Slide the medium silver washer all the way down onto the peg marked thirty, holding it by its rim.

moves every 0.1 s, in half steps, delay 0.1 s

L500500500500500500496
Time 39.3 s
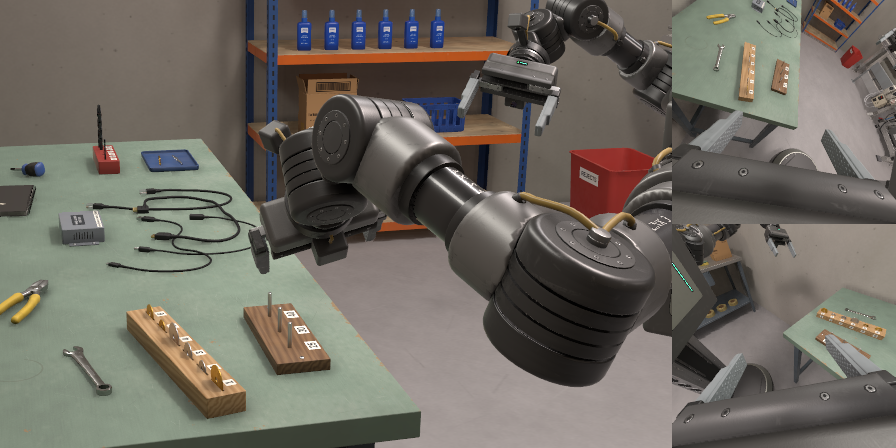C517 R565583671463548421407486535110e648578735 L499593546496558581594474523110e546569446

L489506505
L473514510500500500488
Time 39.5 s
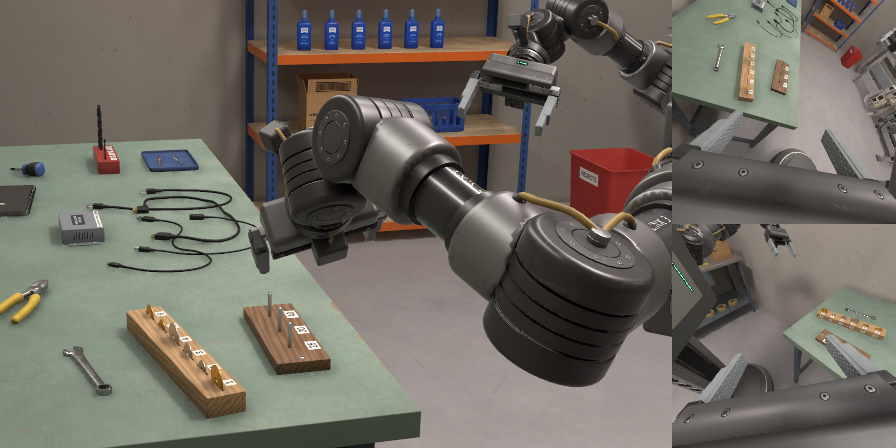C517 R566583671463548421407486535110e648578735 L498594546496558581594474523099e546570446

L452524523500498500500
L434532534498494499495
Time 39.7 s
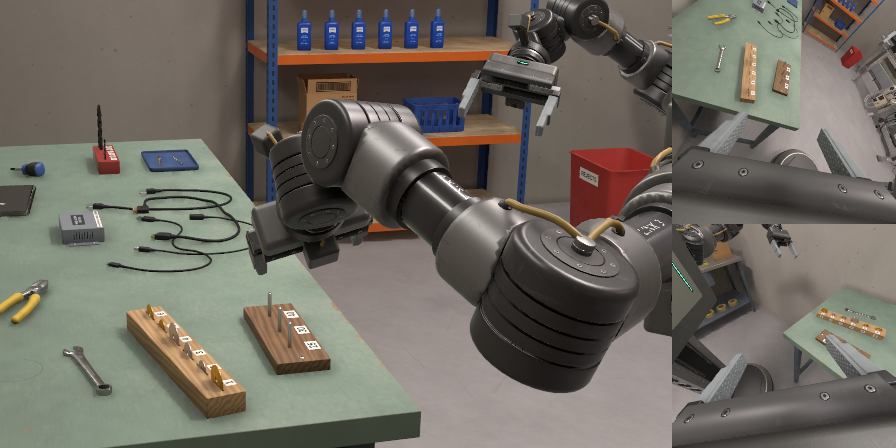C517 R566583671463548421407486535110e648578735 L492597549496558581594474524093e541573449

L432536540496484499500
L442532540493472500494
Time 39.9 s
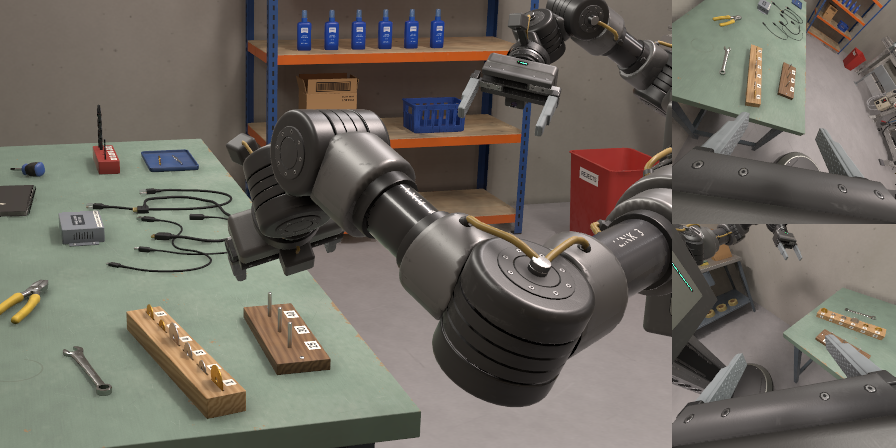C517 R565583671463548421407486535110e648578735 L487600552493559580593474527093e535578455

L451528539493464500500
L455526539493462500494
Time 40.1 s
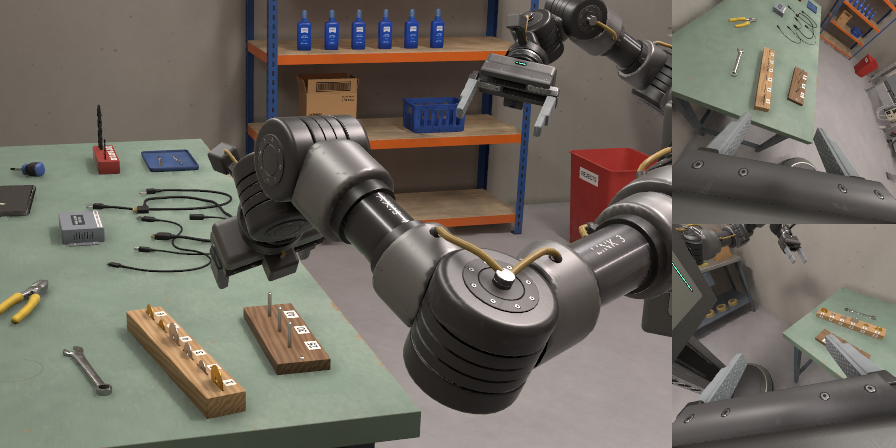C517 R565583671463548421407486535110e648578735 L481603556483561577588474539087e531581458

L456528542493462500500
L454528544493462500495
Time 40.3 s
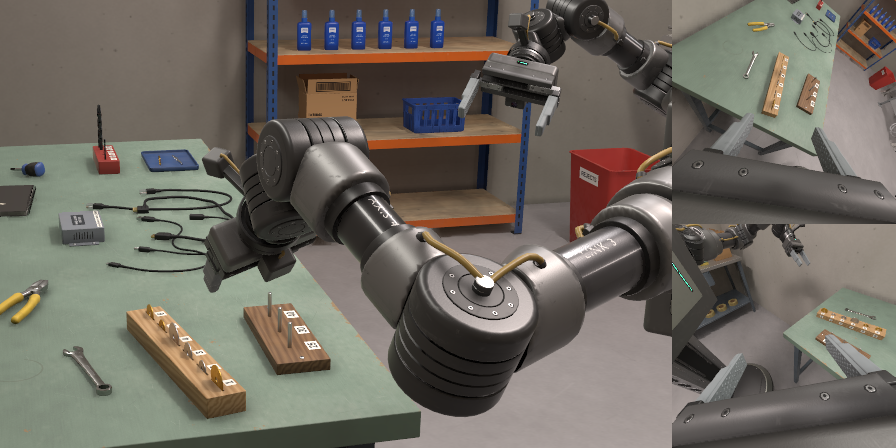C517 R566583671463548421407486535110e648578735 L477606560474563573582475551081e527584463

L458528546493462500500
L461528548493462500494
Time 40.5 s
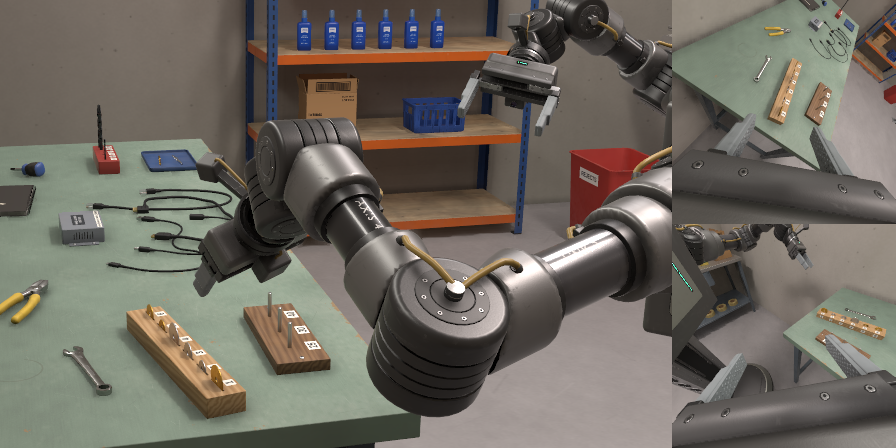C517 R565583671463548421407486535110e648578735 L472609565465565567575476562076e523586468

L465528549493462500500e453510570
L465528549491460499494e452490571
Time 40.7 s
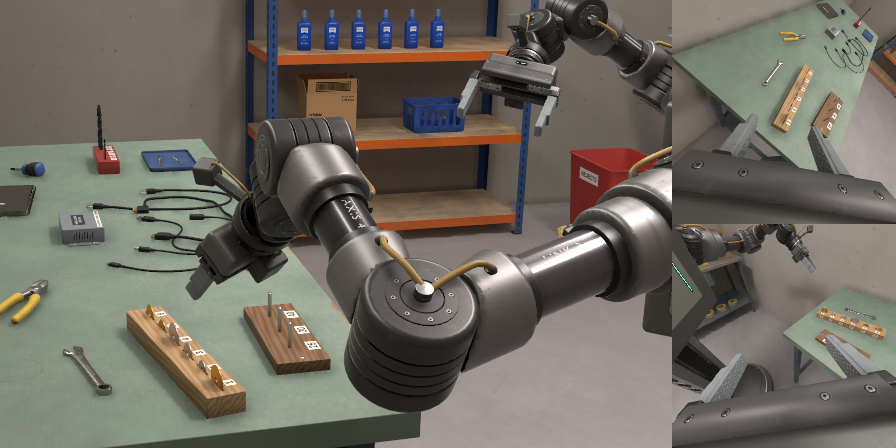C517 R565583671463548421407486535110e648578735 L469612570457567561566477572070e518588475

L466528552491460499500e451476580
L468526553493462500495e453474587
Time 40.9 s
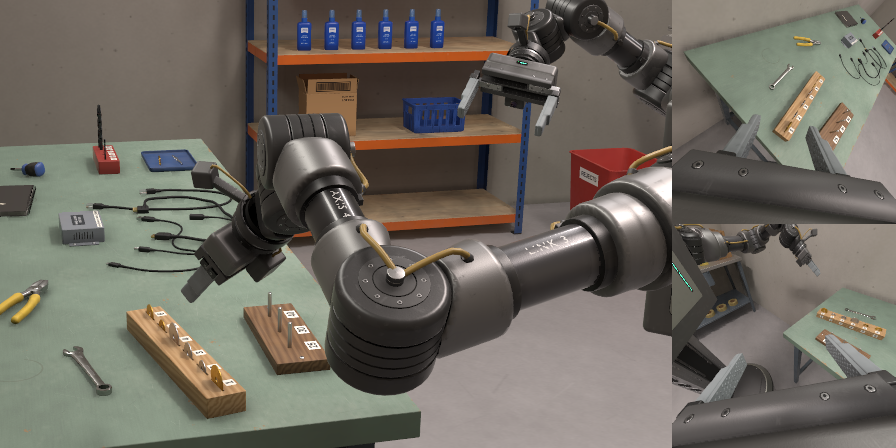C517 R565583671463548421407486535110e648578735 L465615575450569552555479581064e513586483

L470528552493462500500e457468592
L475528553493462500494e460460602
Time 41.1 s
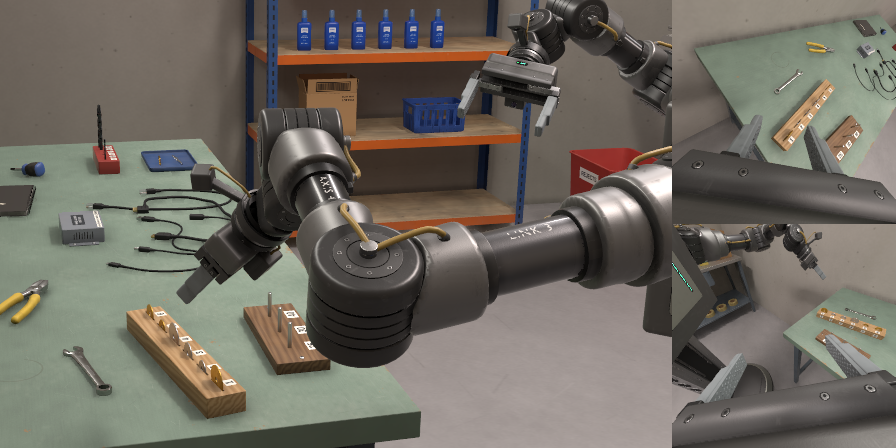C517 R565583671463548421407486535110e648578735 L461618582442570541541482589053e508583492

L476528554490460500500e459454613
L476530554490460500495e467454623
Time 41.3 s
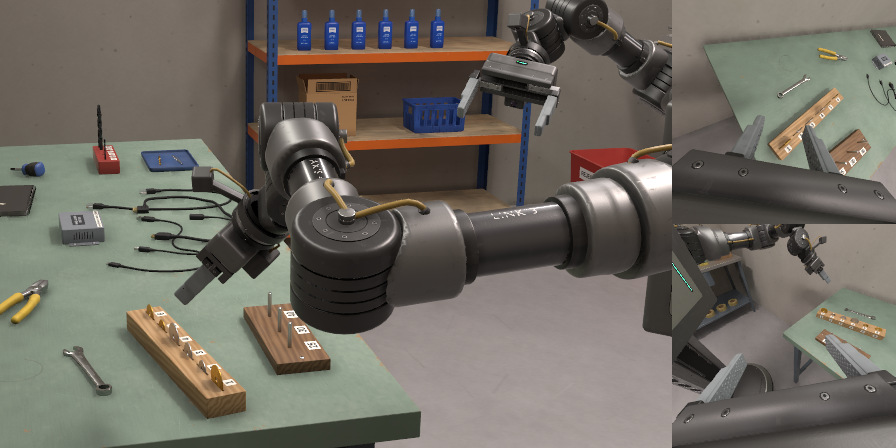C517 R565583671463548421407486535110e648578735 L459621586439572533532484593053e504579503

L478528555493462500500e477454623
L481532555493462500494e487456630
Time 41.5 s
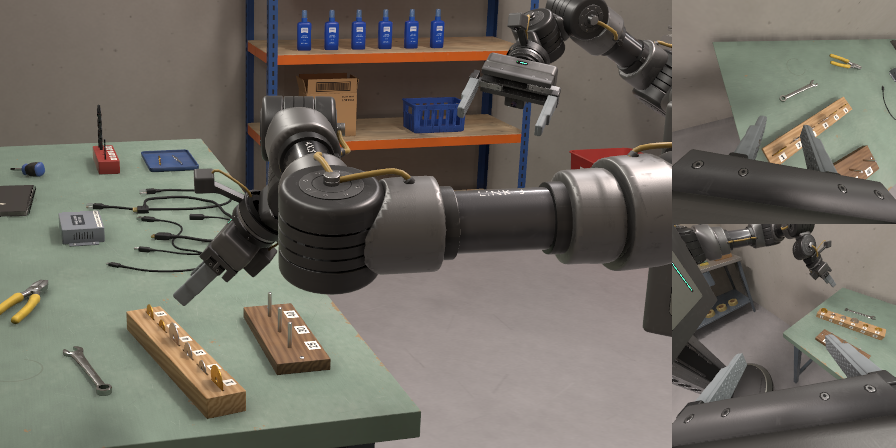C517 R565583671463548421407486535110e648578735 L456625593434573521516487598042e502574516

L485532553491462499500e497456640
L486532554491462499500e508458645
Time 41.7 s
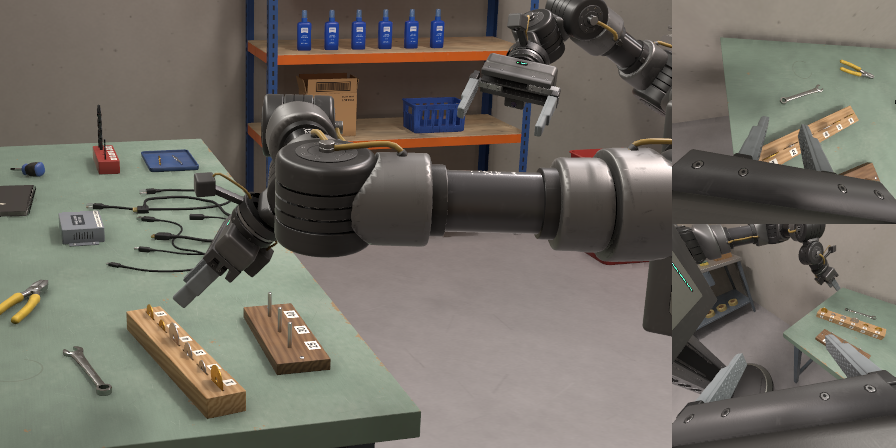C517 R565583671463548421407486535110e648578735 L455627597433573512506489599042e501570529

L488534555491462499500e521472644
L488532555493462500500e532476645
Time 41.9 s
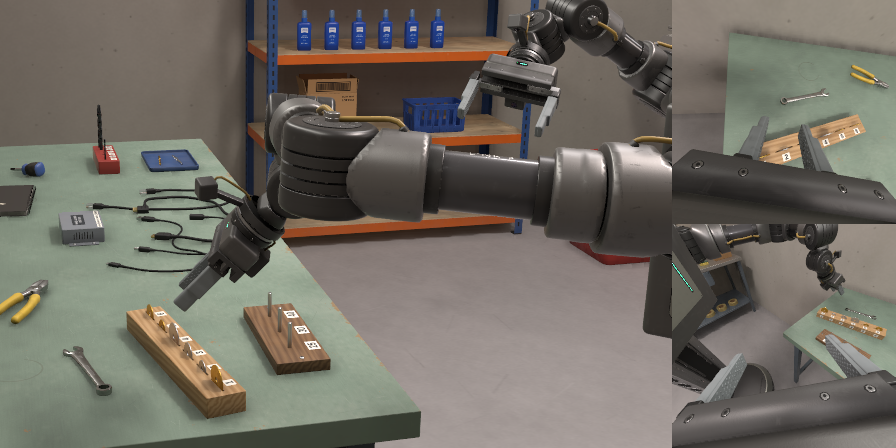C517 R565582671463548421407486535110e648578735 L454630603432574501493492599042e503566544

L492540553493462500500e543500648
L495538553493462500497
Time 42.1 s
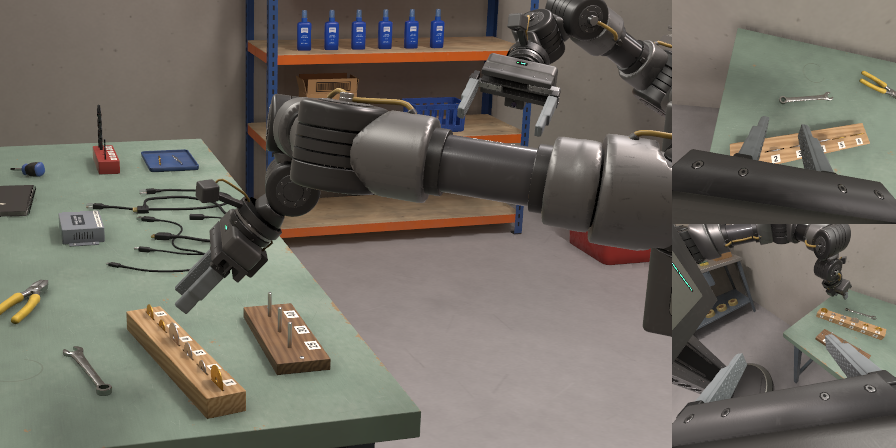C517 R565583671463548421407486535110e648578735 L452634608433573490480495598042e507566559

L501540547494466498500
L502534538496470499500
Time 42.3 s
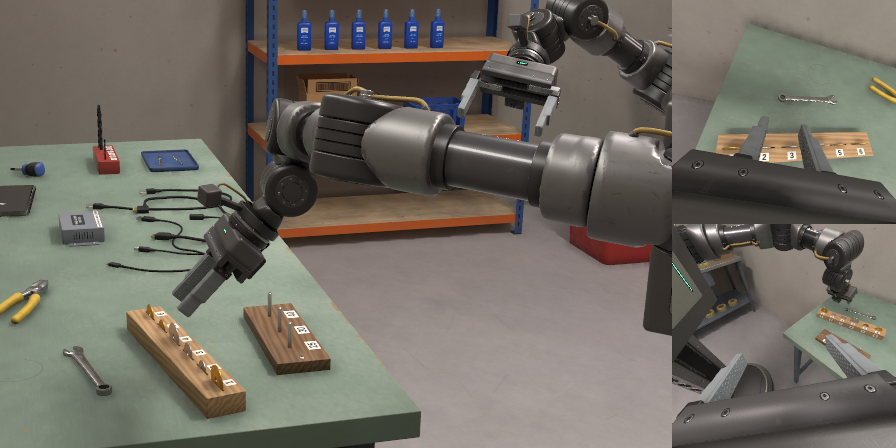C517 R565583671463548421407486535110e648578735 L452638613435574480468497595040e513570573

L504532530496476499500
L504528525497482500500
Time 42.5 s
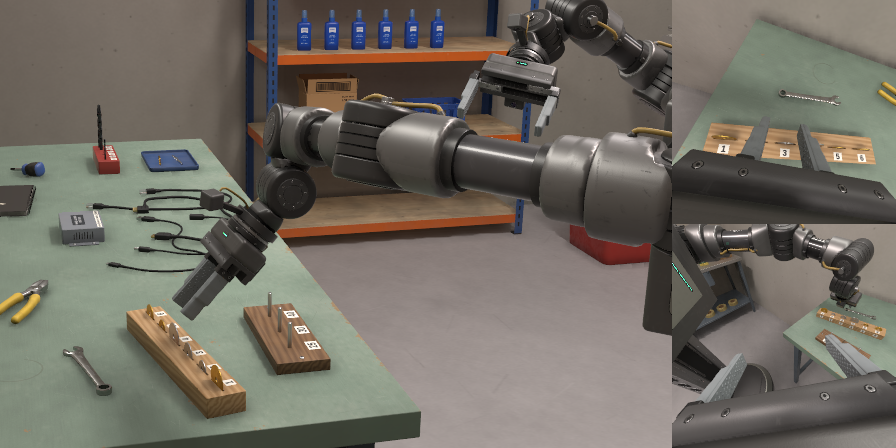C517 R565583671463548421407486535110e648578735 L452642617438573472458499591039e521574584

L504520522500490500500
L500514527502496501500e560536557
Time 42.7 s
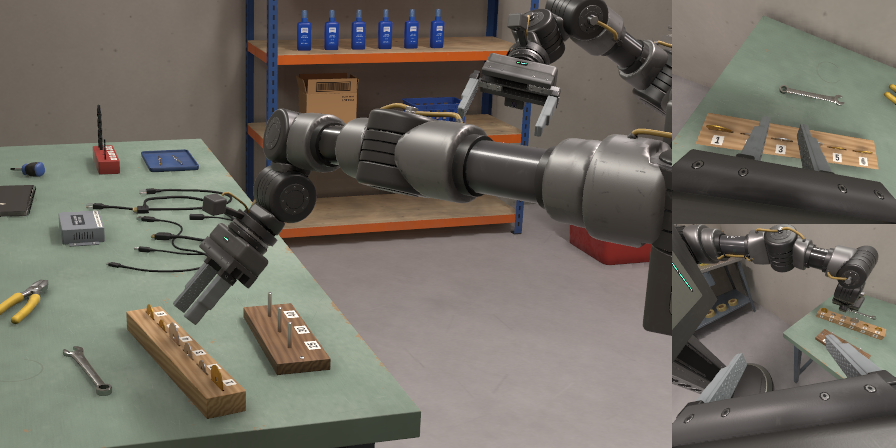C517 R566583672463548421407486535110e648578735 L453643620439573470455499589039e527578592

L502518514500496500500e544528541
L506522499497494498500e523516519
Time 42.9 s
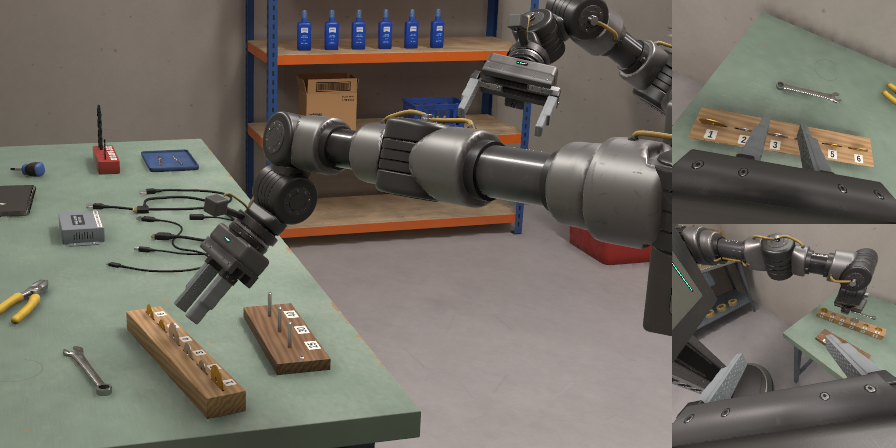C517 R566583672463548421407486535110e648578735 L453645621439573469454500589039e533581597

L502514497e505506503
hold
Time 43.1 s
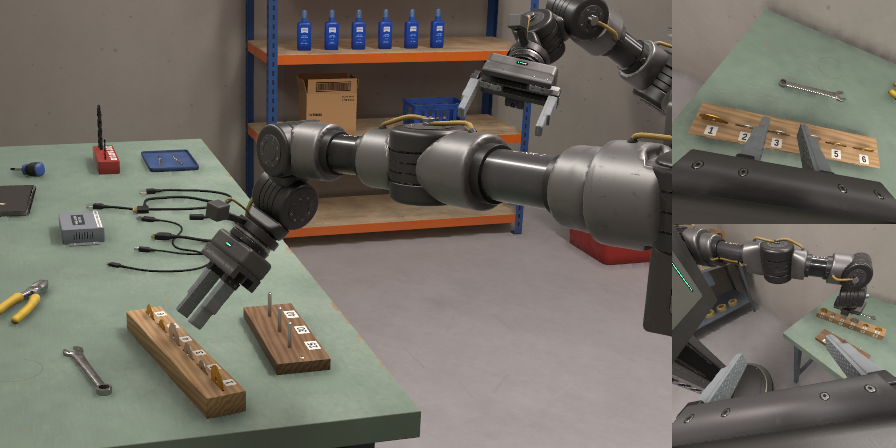C517 R566583672463548421407486535110e648578735 L453646621440573468453500588039e533582597

hold
hold
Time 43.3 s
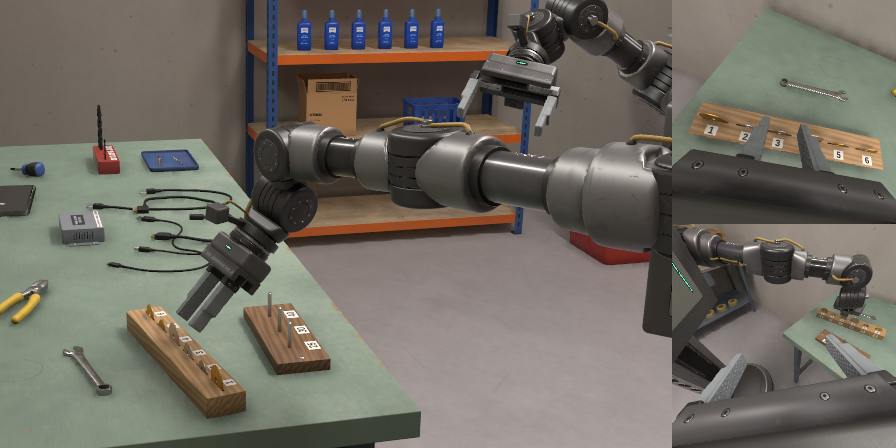C517 R565583671463548421407486535110e648578735 L453646621440573468453500588039e533582597

L497516498
L492534494e486518488
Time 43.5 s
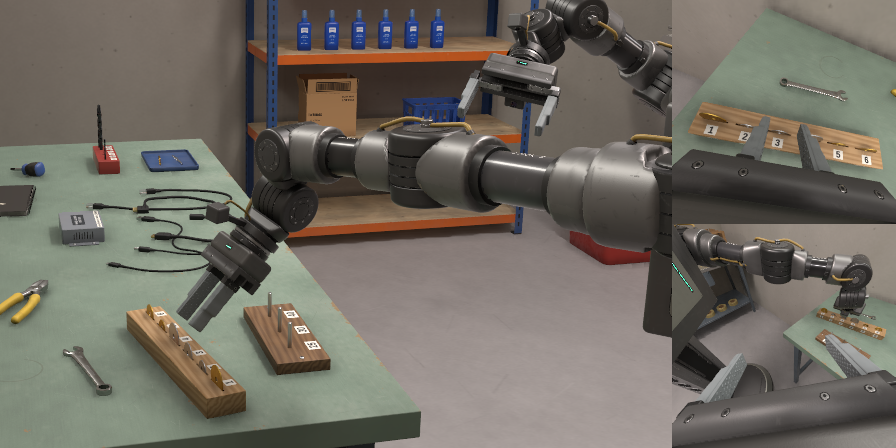C517 R566583672463548421407486535110e648578735 L453647621440573468453500588039e533582597

L492542494e484524481
L494538498e484524481
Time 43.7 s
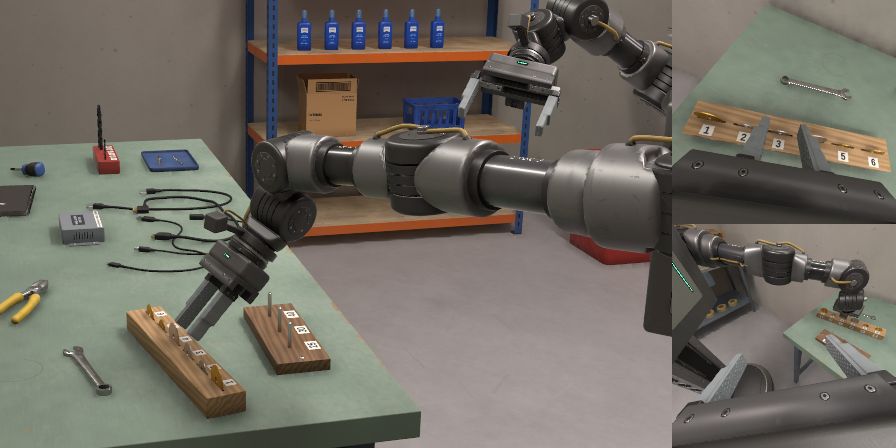C517 R565583671463548421407486535110e648578735 L452652620440573468453500588039e532585595

L498530499e488520486
L500520500e491514489
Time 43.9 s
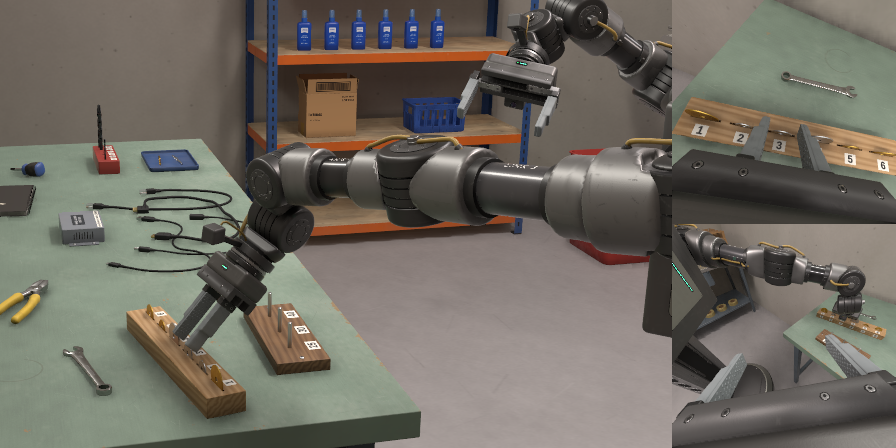C517 R565583671463548421407486535110e648578735 L452655620440573468453501588039e530587593

L500510503e494510488
L500506500
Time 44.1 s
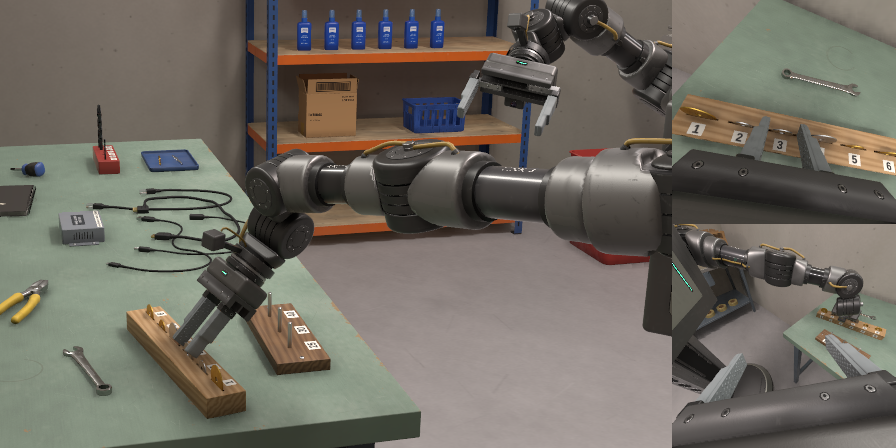C517 R566583671463548421407486535110e648578735 L452656620440573468453500588039e530588593

hold
L498502499
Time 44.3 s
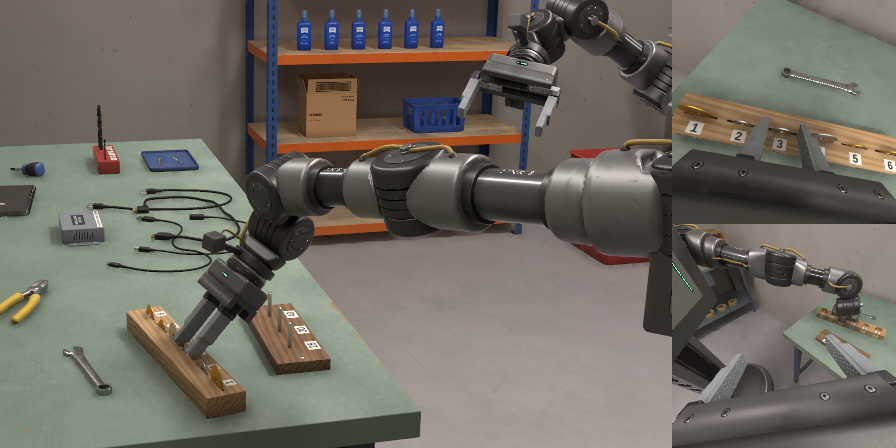C517 R565583671463548421407486535110e648578735 L452657620440573468453500588039e529588592

hold
L502500501500500500461
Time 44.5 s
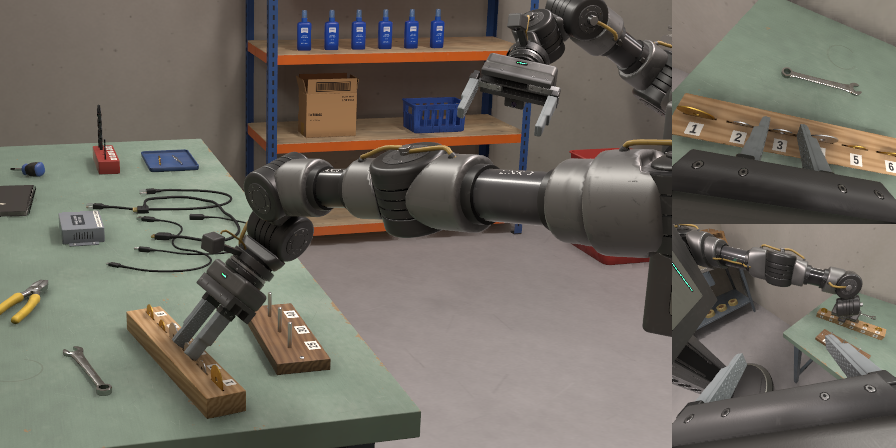C517 R565583671463548421407486535110e648578735 L452657620440573468453500588039e529588592

hold
hold
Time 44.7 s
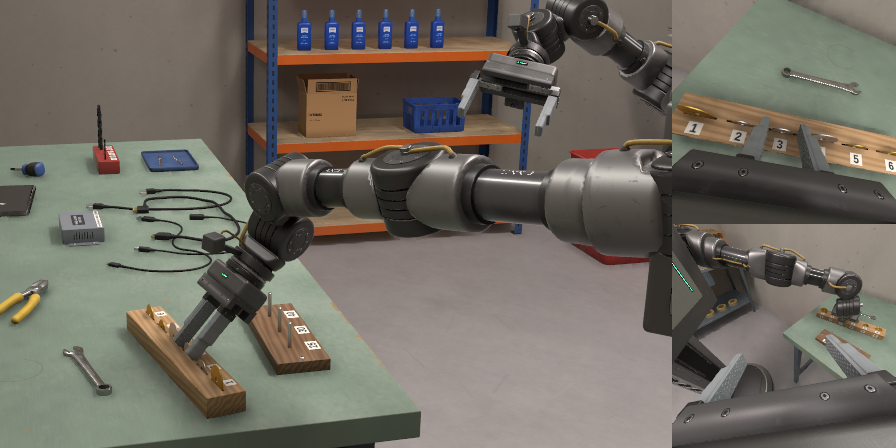C517 R565583671463548421407486535110e648578735 L452657620440573468453500588032e529588592

hold
hold
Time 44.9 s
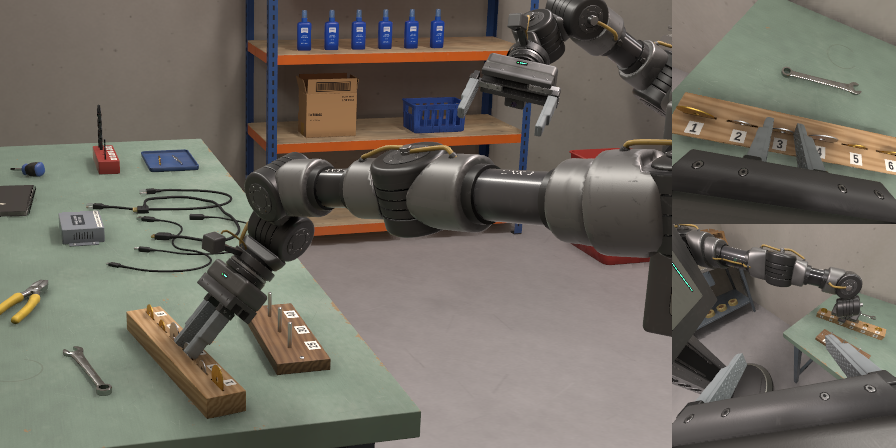C517 R565583671463548421407486535110e648578735 L452657620440573468453500588029e529588592

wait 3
L501492498
L501484498e488494489
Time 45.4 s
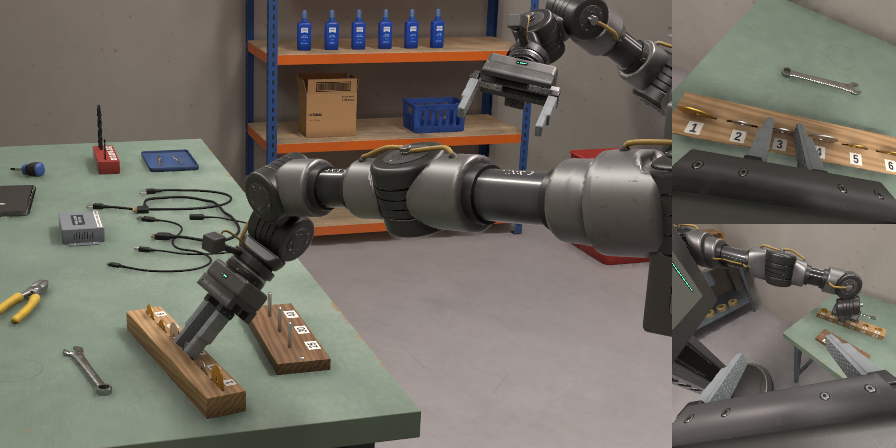C517 R565583671463548421407486535110e648578735 L452657620440573468453500588028e529588592

L500480500e485492487
L498482499503500495500e485488487
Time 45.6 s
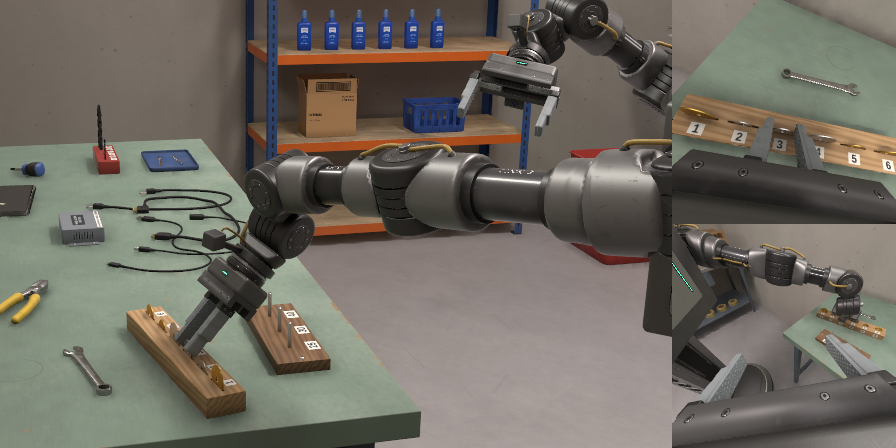C517 R566583672463548421407486535110e648578735 L452655620440573468453500588028e528588591

L493488495506500487500e483484486
L490498493512500479500e483482483
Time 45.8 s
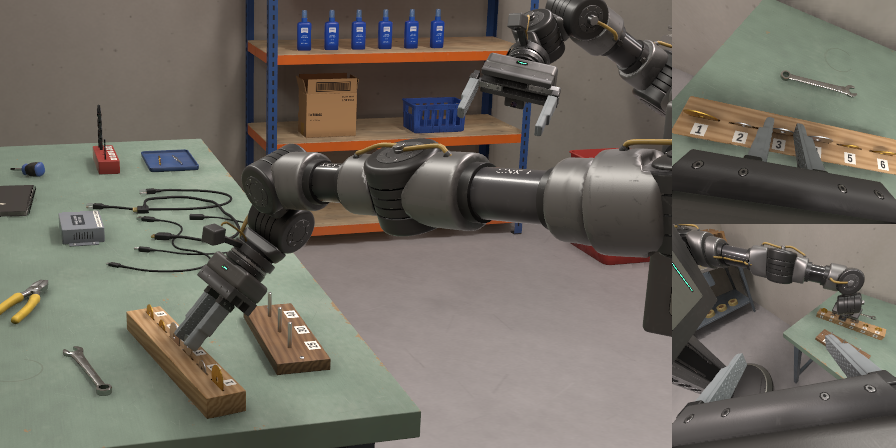C517 R565583671463548421407486535110e648578735 L452653620441575469453500588028e526586589

L487506494512500479500e486486485
L486510492510500483500e488490489
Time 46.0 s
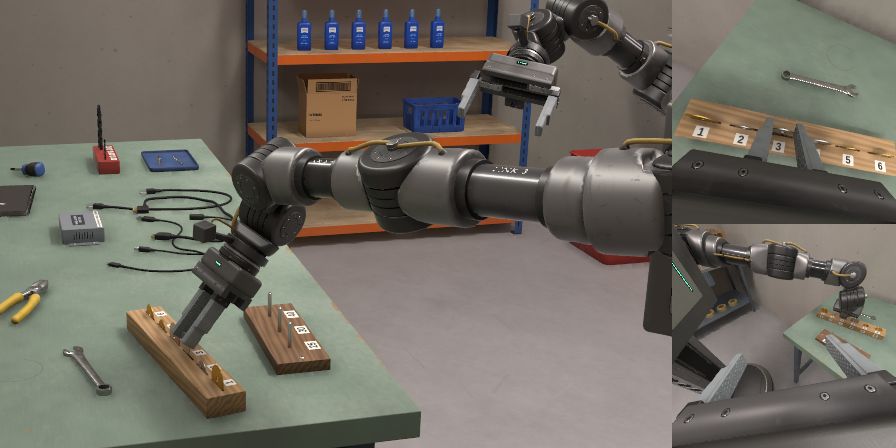C517 R566583671463548421407486535110e648578735 L451653619448580472453500588028e525584588

L487512494e491502489
L489512495e494510488
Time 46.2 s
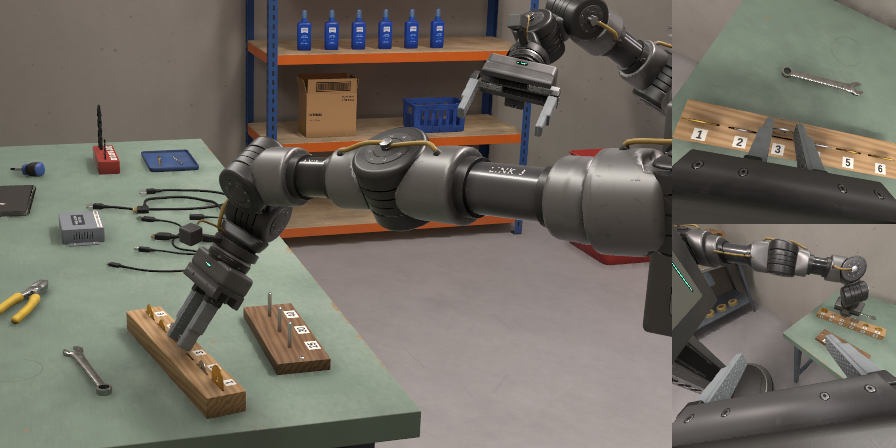C517 R565583671463548421407486535110e648578735 L449654618452584474453500588029e524584587

L492514497e491516489
L493516495e493518485
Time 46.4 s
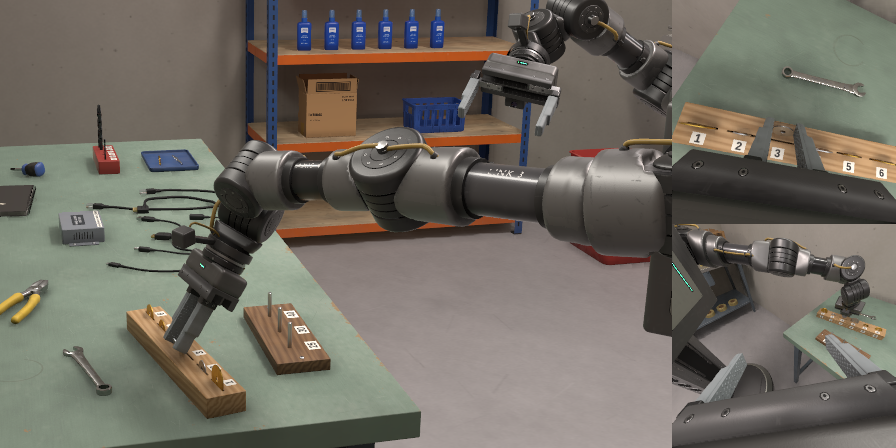C517 R566583671463548421407486535110e648578735 L448655618452584474453500588029e523585586

L497516498e494518488
L497510498e495514489
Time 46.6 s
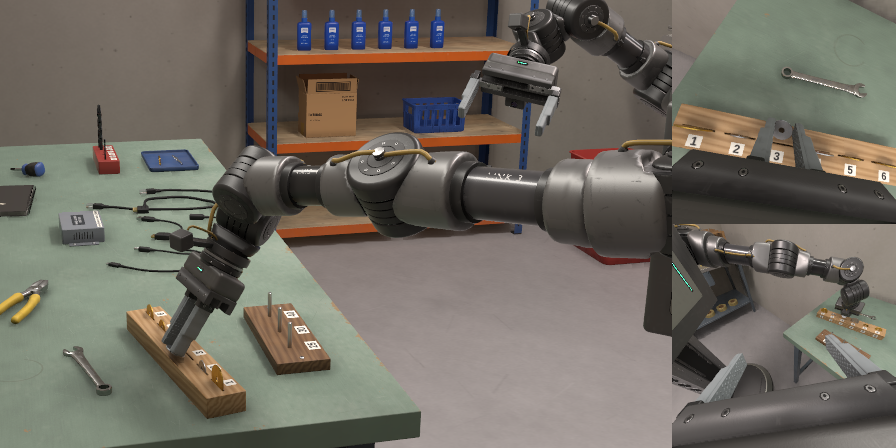C517 R565583671463548421407486535110e648578735 L448657617452584474453500588005e522587584

hold
R500500500 L500498500
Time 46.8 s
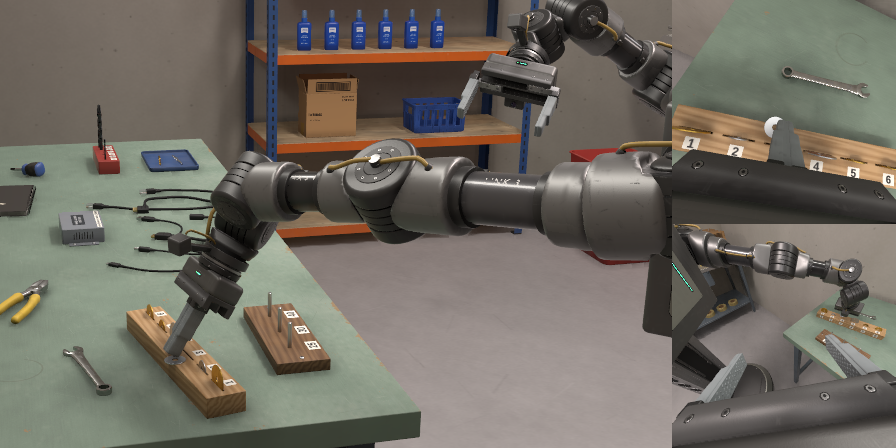C517 R566583671463548421407486535110e648578735 L448657617452584474453500588000e522587584

hold
L500500500
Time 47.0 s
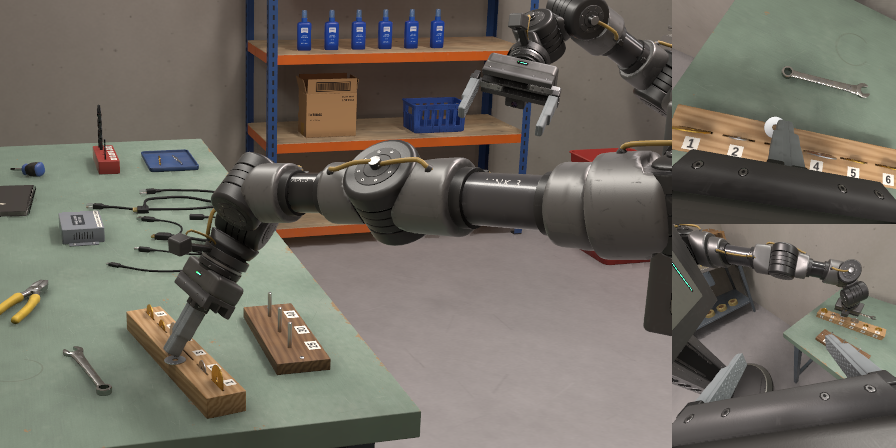C517 R565583671463548421407486535110e648578735 L448657617452584474453500588000e522587583

hold
hold
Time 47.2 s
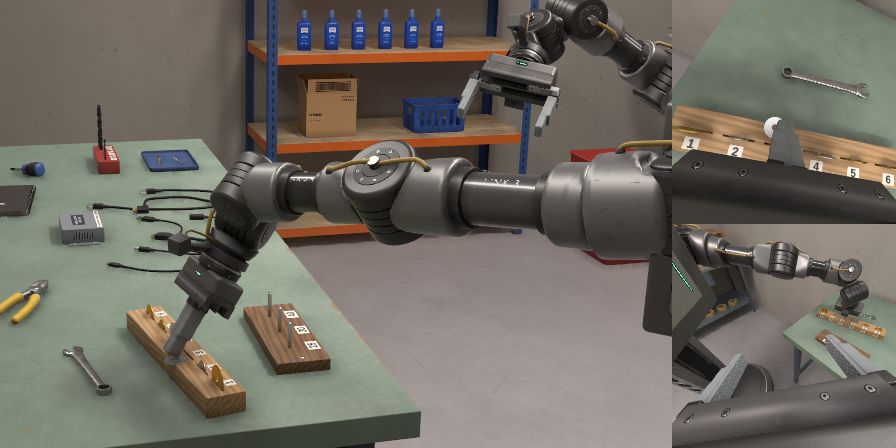C517 R565583671463548421407486535110e648578735 L448657617452584474453500588000e522587583

L500494500
L500488500
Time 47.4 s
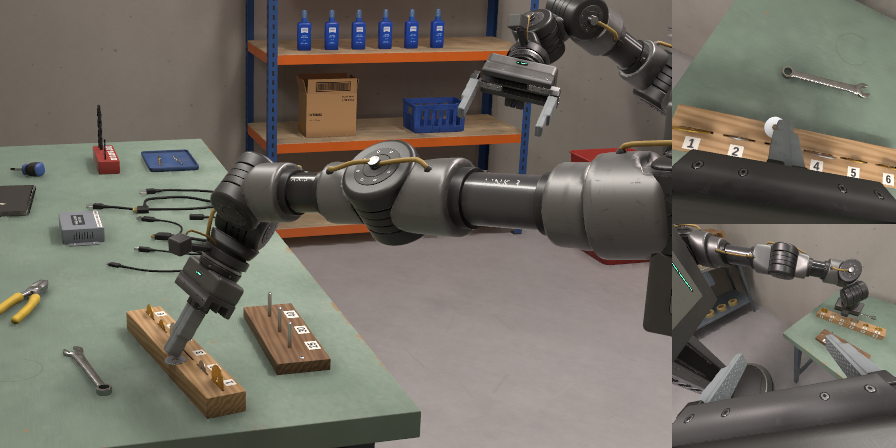C517 R565583671463548421407486535110e648578735 L448657617452584474453500588000e522587583

L500486500503500492500e492490494
L500488497506500487540e488488489
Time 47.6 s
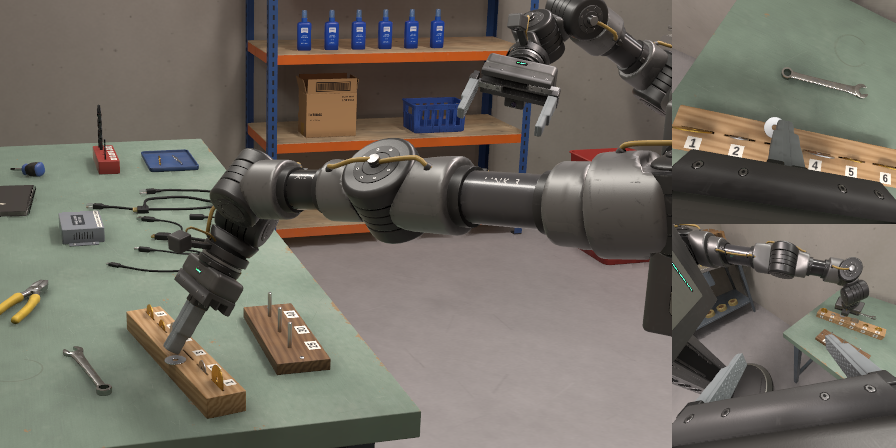C517 R565583672463548421407486535110e648578735 L448655618454585475453500588000e521586583

L499488494511500481540e484482484
L500486493513500475540e482478480
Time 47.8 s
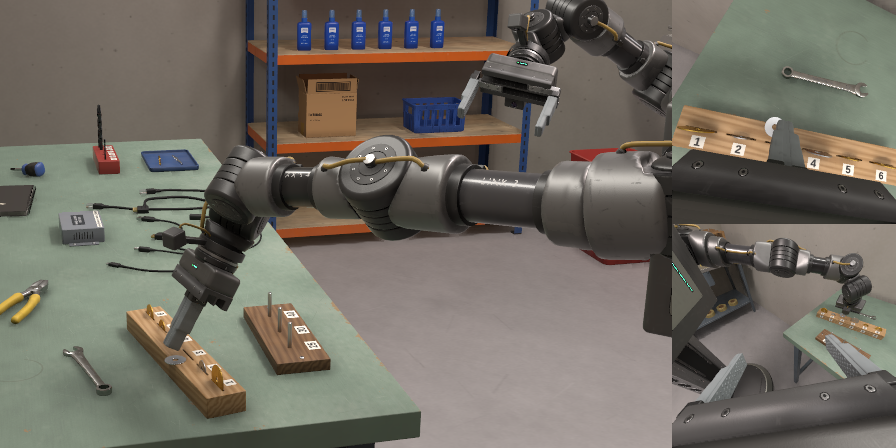C517 R565583672463548421407486535110e648578735 L448654617459589478453500588006e520585582

L501486491514500473539e478482475
L502490490513500475500e480490473
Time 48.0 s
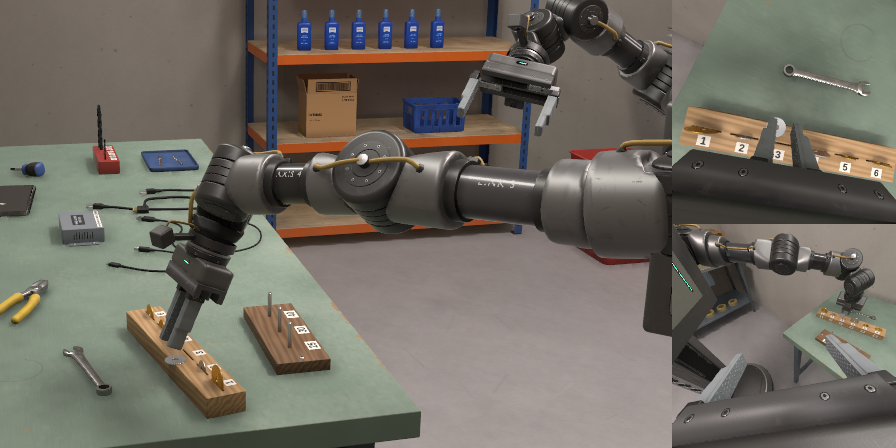C517 R565583671463548421407486535110e648578735 L448652616468593483453500588034e518583579

L500494490511500481500e485496477
L501498491508500486500e487502481
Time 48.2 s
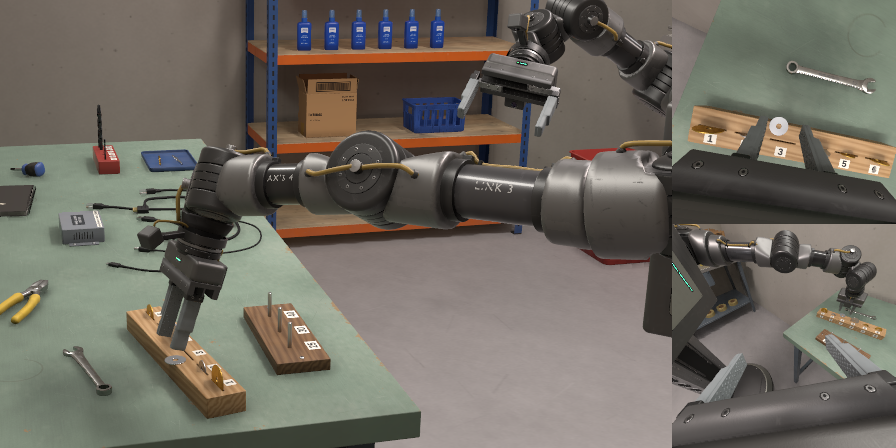C517 R565583671463548421407486535110e648578735 L448652615475596487453500588045e516582577

L502502494505500493500e493512485
L500504497502500497500e497516490
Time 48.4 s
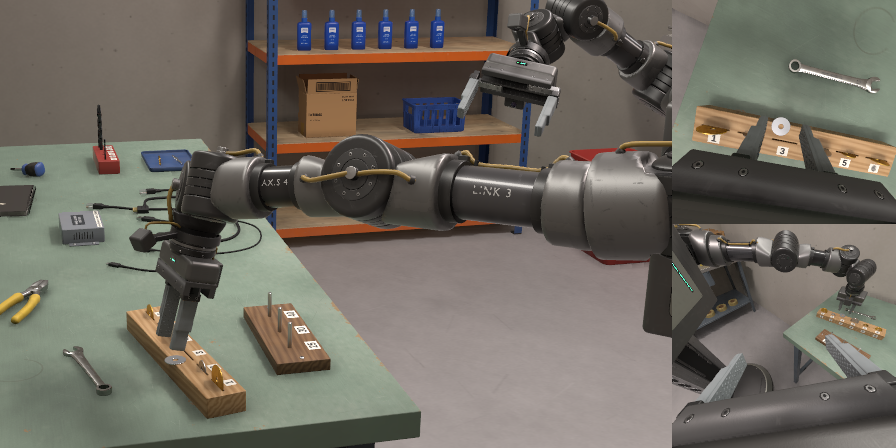C517 R565583671463548421407486535110e648578735 L448652615478597488453500588045e515583575

hold
hold
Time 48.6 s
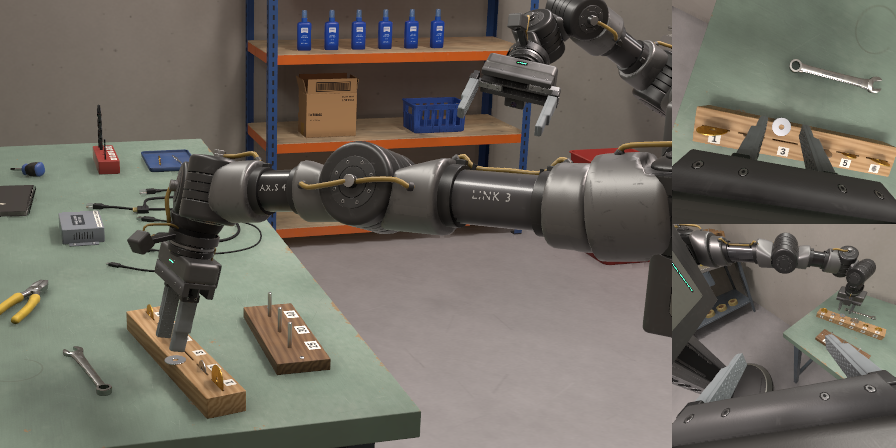C517 R565583671463548421407486535110e648578735 L448652614479597489453500588045e515584574

hold
L503510500
L501520498e502524497
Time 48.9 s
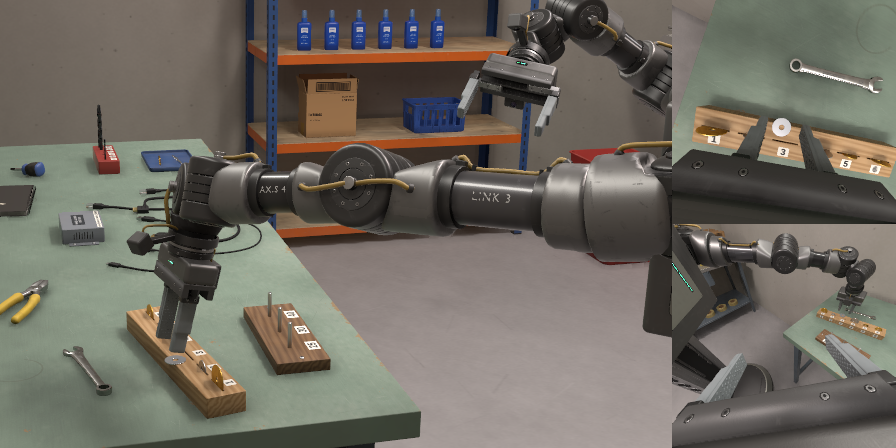C517 R565583671463548421407486535110e648578735 L448652615479597489453500588045e515585574

L501524498e502532494
L500522500e502528494
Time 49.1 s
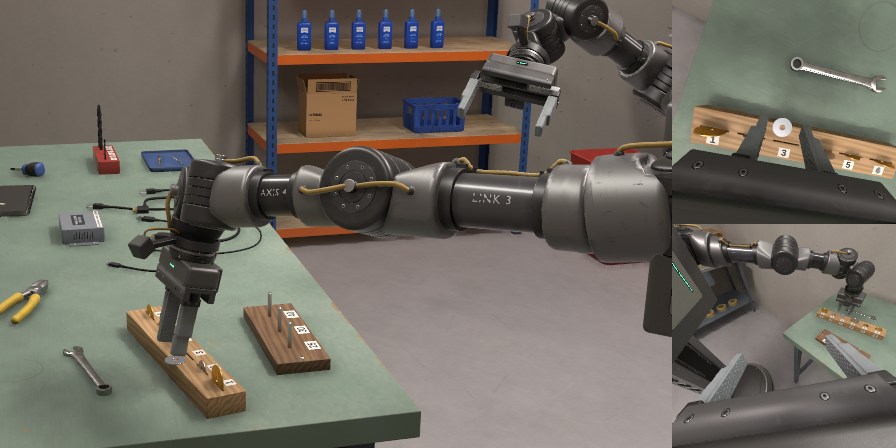C517 R566583671463548421407486535110e648578735 L448655614479597489453500588045e515588574

L500516500e502522497
L500512500e502520497
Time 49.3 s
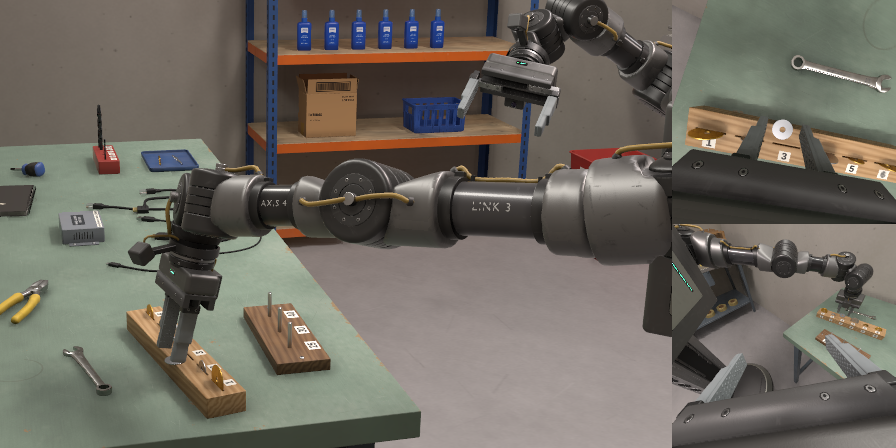C517 R565583671463548421407486535110e648578735 L448657614479597489453500588045e515590573

Le502520497
L500502500
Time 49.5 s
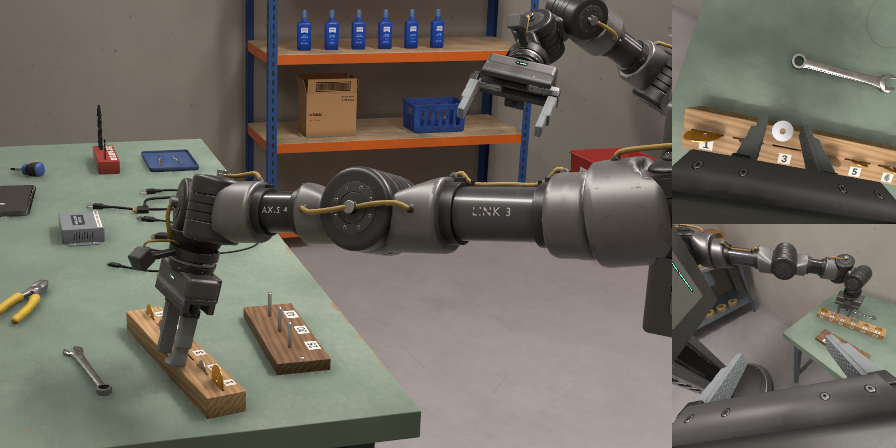C517 R565583671463548421407486535110e648578735 L448658614479597489453500588045e516592573

L501502498
hold
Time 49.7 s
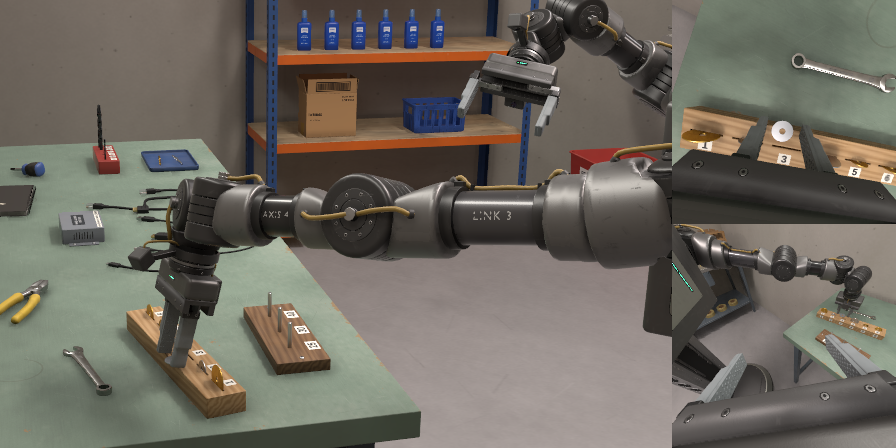C517 R565583671463548421407486535110e648578735 L448658614479597489453500588045e516593573

hold
L500502500500500500460
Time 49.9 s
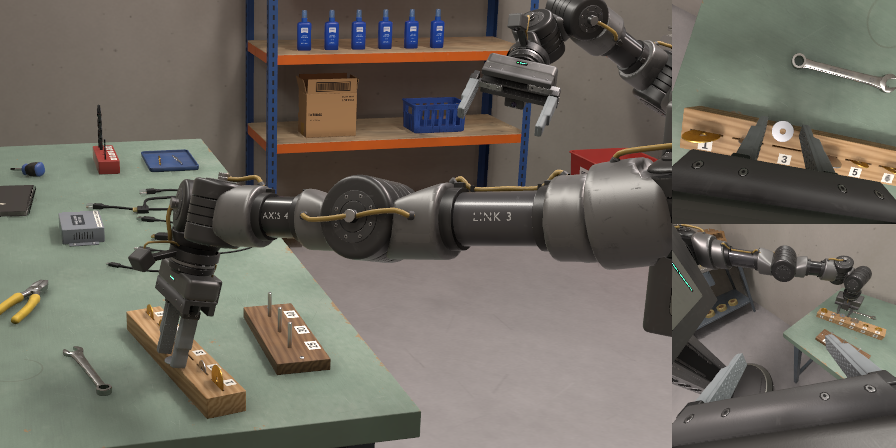C517 R565583671463548421407486535110e648578735 L448658614479597489453500588045e516593573

L500502500500500500460
L500502500500500500460
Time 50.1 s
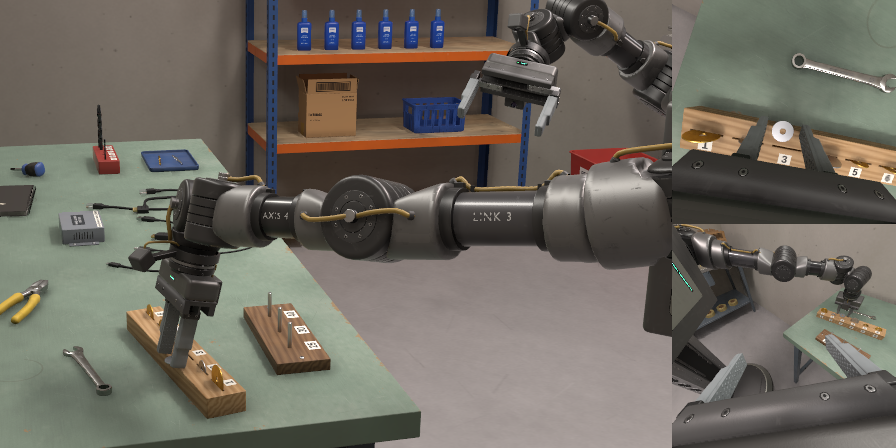C517 R566583671463548421407486535110e648578735 L448658614479597489453500588041e516593573

L500502500500500500466
hold
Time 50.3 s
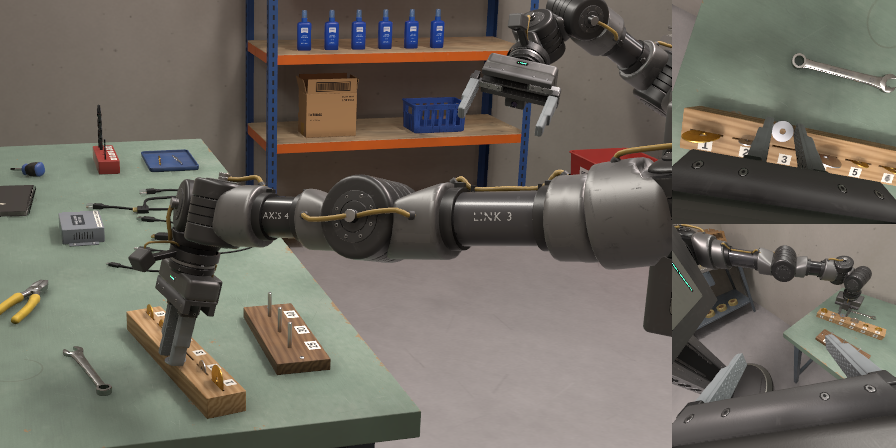C517 R566583671463548421407486535110e648578735 L448658614479597489453500588029e516593573

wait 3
L500496500
L500488500
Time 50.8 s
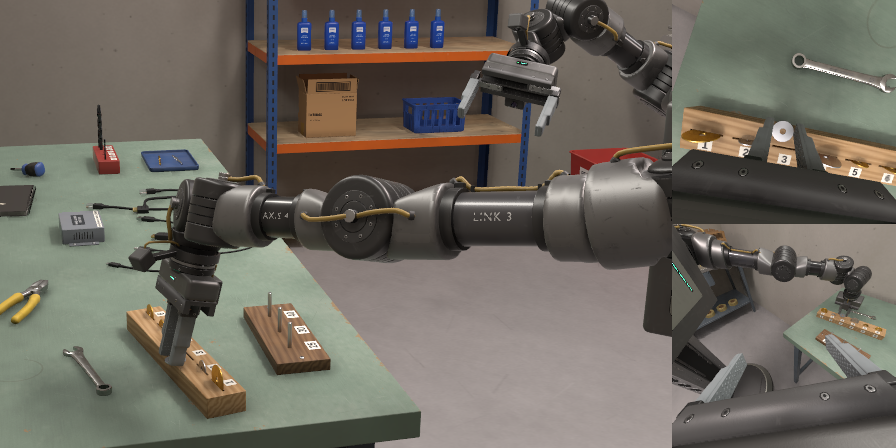C517 R566583671463548421407486535110e648578735 L448658614479597489453500588028e516593573

L504474505
L514462512500502500500
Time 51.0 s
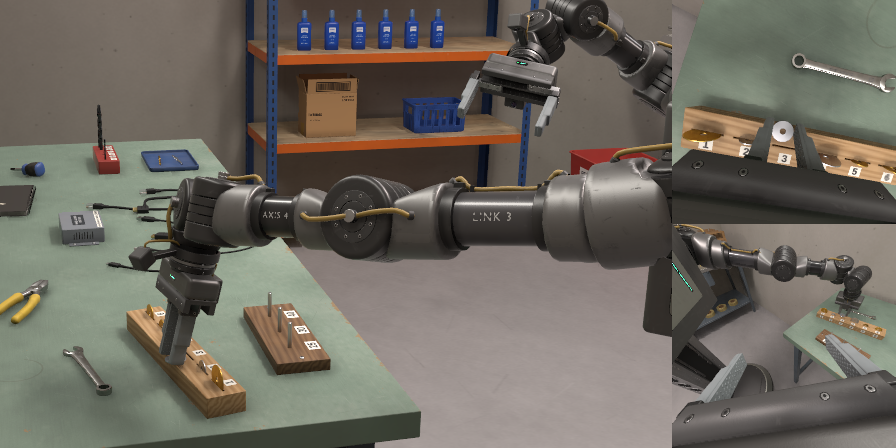C517 R565583671463548421407486535110e648578735 L448657615479597489453500588028e515592573

L531456529500508500500
L545458547498516499500
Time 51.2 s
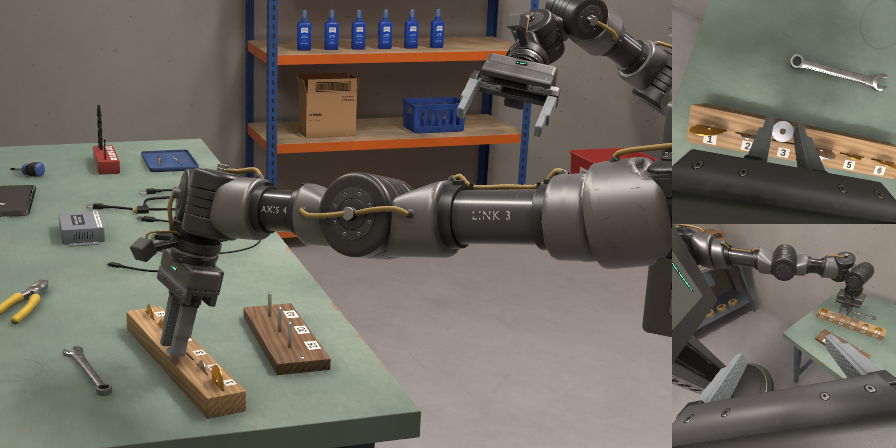C517 R565583671463548421407486535110e648578735 L450652616478597489454500589028e516591573

L556466559498526499500
L562474565498532499500
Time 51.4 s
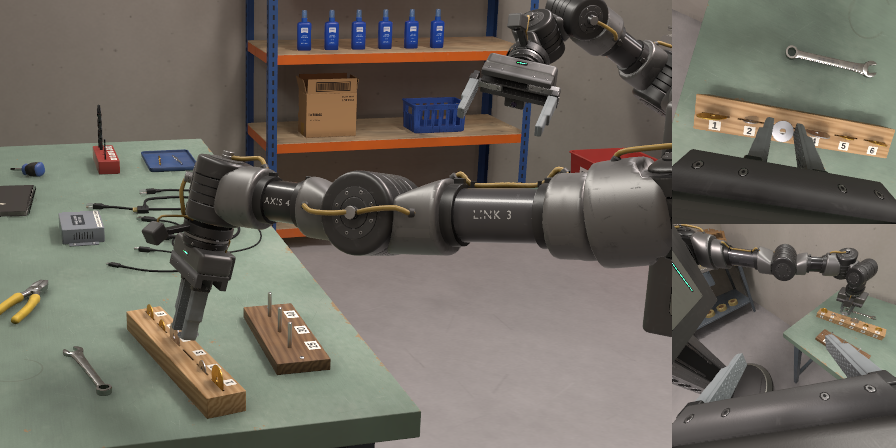C517 R565583671463548421407486535110e648578735 L455648622478597490460500592028e517591576

L566484569501534498500
L568492570501534498500
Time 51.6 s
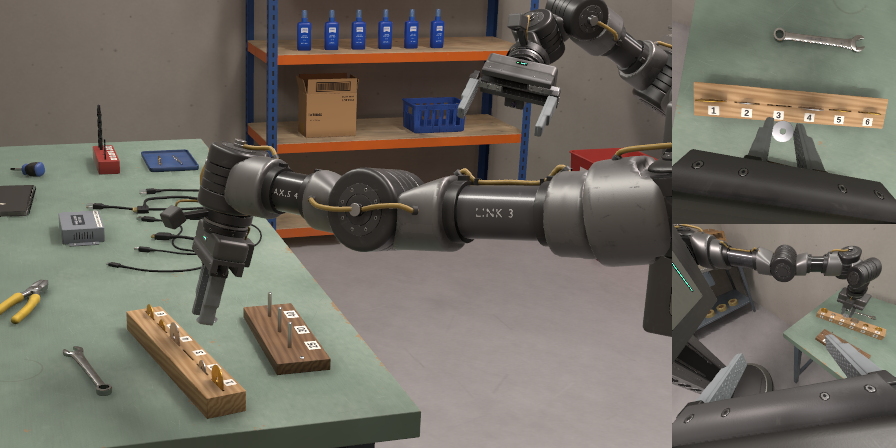C517 R565583671463548421407486535110e648578735 L461646629476597492471500596028e520591580

L566500569501534498500e529514535
L566504569500534500500
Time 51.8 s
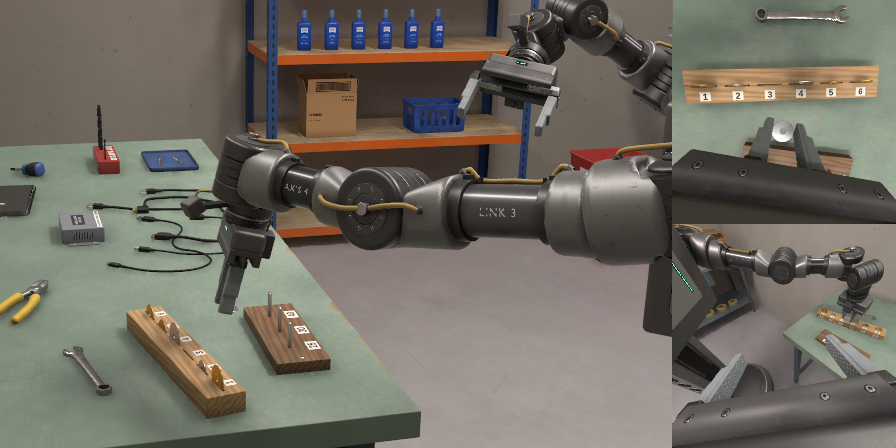C517 R565583671463548421407486535110e648578735 L468645636476597496483500599028e523592583

L561508563500526500500
L555510558500518500500
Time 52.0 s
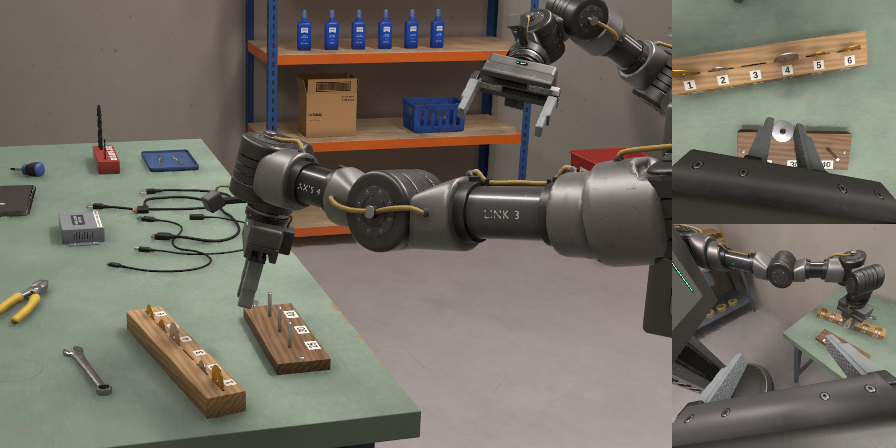C517 R565583671463548421407486535110e648578735 L475646643476597499495500600028e526594587

L542516542
L528518527500504500500
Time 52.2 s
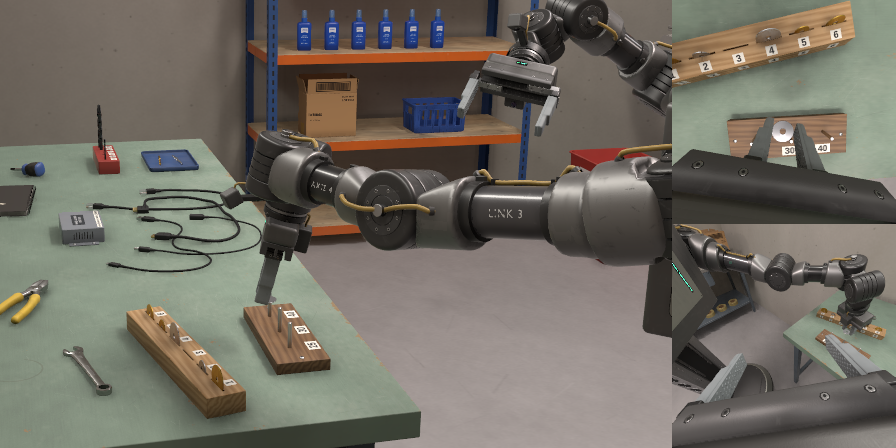C517 R565583672463548421407486535110e648578735 L480647649476597500500500600028e528594590

L512514514
L502506504
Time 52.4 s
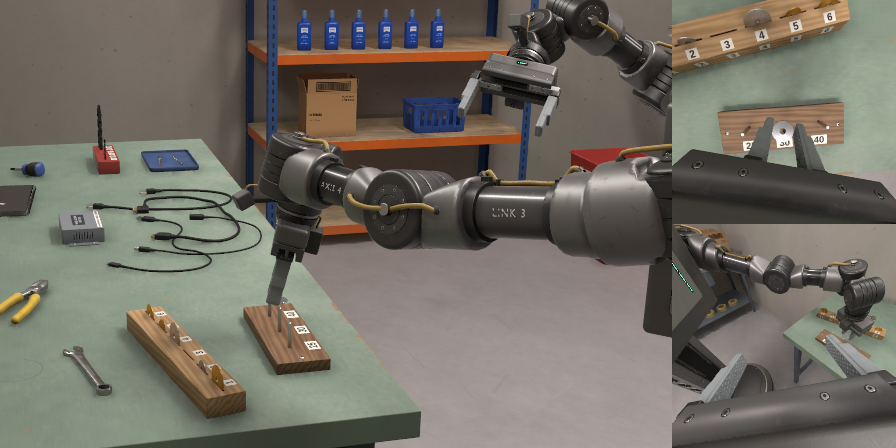C517 R566583671463548421407486535110e648578735 L483649651476597500501500600028e529595590

L498502499
hold
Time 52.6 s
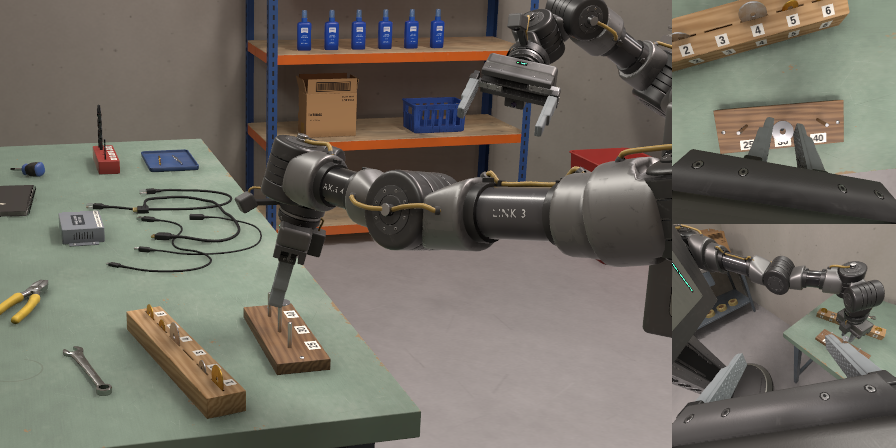C517 R565583671463548421407486535110e648578735 L483649651476597500501500600028e529595590

hold
hold
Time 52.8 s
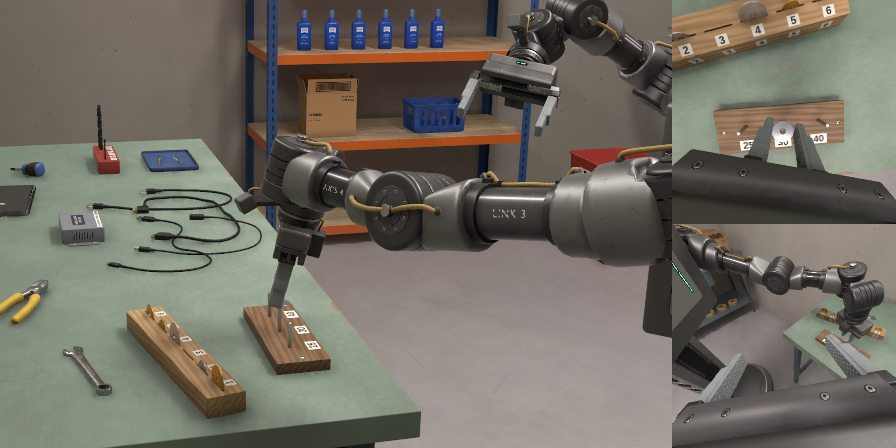C517 R565583671463548421407486535110e648578735 L483650651476597500501500600028e529595590

L500502500
L501504498
L501506498
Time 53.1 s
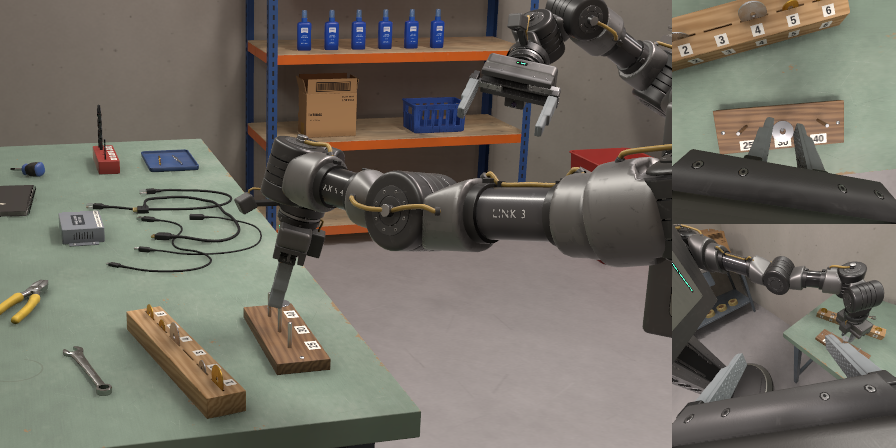C517 R565583671463548421407486535110e648578735 L483650651476597500501500600028e529596590

L498506499
L500508500
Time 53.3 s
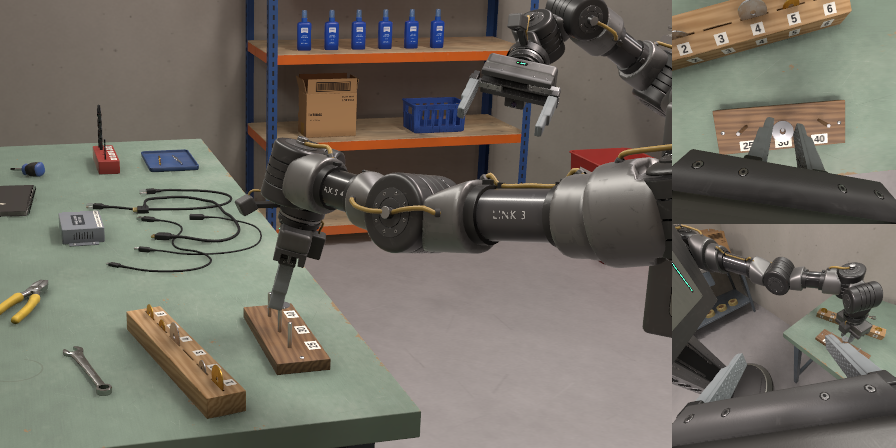C517 R565583671463548421407486535110e648578735 L483651651476597500501500600028e529596590

L500510500
L501518498
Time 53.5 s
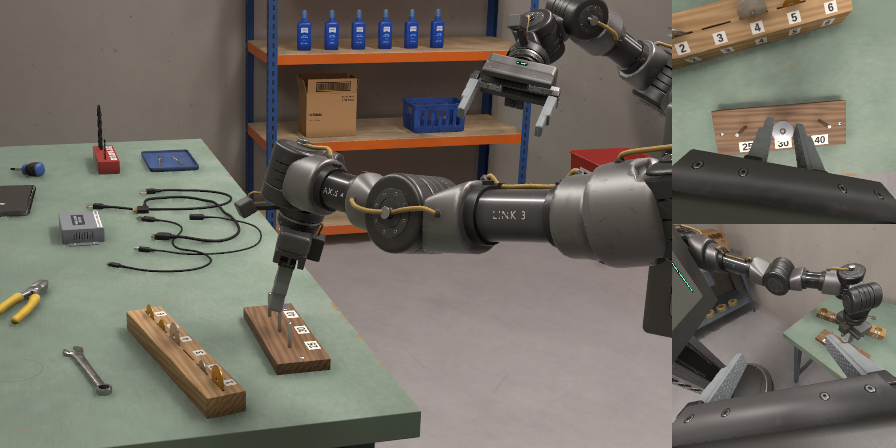C517 R565583671463548421407486535110e648578735 L483652651476597500501500600028e530596590

L500524497
L500530500
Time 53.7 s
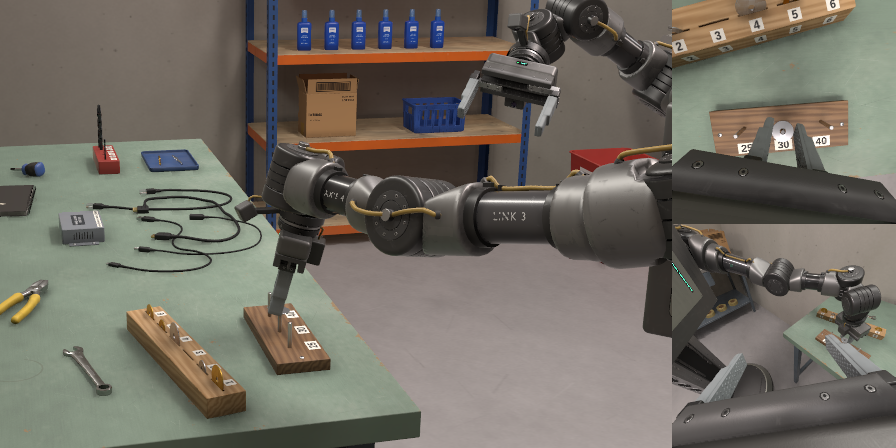C517 R565583671463548421407486535110e648578735 L483654651476597500501500600028e530598590

L500532500
L500528500
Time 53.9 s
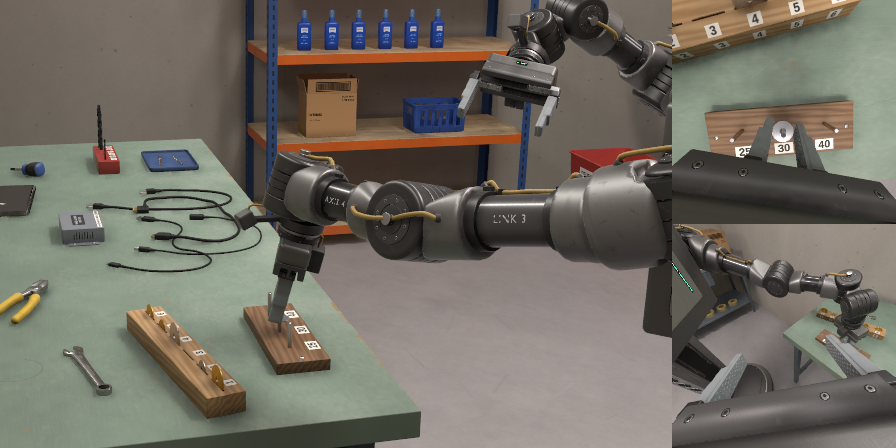C517 R565583671463548421407486535110e648578735 L483657651476597500501500600028e530599589

L500522500
L500514500
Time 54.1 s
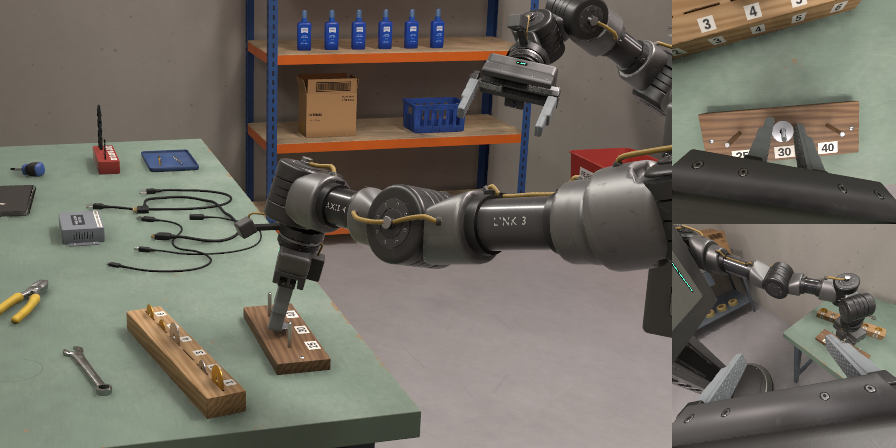C517 R565583671463548421407486535110e648578735 L483660651476597500501500600028e530600589

L500508500
L500502500
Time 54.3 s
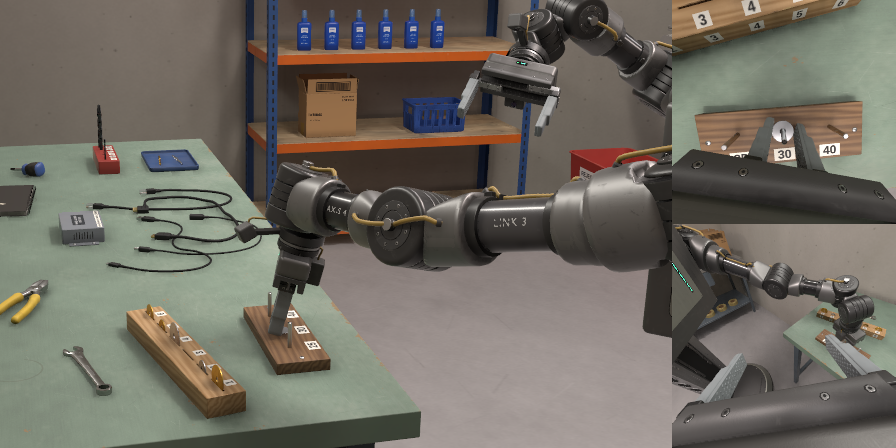C517 R565583671463548421407486535110e648578735 L482661651476597500501500600028e530601589

hold
hold
L500500500500500500517
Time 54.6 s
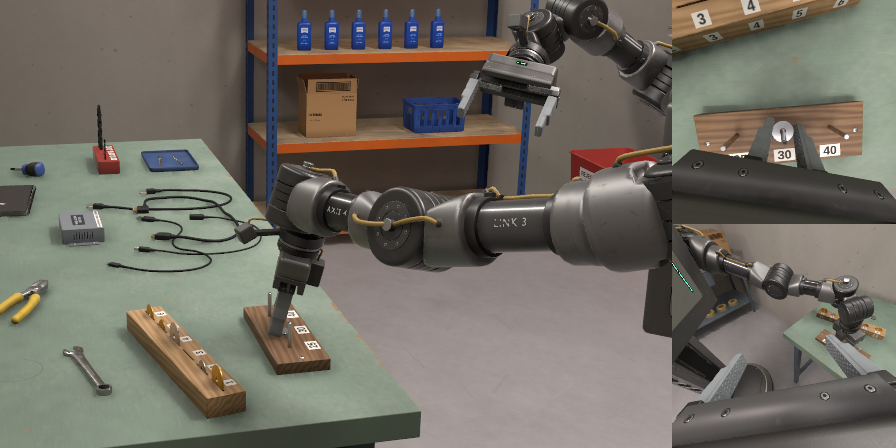C517 R565583671463548421407486535110e648578735 L483661651476597500501500600028e530601589

hold
hold
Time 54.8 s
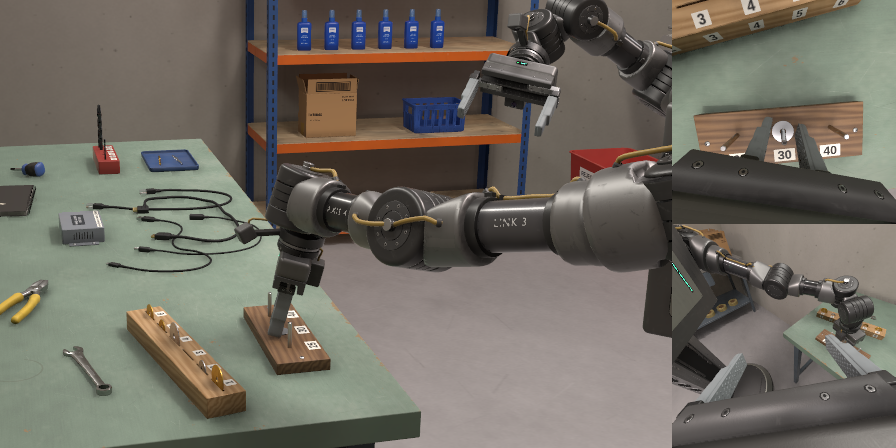C517 R565583671463548421407486535110e648578735 L483661651476597500501500600046e530601589

hold
L501488498500500500505
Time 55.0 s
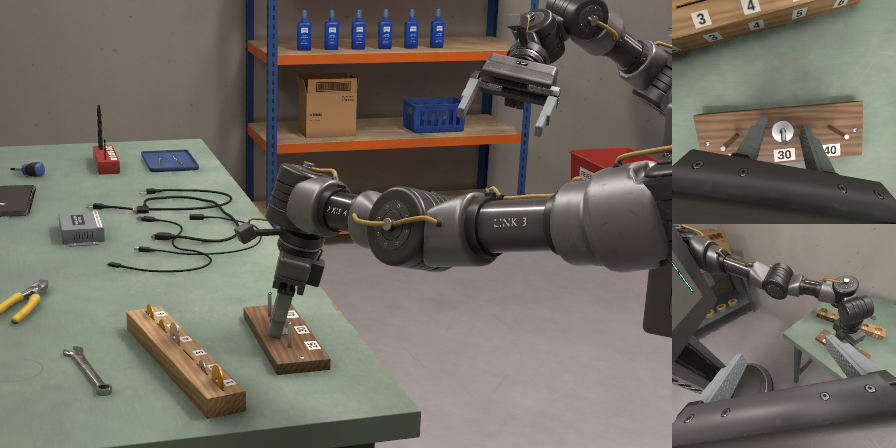C517 R565583671463548421407486535110e648578735 L483661651476597500501500600045e530601589

L501468498
L504440501501500506510
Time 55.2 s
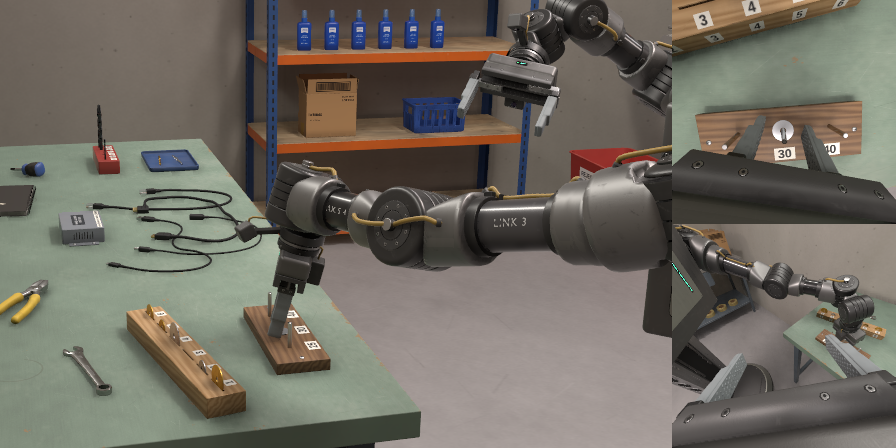C517 R565583671463548421407486535110e648578735 L483657651475597500501500600057e530600589

L509414501500500517500
L514398500499500529507e522510518
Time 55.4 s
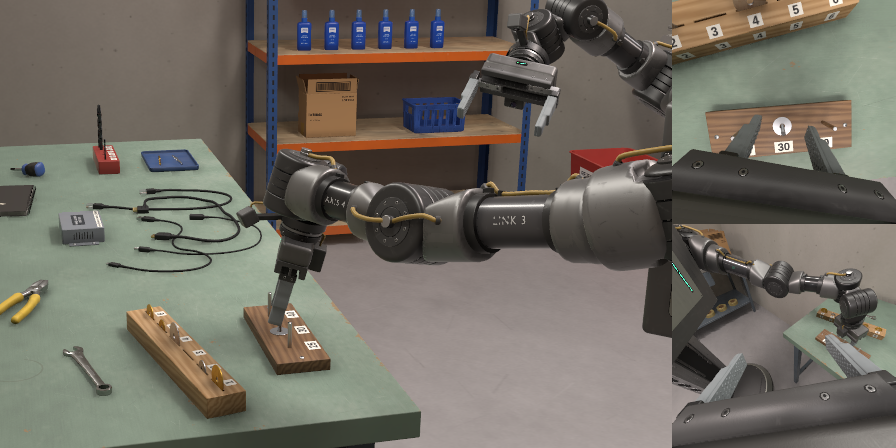C517 R565583671463548421407486535110e648578735 L483650651471596500501500600060e530599590

L519398501500500532500e544532528
L520414499499498529500e556562525
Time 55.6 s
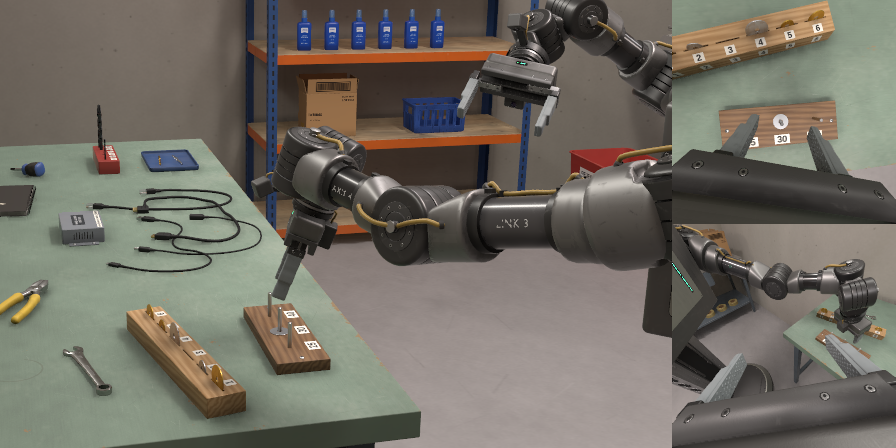C517 R565583671463548421407486535110e648578735 L485639651460592501502499600067e534602593

L518438495498498523500e549578503
L516462494498498513500e529564491
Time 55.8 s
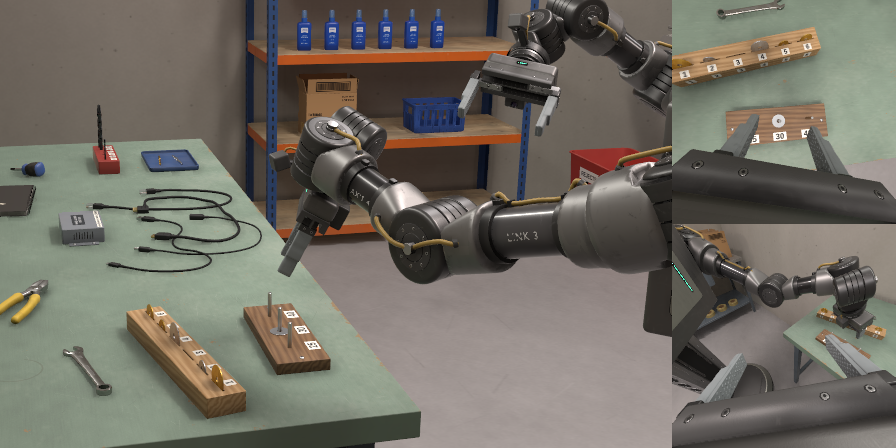C517 R566583672463548421407486535110e648578735 L487632651452588501501500600067e540610594

L510486497e509530491
L501498498499500502500
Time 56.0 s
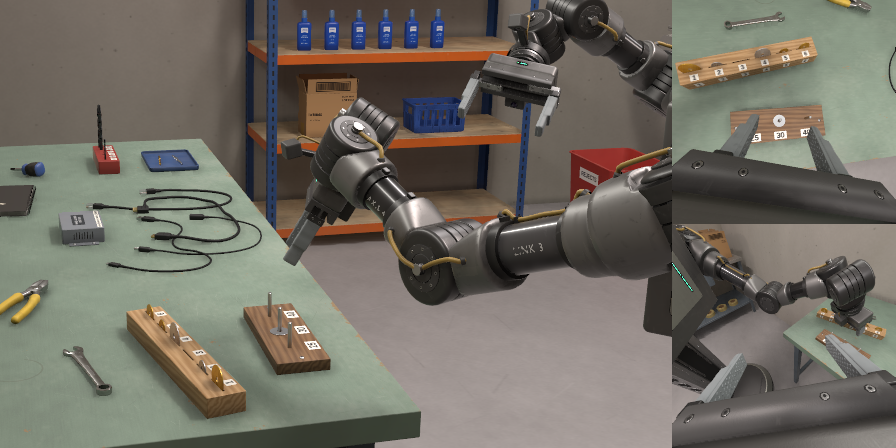C517 R566583671463548421407486535110e648578735 L488630651450587500500500600067e541613593

hold
hold
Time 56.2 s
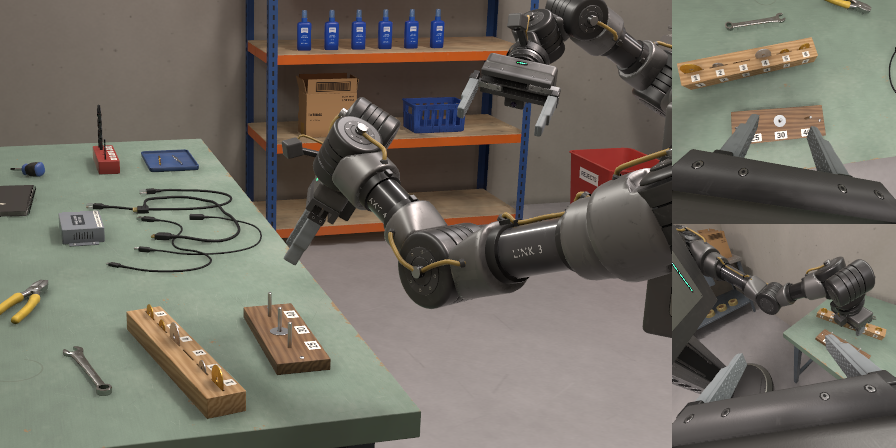C517 R565583671463548421407486535110e648578735 L488630651450587500501500600067e541613592

hold
hold
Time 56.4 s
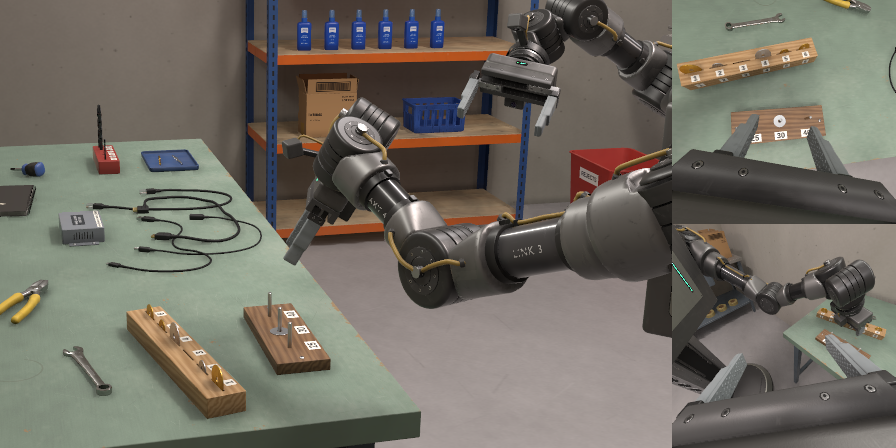C517 R565583671463548421407486535110e648578735 L488630651450587500501500600067e541613592

hold
hold
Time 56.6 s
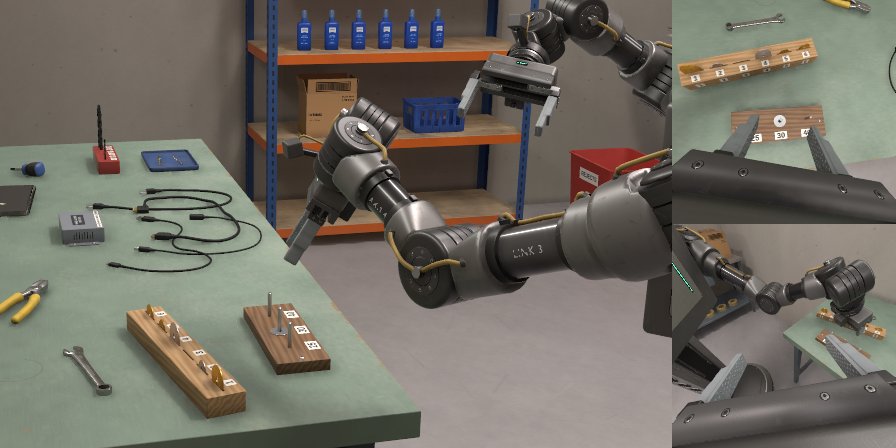C517 R565583671463548421407486535110e648578735 L488630651450587500501500600067e541613592

hold
hold
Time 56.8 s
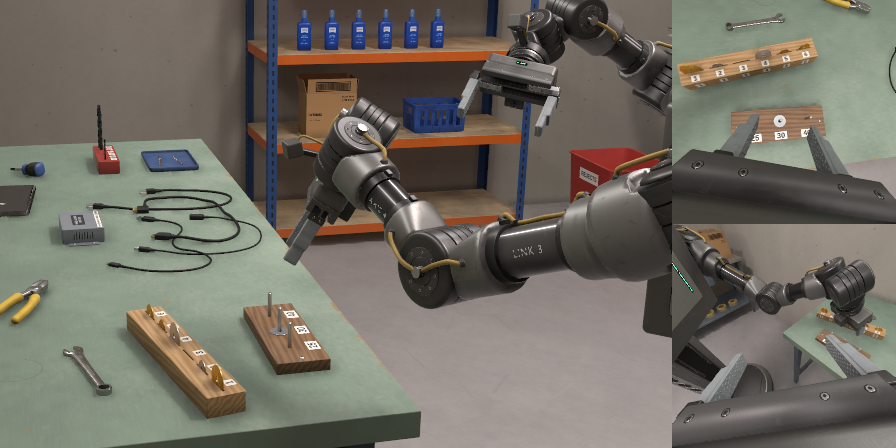C517 R565583671463548421407486535110e648578735 L488630651450587500501500600067e541613592

hold
hold
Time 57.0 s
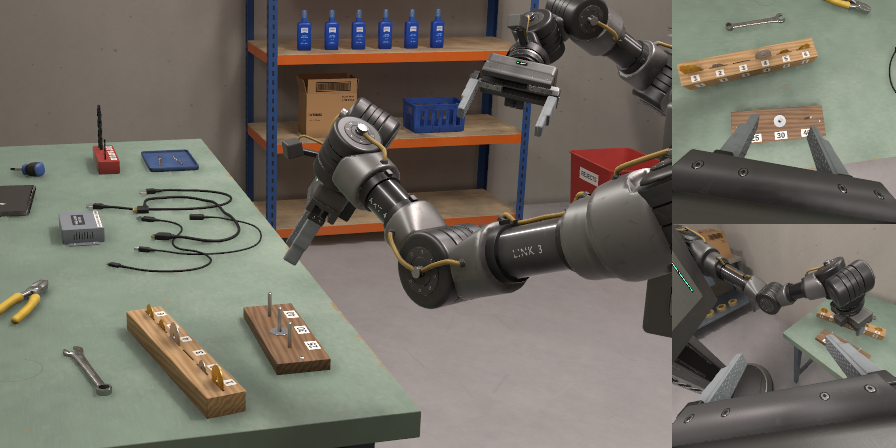C517 R565583671463548421407486535110e648578735 L488630651450587500501500600067e541613592

done
